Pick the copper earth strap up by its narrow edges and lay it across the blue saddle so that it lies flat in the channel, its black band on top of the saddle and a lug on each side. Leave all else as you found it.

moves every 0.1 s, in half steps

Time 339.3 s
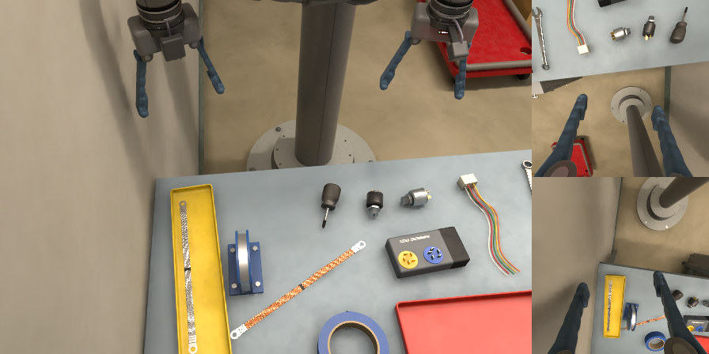C555 R460646392500600500592500540124e537602418 L571658408500600500402500520124e638596459

hold
R501502498500498500500
R505510497506490499500
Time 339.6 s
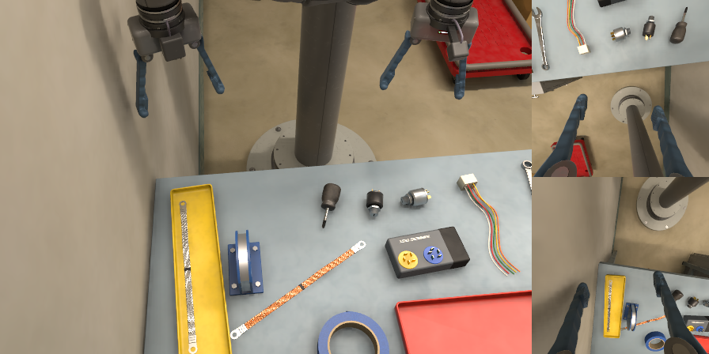C555 R460646392500600500592500540124e537602418 L571658408500600500402500520124e638596459

R513524493512478497500e503486500
R525540484519460495500e507472501
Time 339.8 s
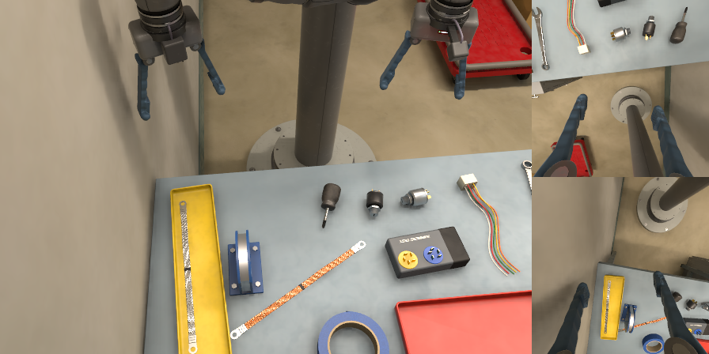C555 R460648392500600503590499544124e537601418 L571658408500600500402500520124e638596459

R540554473526440493500e510460500
R558566457529420490500e514452501
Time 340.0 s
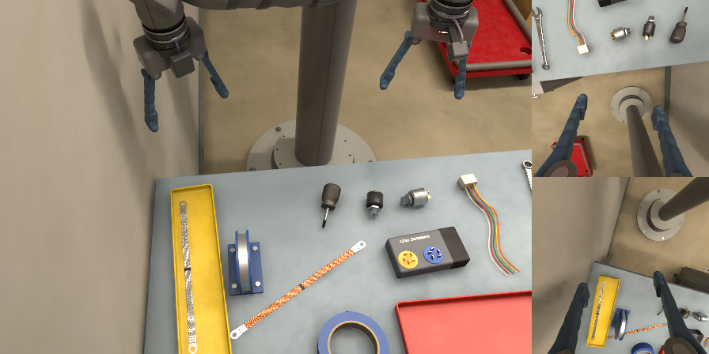C555 R463652390502600509583493556124e538598417 L571658408500600500402500520124e638596459

R578574437527402488500e516446505
R603576416520388488500e519440508
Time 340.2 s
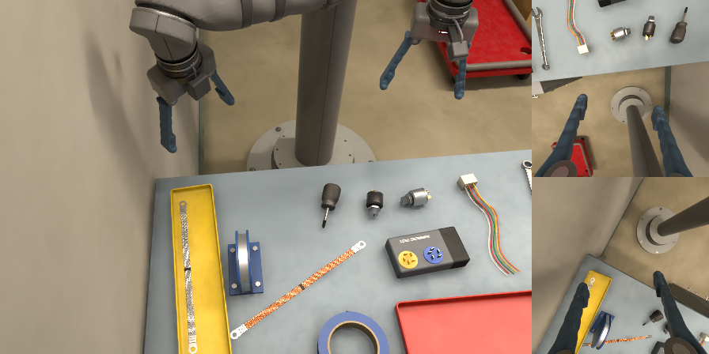C555 R468658386502598519566485574124e538594417 L571658408500600500402500520124e638596459

R632572393510378485500e521436512
R662560374498374483500e523434513
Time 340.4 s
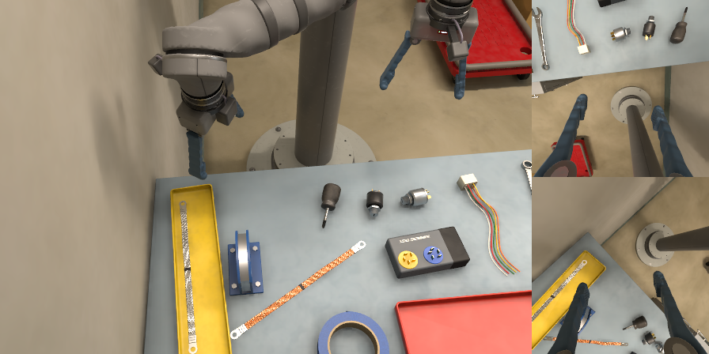C555 R477664378499597524538478590124e540589418 L571658408500600500402500520124e638596459

R687544363488376483500e523434516
R705524362478382483500e523438519
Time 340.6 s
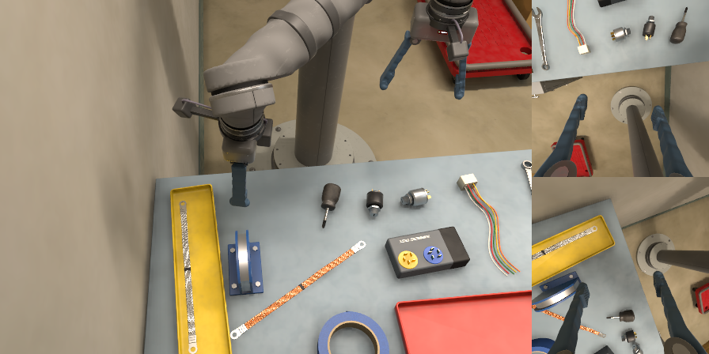C555 R491668368496597522503478597124e541584419 L571658408500600500402500520124e638596459

R709504370471394482500e522444520
R695488387470412483500e519450518
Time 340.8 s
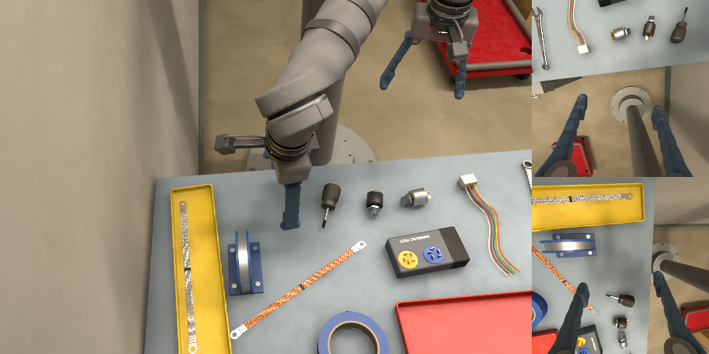C555 R508670357495599515472484595124e543580420 L571658408500600500402500520124e638596459

R662480412471432485500e515460517
R617480440479454488500e511472512
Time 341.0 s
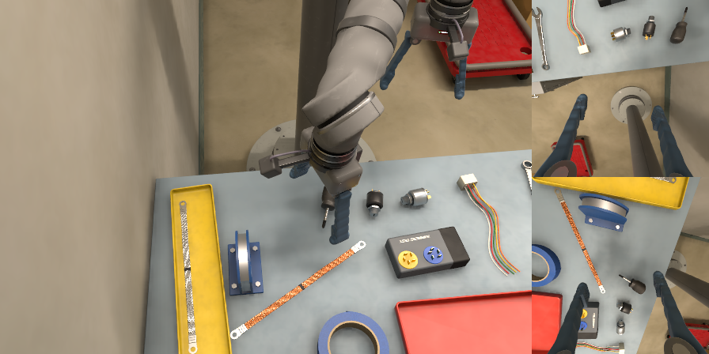C555 R522668349497600506451493587124e544576421 L571658408500600500402500520124e638596459

R567486467
hold
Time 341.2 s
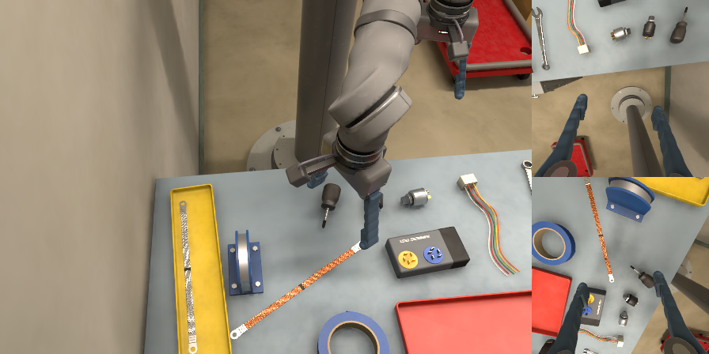C555 R529667345499600502443498582124e544575422 L571658408500600500402500520124e638596459

R509496495497496498500
hold
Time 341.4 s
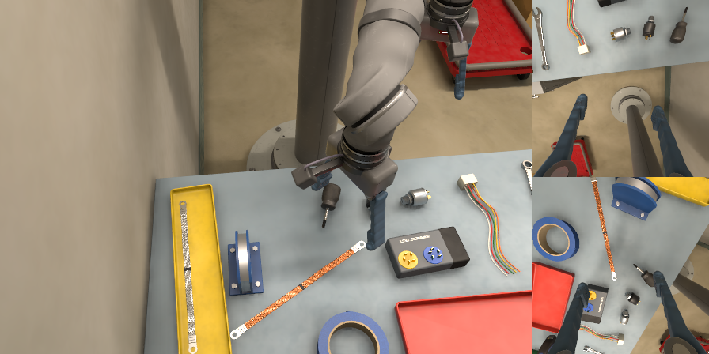C555 R531667345500600501442499582124e544574422 L571658408500600500402500520124e638596459

R500500500498500499500
hold
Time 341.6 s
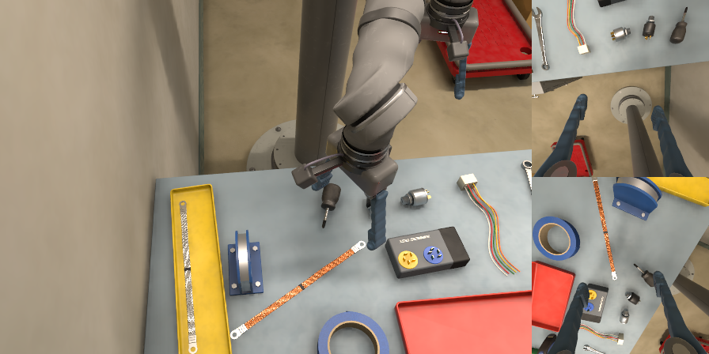C555 R531666345500600500442500581124e545574422 L571658408500600500402500520124e638596459

R500502500500500500460
R500506497500500500460
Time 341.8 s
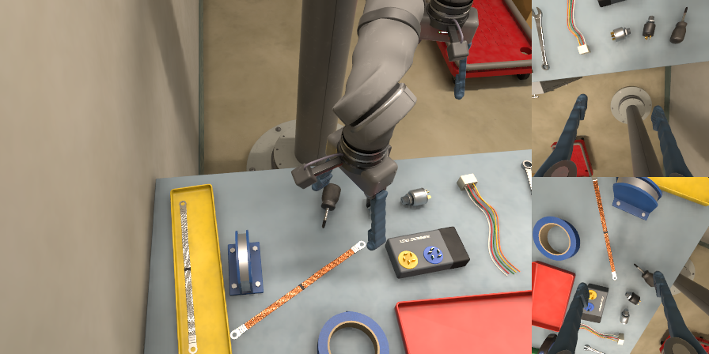C555 R531667345500600500442500581124e545574422 L571658408500600500402500520124e638596459

R501516493500500500460
R501534486
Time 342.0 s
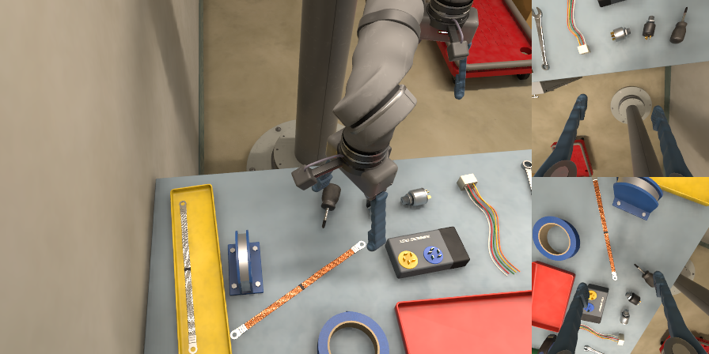C555 R531667344500600500442500581121e544575422 L571658408500600500402500520124e638596459

R501550480500500500460
R502564476500500500460
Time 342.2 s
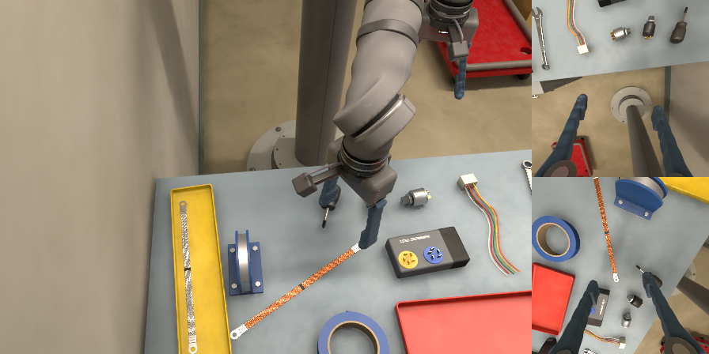C555 R531671343500600501442500581084e543578420 L571658408500600500402500520124e638596459

R500572474500500500460
R502576476498500499460
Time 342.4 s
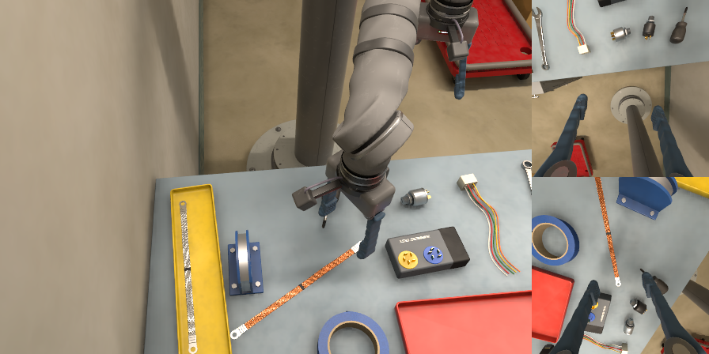C555 R531676341500600501442499581084e540583418 L571658408500600500402500520124e638596459

R501576480498500499460
R501570486498500499460
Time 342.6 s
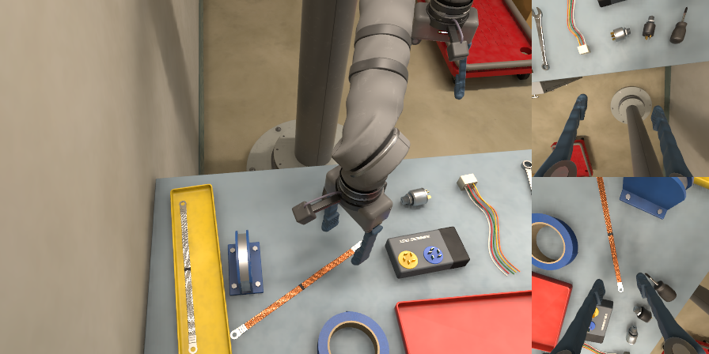C555 R531683339500600501442499581050e538588416 L571658408500600500402500520124e638596459

R502562491497500500460
R501552496497500500463
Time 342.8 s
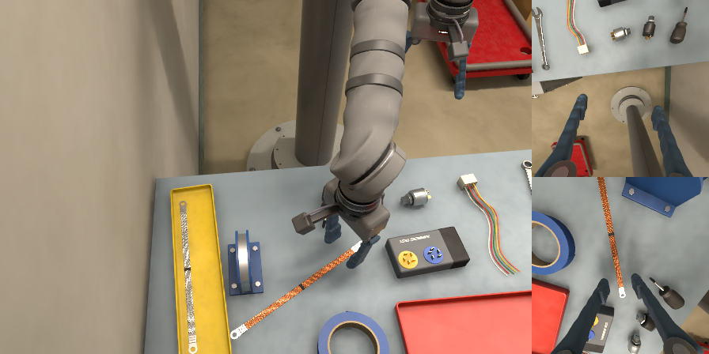C555 R531688338500600501442499581037e536592416 L571658408500600500402500520124e638596459

R500542497
R500532497
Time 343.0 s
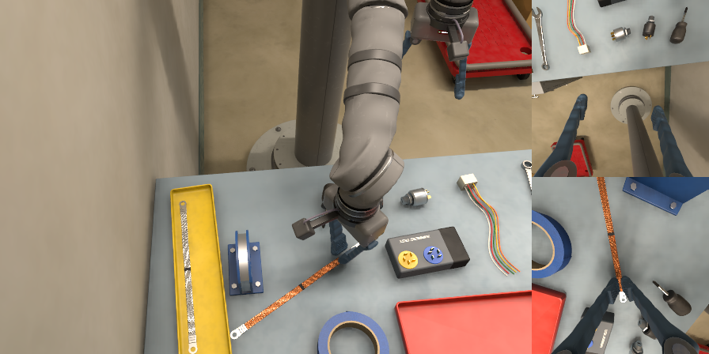C555 R531692338500600500442500581004e535595415 L571658408500600500402500520124e638596459

R501524498
R500516500
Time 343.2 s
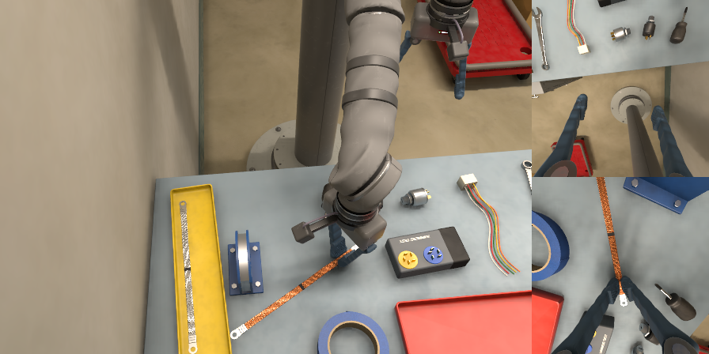C555 R531694338500600500442500581004e534597415 L571658408500600500402500520124e638596459

hold
hold
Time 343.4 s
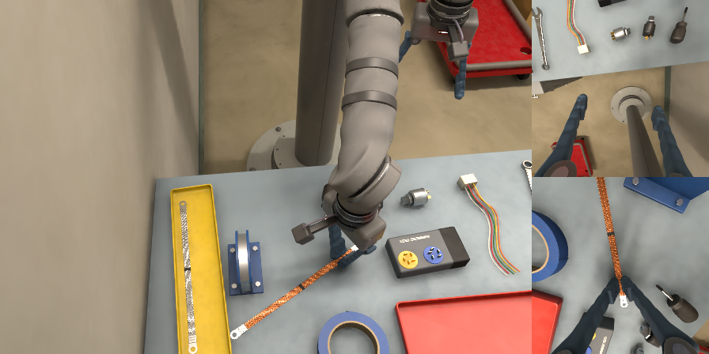C555 R531694338500600500442500581004e534597415 L571658408500600500402500520124e638596459

R494504508500492500500
R485504516500486500500
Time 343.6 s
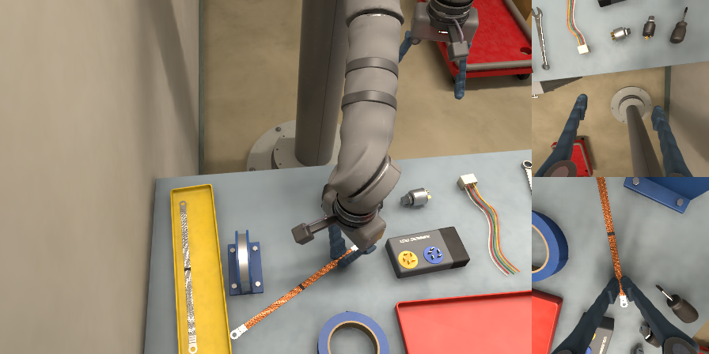C555 R531694338500600499441500581004e534597415 L571658408500600500402500520124e638596459

R472504526500476500500e515470504
R458504533502468501500e515464504
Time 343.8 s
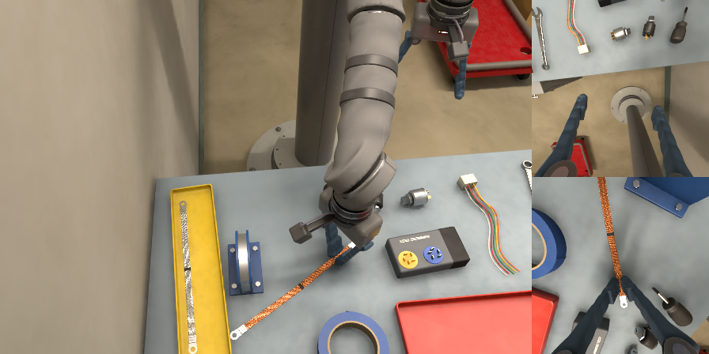C555 R529694339500600499437501578004e536595416 L571658408500600500402500520124e638596459

R447504534502462501500
R441504532502460501500
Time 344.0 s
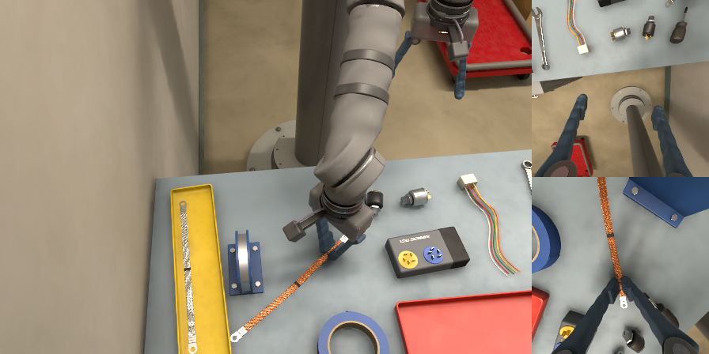C555 R526694342500600499429501571004e537591416 L571658408500600500402500520124e638596459

R439504531502458501500
R440504534502458501500
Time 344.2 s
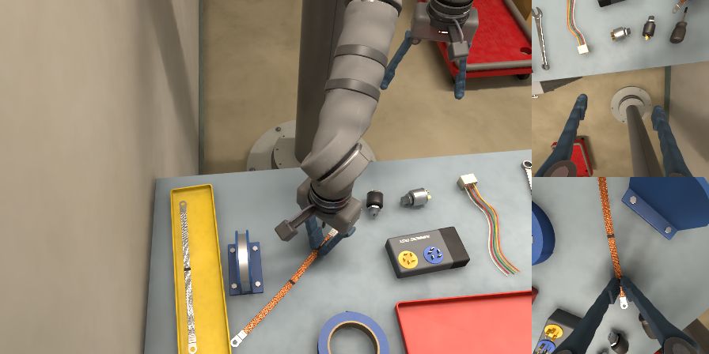C555 R521694344500600499422501562004e537589416 L571658408500600500402500520124e638596459

R446504542502458501500
R459504552502462501500
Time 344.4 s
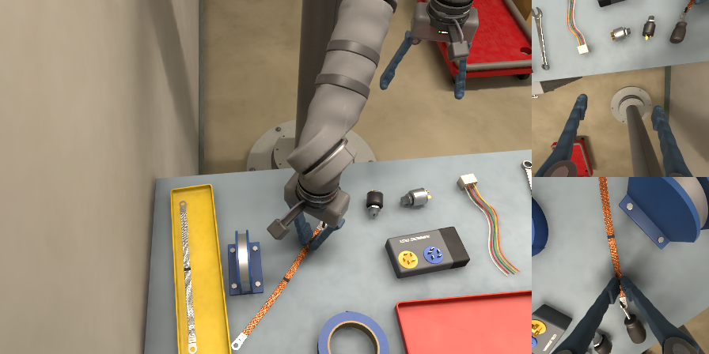C555 R516694347500600499415500553003e537586416 L571658408500600500402500520124e638596459

R473504563502466501500
R485504570502472501500
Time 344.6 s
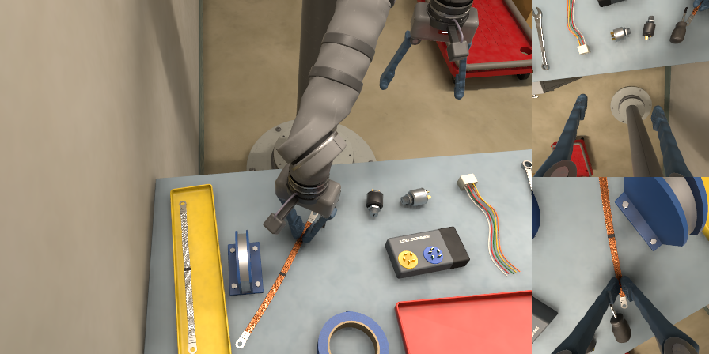C555 R514694352500600499410500544004e538582417 L571658408500600500402500520124e638596459

R490504579502474501500
R491504585502474501500
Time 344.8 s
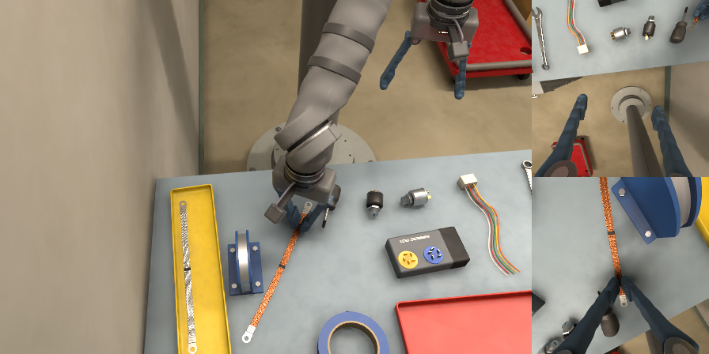C555 R513694357500600500407500537004e540579418 L571658408500600500402500520124e638596459

R484504587502470501500
R476504588502466501500e504448511
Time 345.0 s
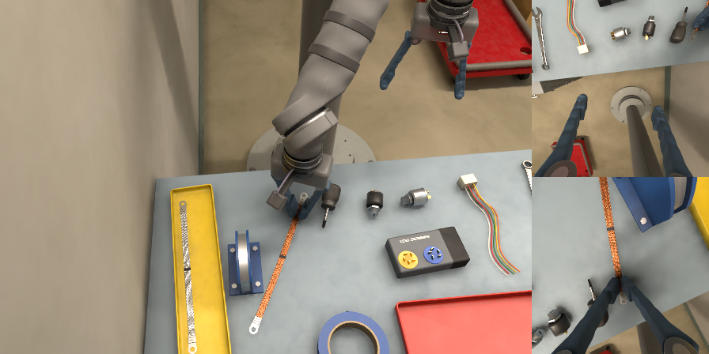C555 R512694364500600499404500530004e542575420 L571658408500600500402500520124e638596459

R464504587503464500500e490448502
R455504585503462500500e480450497
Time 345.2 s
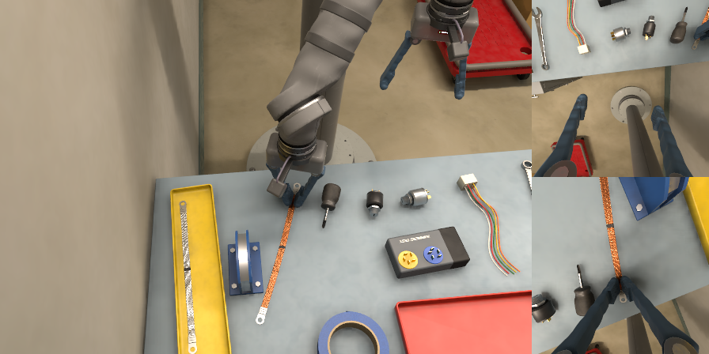C555 R509694371500600499402500520004e542570421 L571658408500600500402500520124e638596459

R451504581502462501500e472454493
R450504578502462501500e472462490
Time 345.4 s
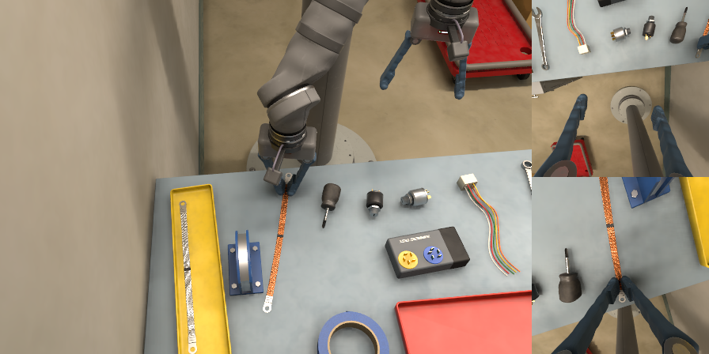C555 R506694377500600499400500509004e540566421 L571658408500600500402500520124e638596459

R454504573502468501500e479472494
R465504559502476501500e490484497
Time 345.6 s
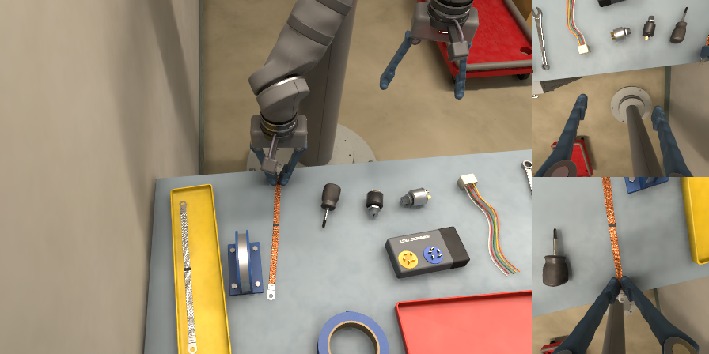C555 R502694383500600500400500500004e538563420 L571658408500600500402500520124e638596459

R478504537e496494499
R491504518
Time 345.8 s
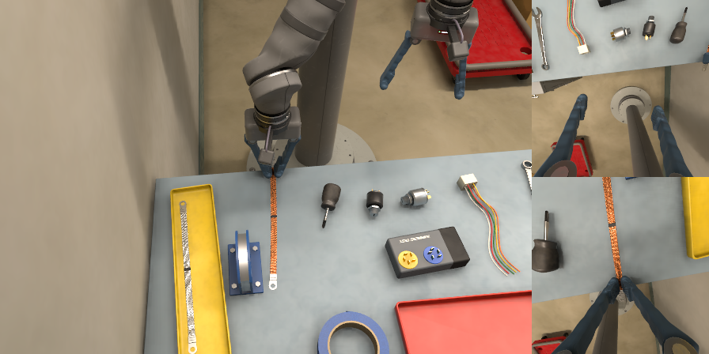C555 R500694387500600500400500494004e537562420 L571658408500600500402500520124e638596459

hold
R499504502
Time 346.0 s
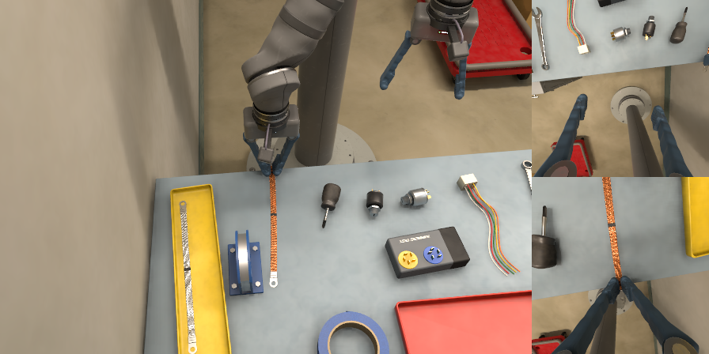C555 R499694388500600500400500493004e537562420 L571658408500600500402500520124e638596459

R500504500500500500500
hold
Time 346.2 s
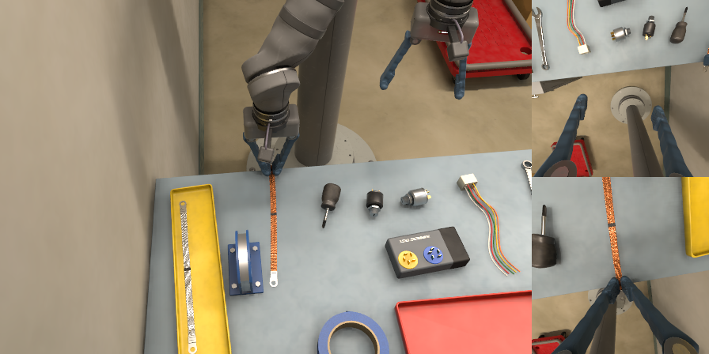C555 R499694388500600500400500493003e537562420 L571658408500600500402500520124e638596459

hold
hold
R500500500
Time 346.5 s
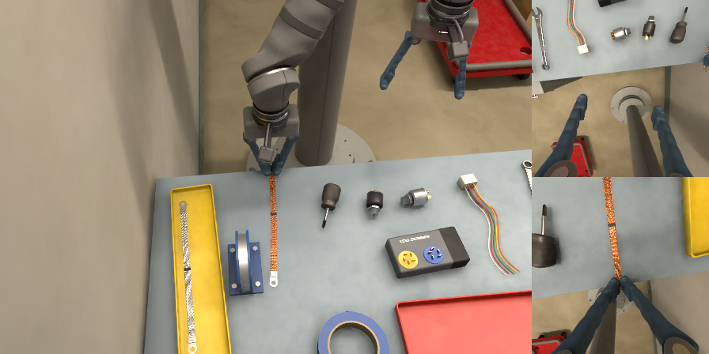C555 R499694388500600500400500493003e537562420 L571658408500600500402500520124e638596459

hold
hold
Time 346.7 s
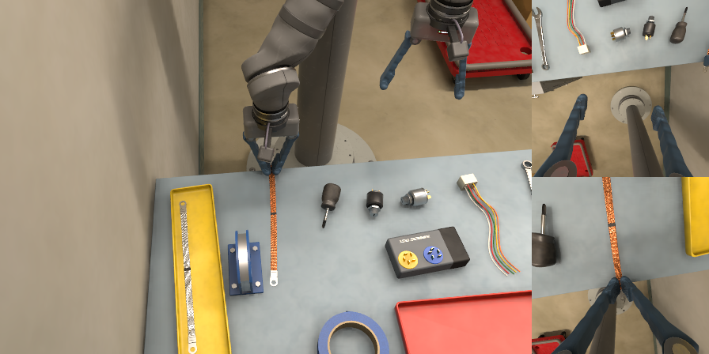C555 R499694389500600500400500493002e537562420 L571658408500600500402500520124e638596459

hold
hold
R497502507500498500500e503502500
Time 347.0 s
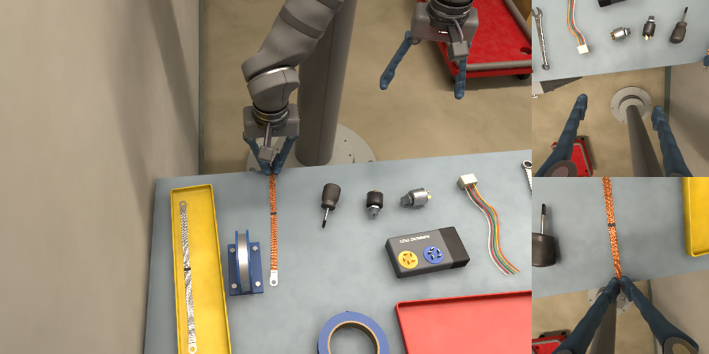C555 R499694389500600500400500493002e537562420 L571658408500600500402500520124e638596459

R492504519500494500512e504502501
R491500524e505498504
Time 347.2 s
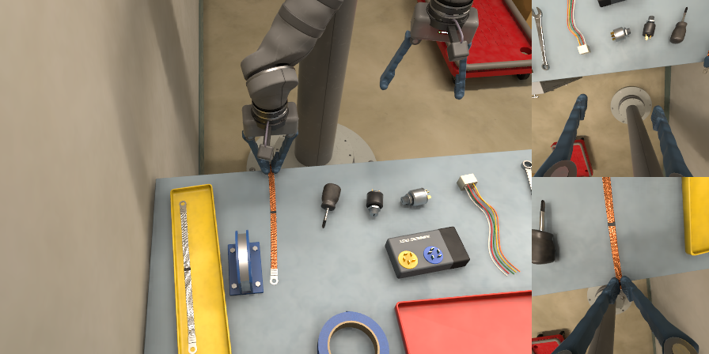C555 R499694390500600500400500491003e538562420 L571658408500600500402500520124e638596459

R495494522500496500518e503494505
R497490520e507490508
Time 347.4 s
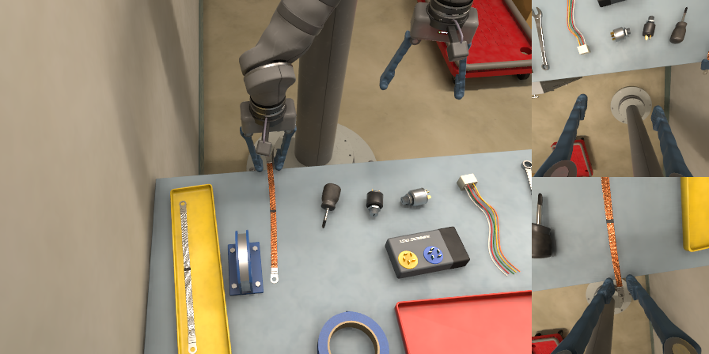C555 R498694392500600500400500491024e538561421 L571658408500600500402500520124e638596459

R501488524e508488509
R498490519e507492508
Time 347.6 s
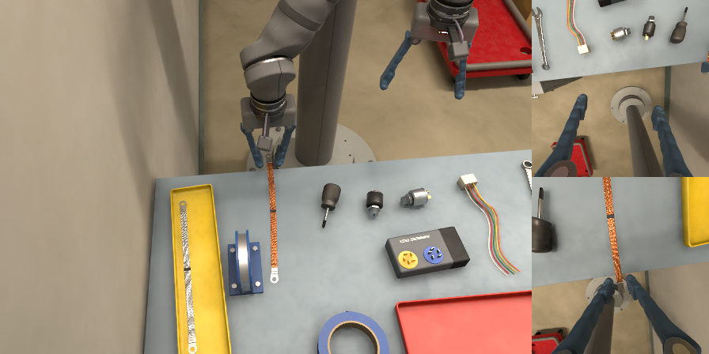C555 R498693394500600500400500490024e539560421 L571658408500600500402500520124e638596459

hold
R499496504
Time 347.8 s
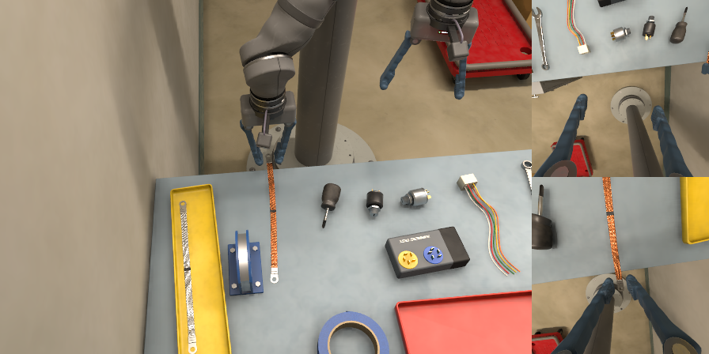C555 R498693395500600500400500490024e539560422 L571658408500600500402500520124e638596459

hold
hold
hold
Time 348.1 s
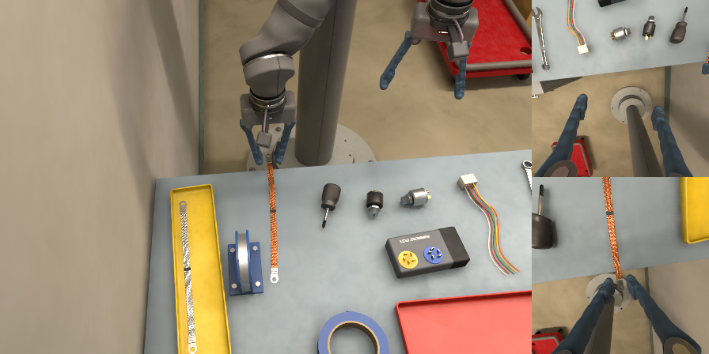C555 R498692395500600500400500490024e539560422 L571658408500600500402500520124e638596459

R500508500500502500500
R501516498
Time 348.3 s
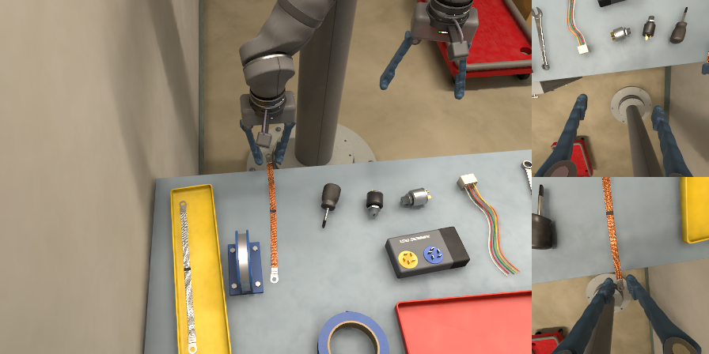C555 R498693395500600500400500491024e539560422 L571658408500600500402500520124e638596459

R501524498
R501526498500502500500
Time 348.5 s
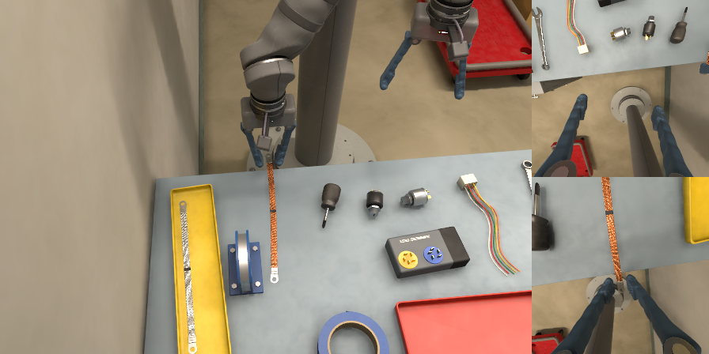C555 R498695395500600500400500491024e539561421 L571658408500600500402500520124e638596459

hold
hold
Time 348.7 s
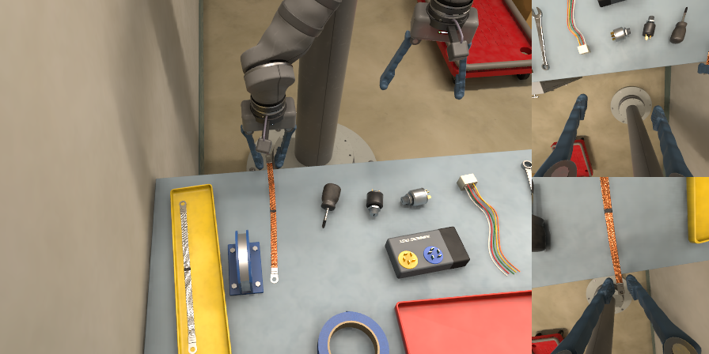C555 R498696395500600500400500492024e539563421 L571658408500600500402500520124e638596459

hold
R500502500500502500485
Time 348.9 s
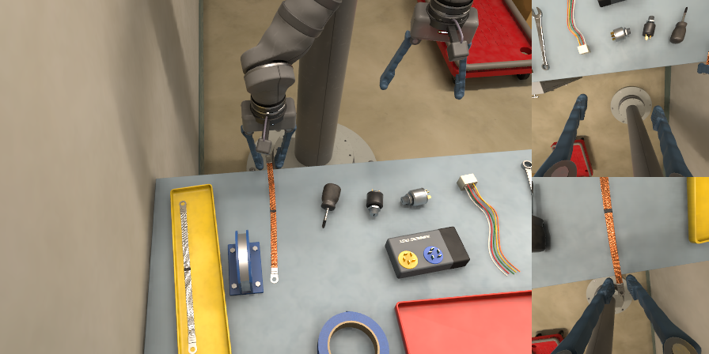C555 R498697395500600500400500492024e539563421 L571658408500600500402500520124e638596459

hold
hold
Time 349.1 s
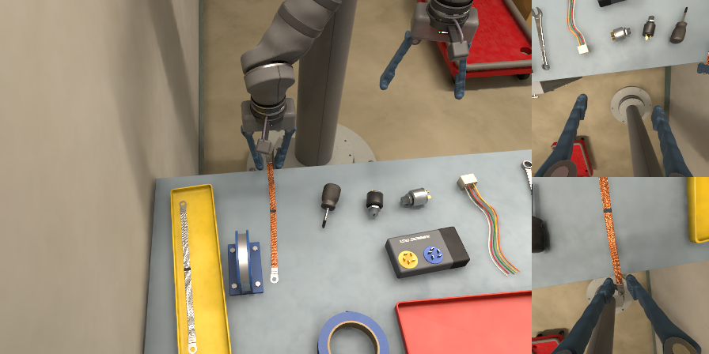C555 R498697395500600500400500493024e539563421 L571658408500600500402500520124e638596459

hold
hold
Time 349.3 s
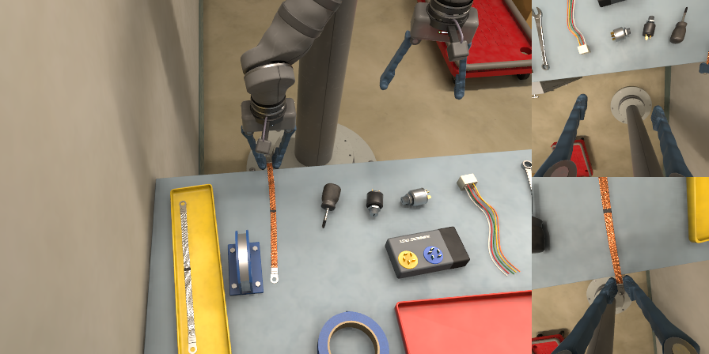C555 R498697395500600500400500493012e539564421 L571658408500600500402500520124e638596459

hold
R500498500
R500492500
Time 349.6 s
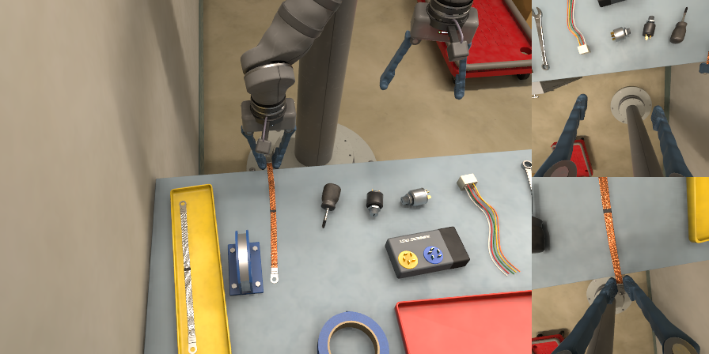C555 R498697395500600500400500493012e539564421 L571658408500600500402500520124e638596459

R501484498
R501466493
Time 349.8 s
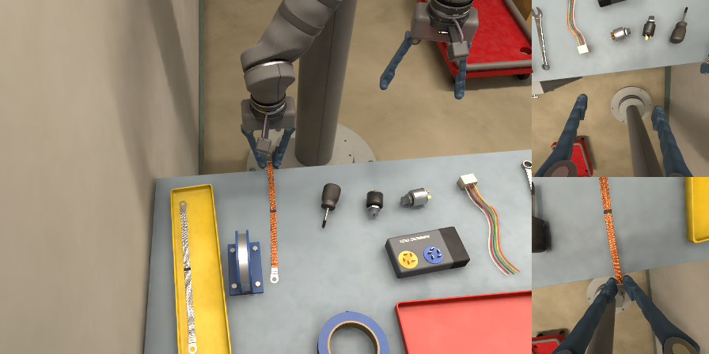C555 R498695394500600500400500493012e539563421 L571658408500600500402500520124e638596459

R501446486
R503422474
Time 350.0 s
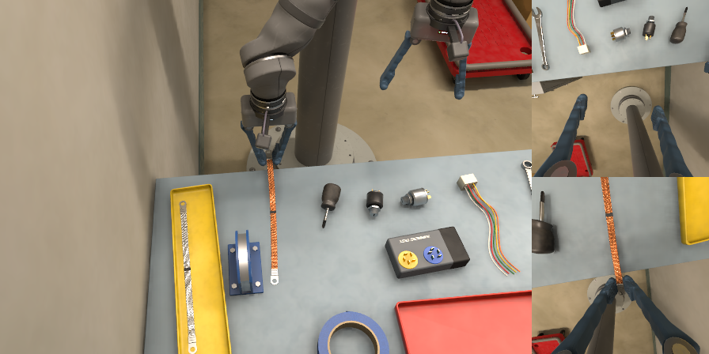C555 R498691393500600500400500493012e540560422 L571658408500600500402500520124e638596459

R503404464
R503388451
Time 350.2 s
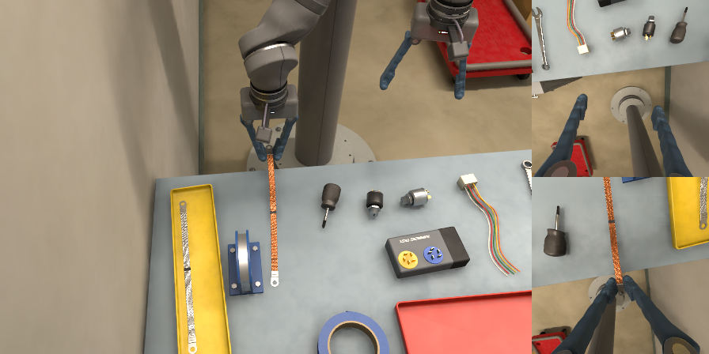C555 R499683390500600500400500493012e541556425 L571658408500600500402500520124e638596459

R503382441501498498500
R505378433
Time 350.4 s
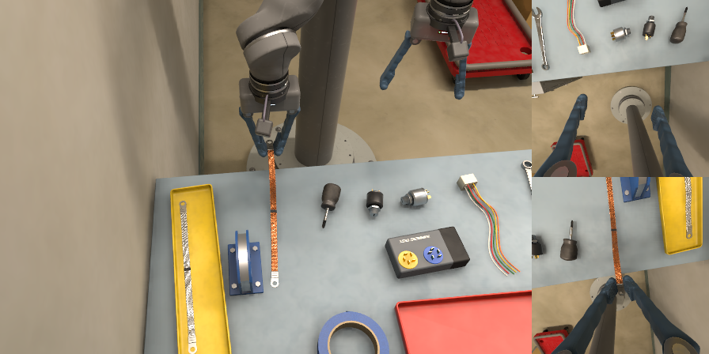C555 R499673385500600500400500492012e541551427 L571658408500600500402500520124e638596459

R504380424
R505382420
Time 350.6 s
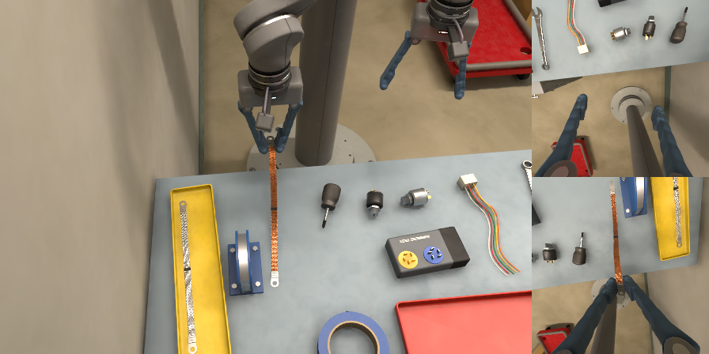C555 R499664379500600500400500492012e541547429 L571658408500600500402500520124e638596459

R505386414
R505392407499500502500
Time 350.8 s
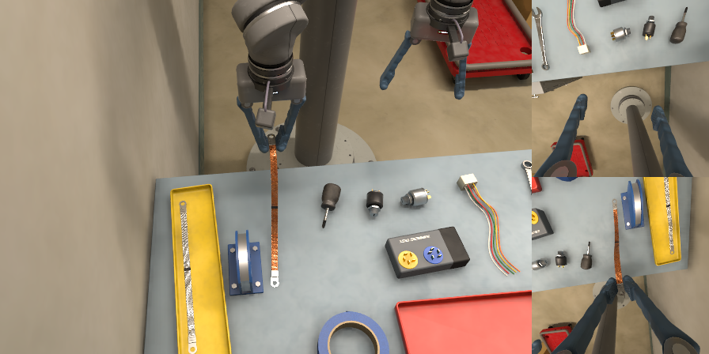C555 R500654372500600500400500492012e540545430 L571658408500600500402500520124e638596459

R505398401497500500500
R504408393493500499500
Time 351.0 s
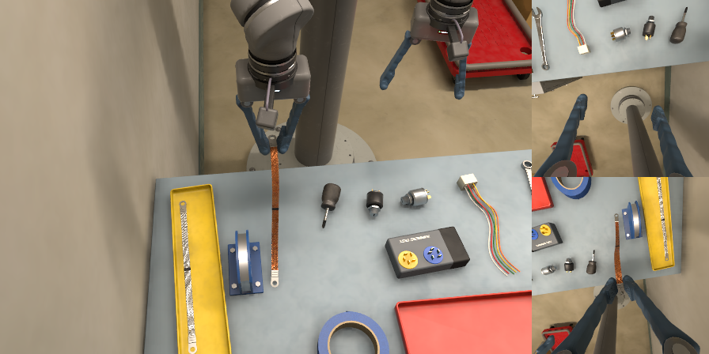C555 R500646364500600500400500492012e538543429 L571658408500600500402500520124e638596459

R502416386486500499500
R498430378481500498500
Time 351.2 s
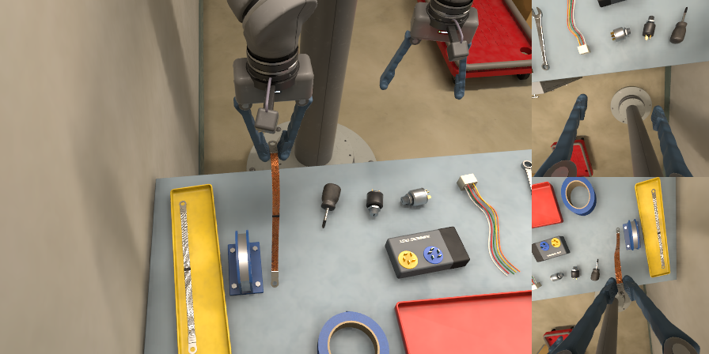C555 R500640355500600496400500492012e535543427 L571658408500600500402500520124e638596459

R495442375478500498500
R485456378478500498500e447516460
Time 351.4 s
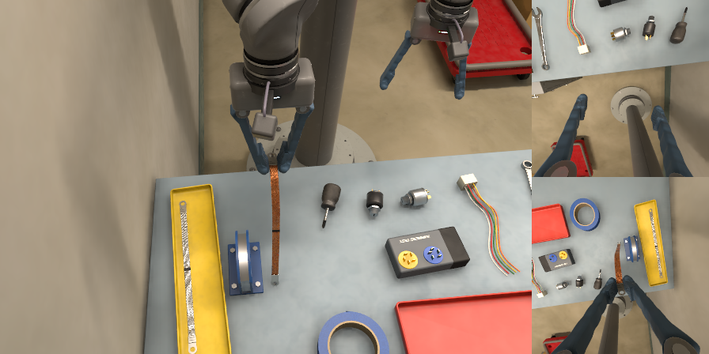C555 R500635345501600491400500492012e532544425 L571658408500600500402500520124e638596459

R477468382478500498500
R464480392481500498500
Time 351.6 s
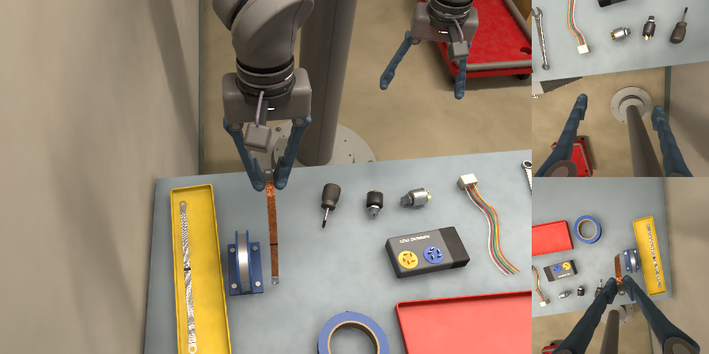C555 R498632336501599486400500492012e527546421 L571658408500600500402500520124e638596459

R455492403481500498500
R454500417483500499500
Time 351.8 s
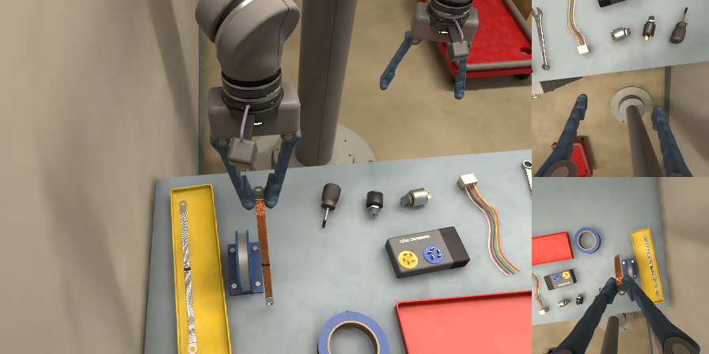C555 R494632328502598482400500492012e522549417 L571658408500600500402500520124e638596459

R457506432484500498500
R466506450486500499500
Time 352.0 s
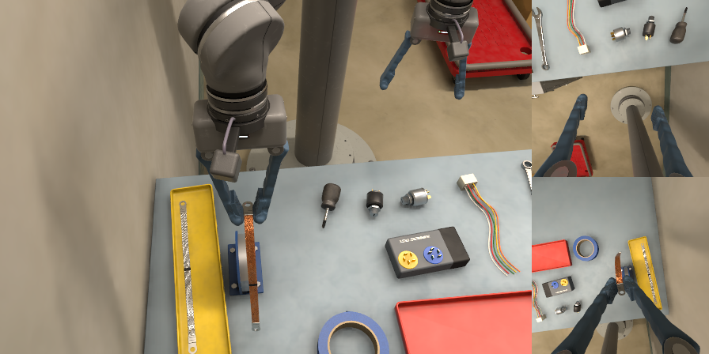C555 R491632323502598478400500492012e518551414 L571658408500600500402500520124e638596459

R473506466
R485502480493500499500
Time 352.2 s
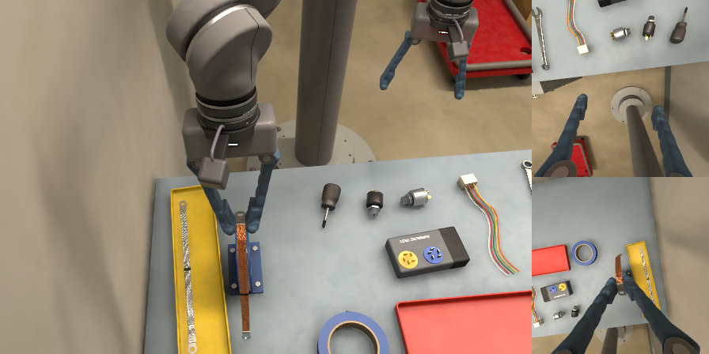C555 R489633320502597476400500492012e516552413 L571658408500600500402500520124e638596459

hold
hold
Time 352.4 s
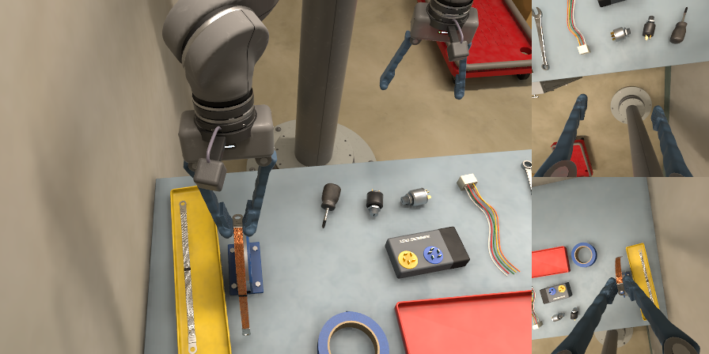C555 R488633319502597475400500492012e515553413 L571658408500600500402500520124e638596459

hold
hold
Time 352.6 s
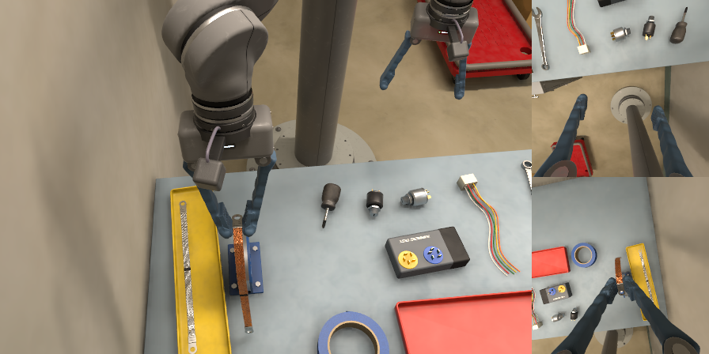C555 R488633319502597474400500492012e515553413 L571658408500600500402500520124e638596459

R502504504
R501510511
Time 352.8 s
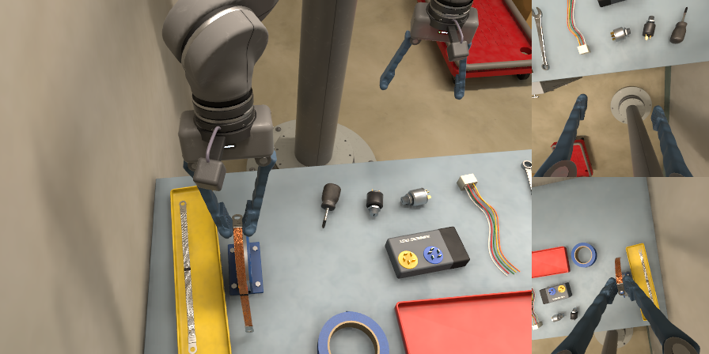C555 R488633320502597474400500492012e515553413 L571658408500600500402500520124e638596459

R502522527
R499536546
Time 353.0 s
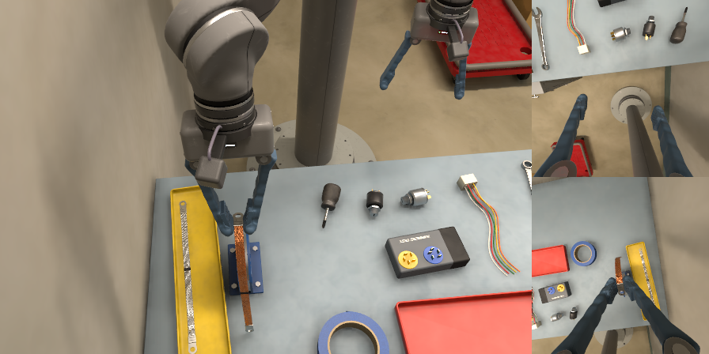C555 R488635322502597474400500492012e516552414 L571658408500600500402500520124e638596459

R496550566e545486523
R493560582e550486527
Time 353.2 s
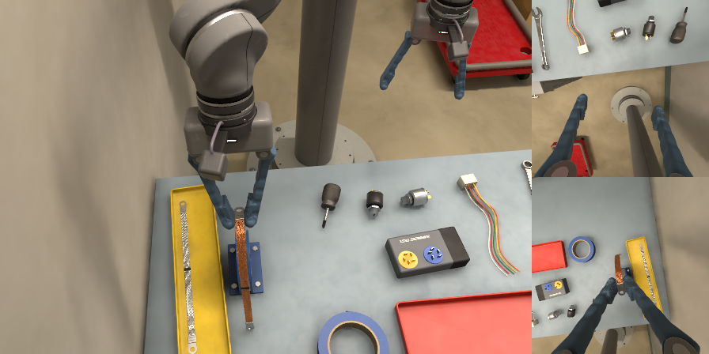C555 R488639327503596474400500492012e519550415 L571658408500600500402500520124e638596459

R489570591
R488576595
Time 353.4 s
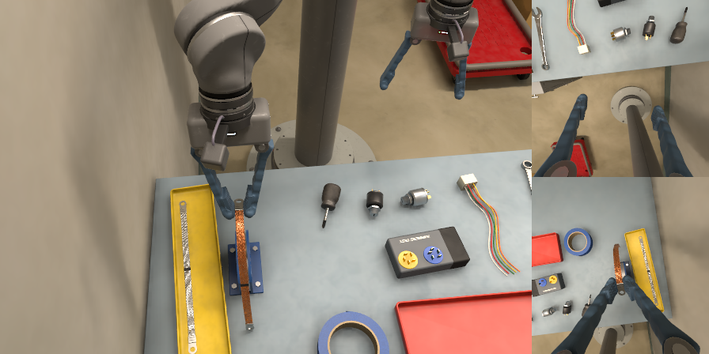C555 R487645334503596474400500492012e523549417 L571658408500600500402500520124e638596459

R488584595
R489592594e525506510
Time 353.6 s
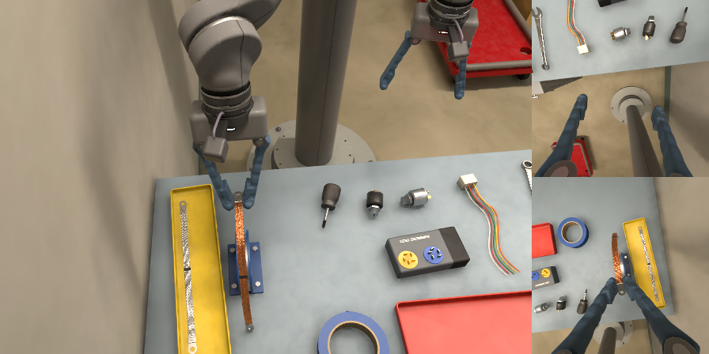C555 R487651342503596474400500492012e525548419 L571658408500600500402500520124e638596459

R490596587e526524503
R489598578e521530496
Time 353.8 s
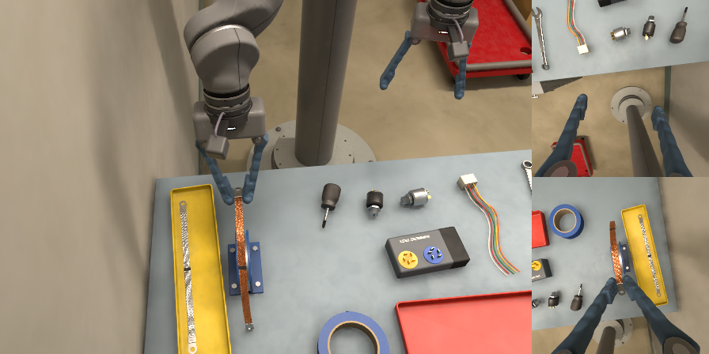C555 R486659349503597474400501492012e527549420 L571658408500600500402500520124e638596459

R492598568e517540491
R492598558e522556489
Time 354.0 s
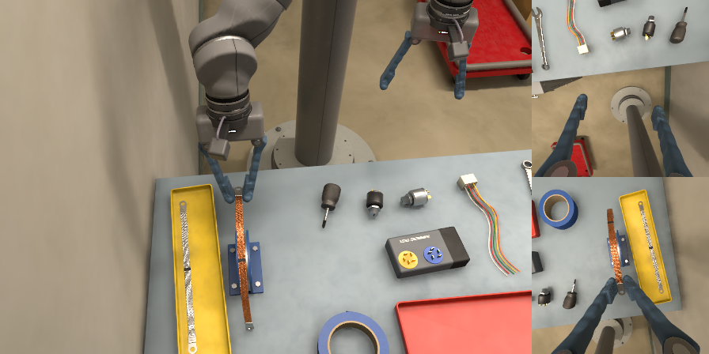C555 R485667354503597474400500492012e529552419 L571658408500600500402500520124e638596459

R494594546e518562487
R497590536e511560483
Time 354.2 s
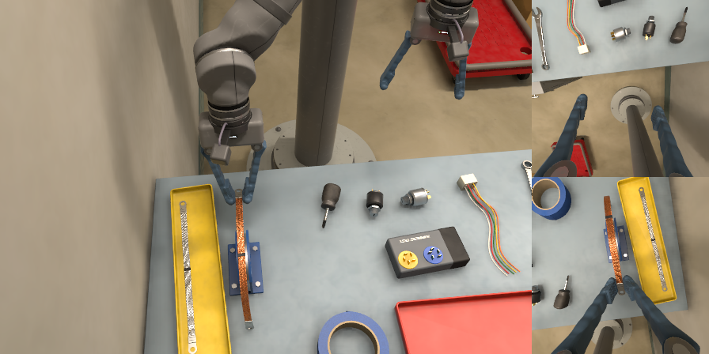C555 R485675358502597474400500492012e530557418 L571658408500600500402500520124e638596459

R498584524
R498578516e508562486
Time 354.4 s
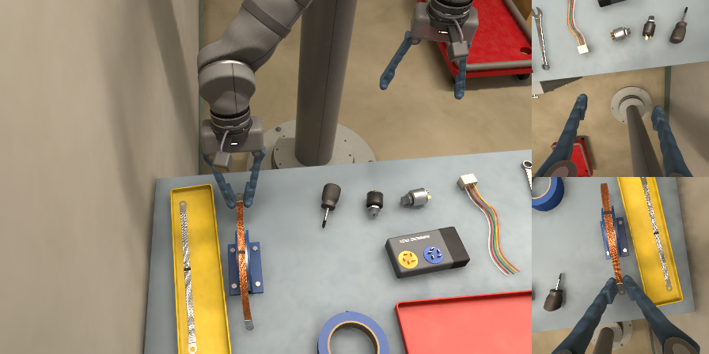C555 R485682360502597475400500492012e531562416 L571658408500600500402500520124e638596459

R498568506e515568491
R499556502e513562493
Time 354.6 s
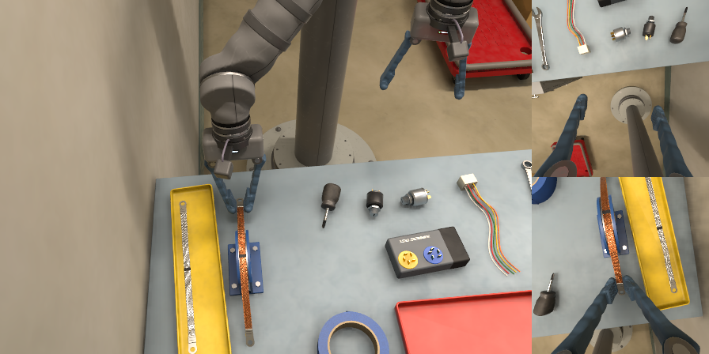C555 R484687360502597475400500492012e532567415 L571658408500600500402500520124e638596459

R501542498
R501530498
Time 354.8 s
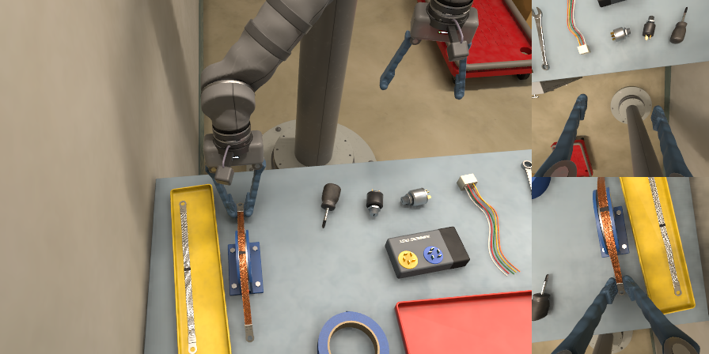C555 R484690360502597474400500492012e532571415 L571658408500600500402500520124e638596459

hold
R500508500
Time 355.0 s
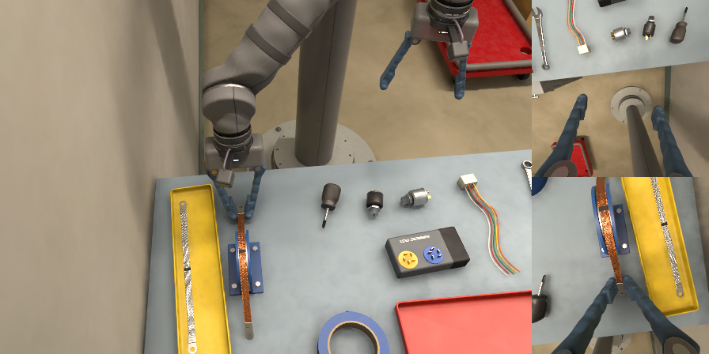C555 R484692360502597474400500492012e533573415 L571658408500600500402500520124e638596459

hold
hold
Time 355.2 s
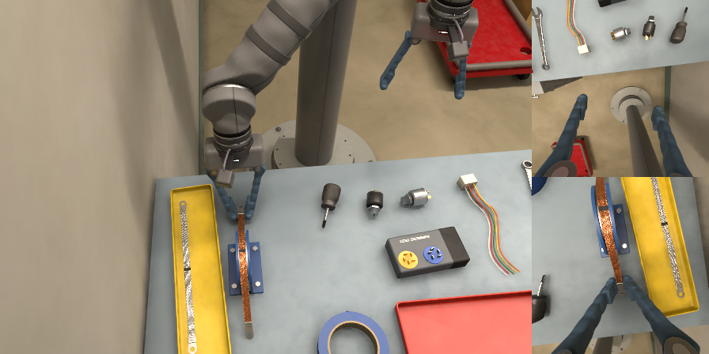C555 R484692360502597474400500492012e533573415 L571658408500600500402500520124e638596459

hold
R500500500500500500516
hold
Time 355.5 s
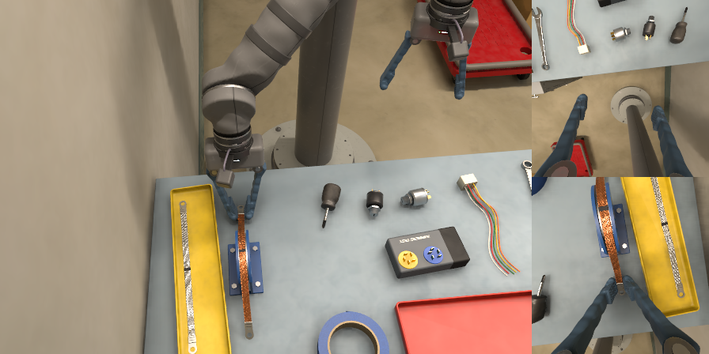C555 R484692360502597474400500492012e533573414 L571658408500600500402500520124e638596459

hold
hold
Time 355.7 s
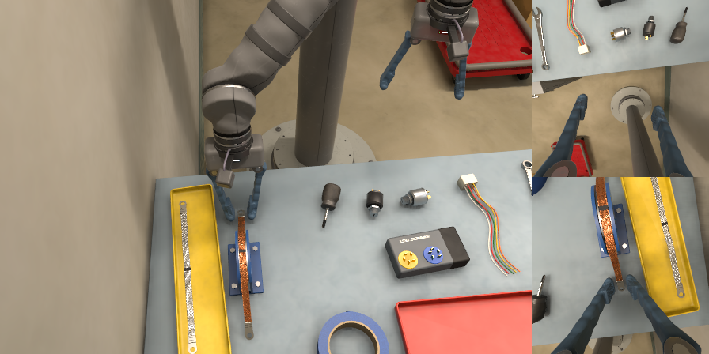C555 R484692360502597474400500492028e533573414 L571658408500600500402500520124e638596459

R500498500
R500486503
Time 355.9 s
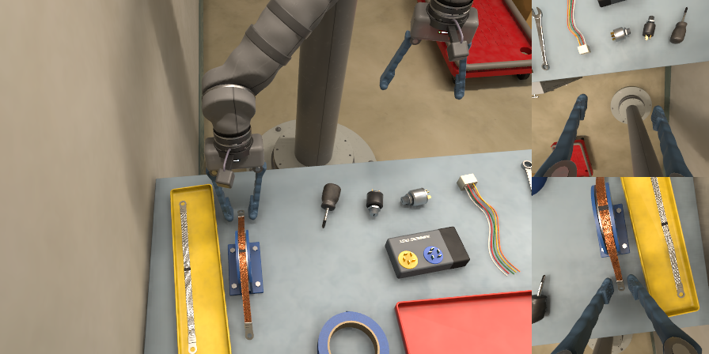C555 R484692360502597474400500492028e533573414 L571658408500600500402500520124e638596459

R499468507500500500506
R499436514
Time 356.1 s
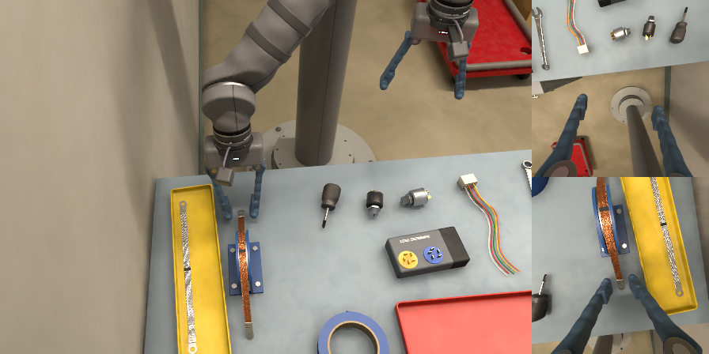C555 R484690360502597474400500492034e533572415 L571658408500600500402500520124e638596459

R499406520e513424526
R497388526e514408534
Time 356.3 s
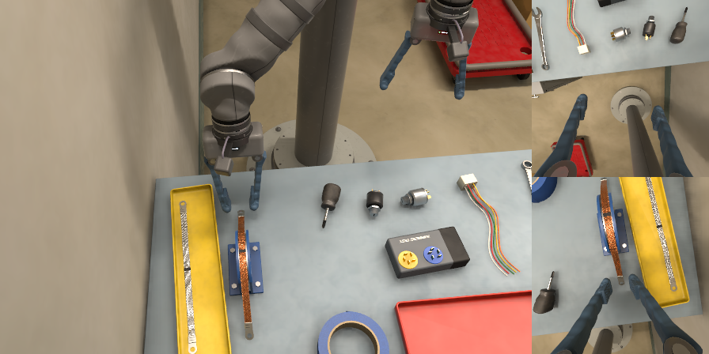C555 R484683362502597474400500492034e534567417 L571658408500600500402500520124e638596459

R497384526e513408538
R498402524e510424536
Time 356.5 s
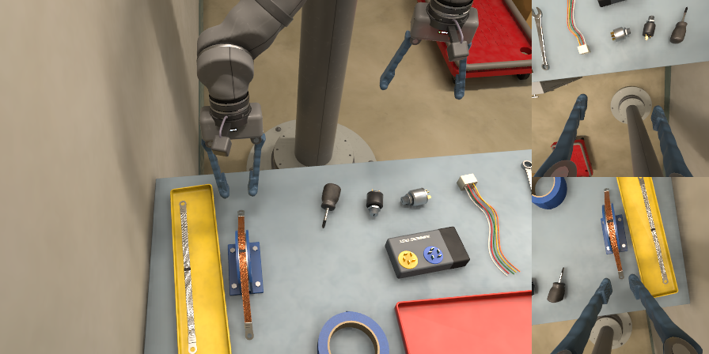C555 R484674364502596474400500492034e535559420 L571658408500600500402500520124e638596459

R498426519
R498456512
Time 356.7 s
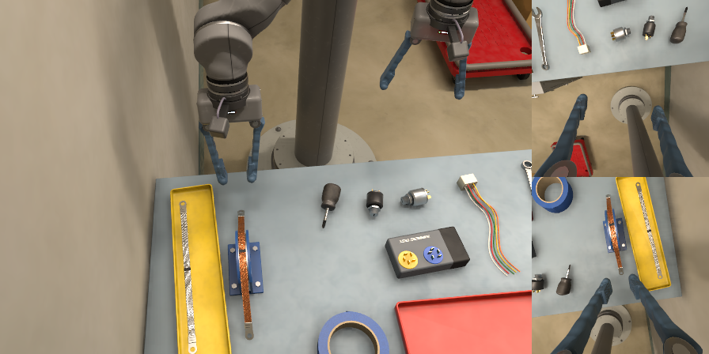C555 R484667365502596474400500492034e536554422 L571658408500600500402500520124e638596459

hold
hold
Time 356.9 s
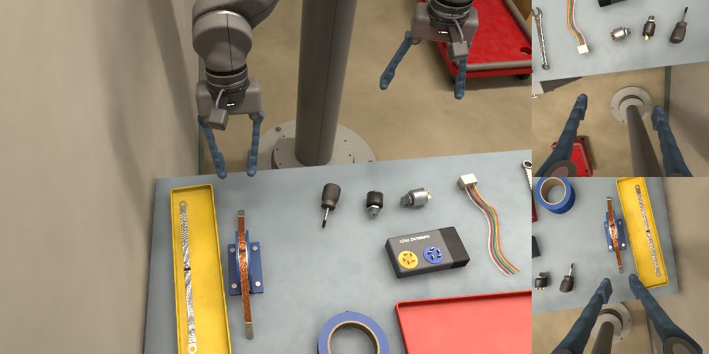C555 R484665366502597474400500492034e536552423 L571658408500600500402500520124e638596459

hold
hold
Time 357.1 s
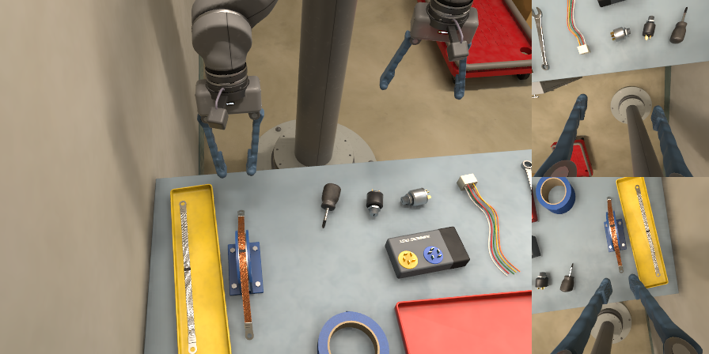C555 R484664366502597474400500492034e536552423 L571658408500600500402500520124e638596459

hold
hold
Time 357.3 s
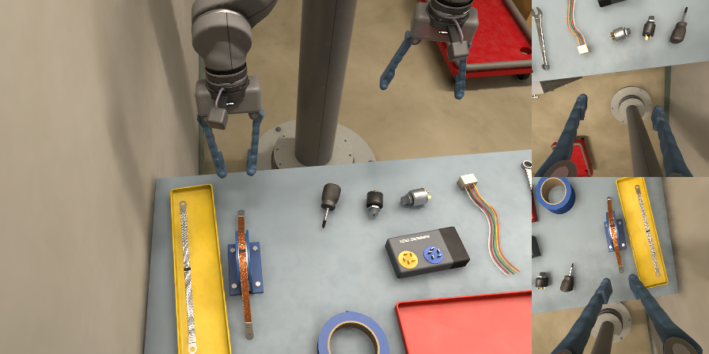C555 R484664366502597474400500492034e536552423 L571658408500600500402500520124e638596459

hold
hold
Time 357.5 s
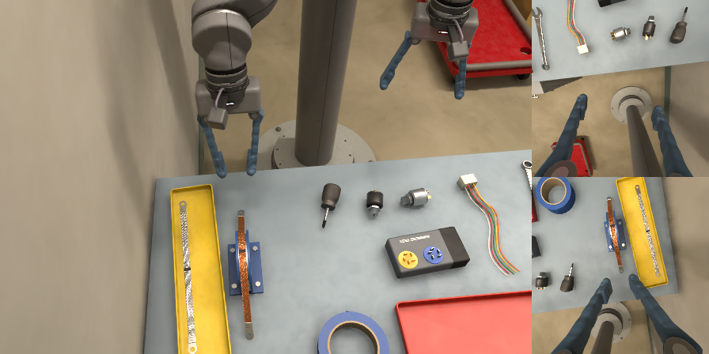C555 R484664366502597474400500492034e536552423 L571658408500600500402500520124e638596459

hold
hold
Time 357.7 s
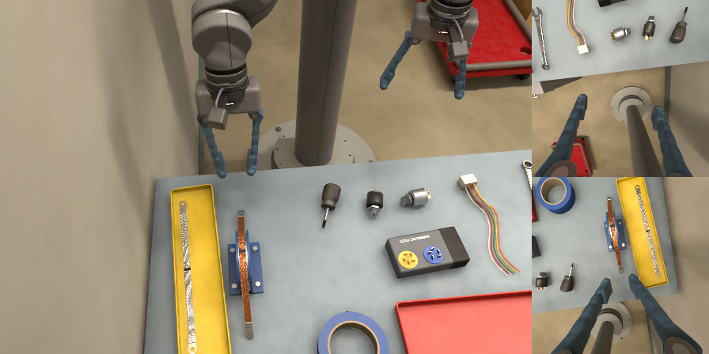C555 R484664366502597474400500492034e536552423 L571658408500600500402500520124e638596459

done
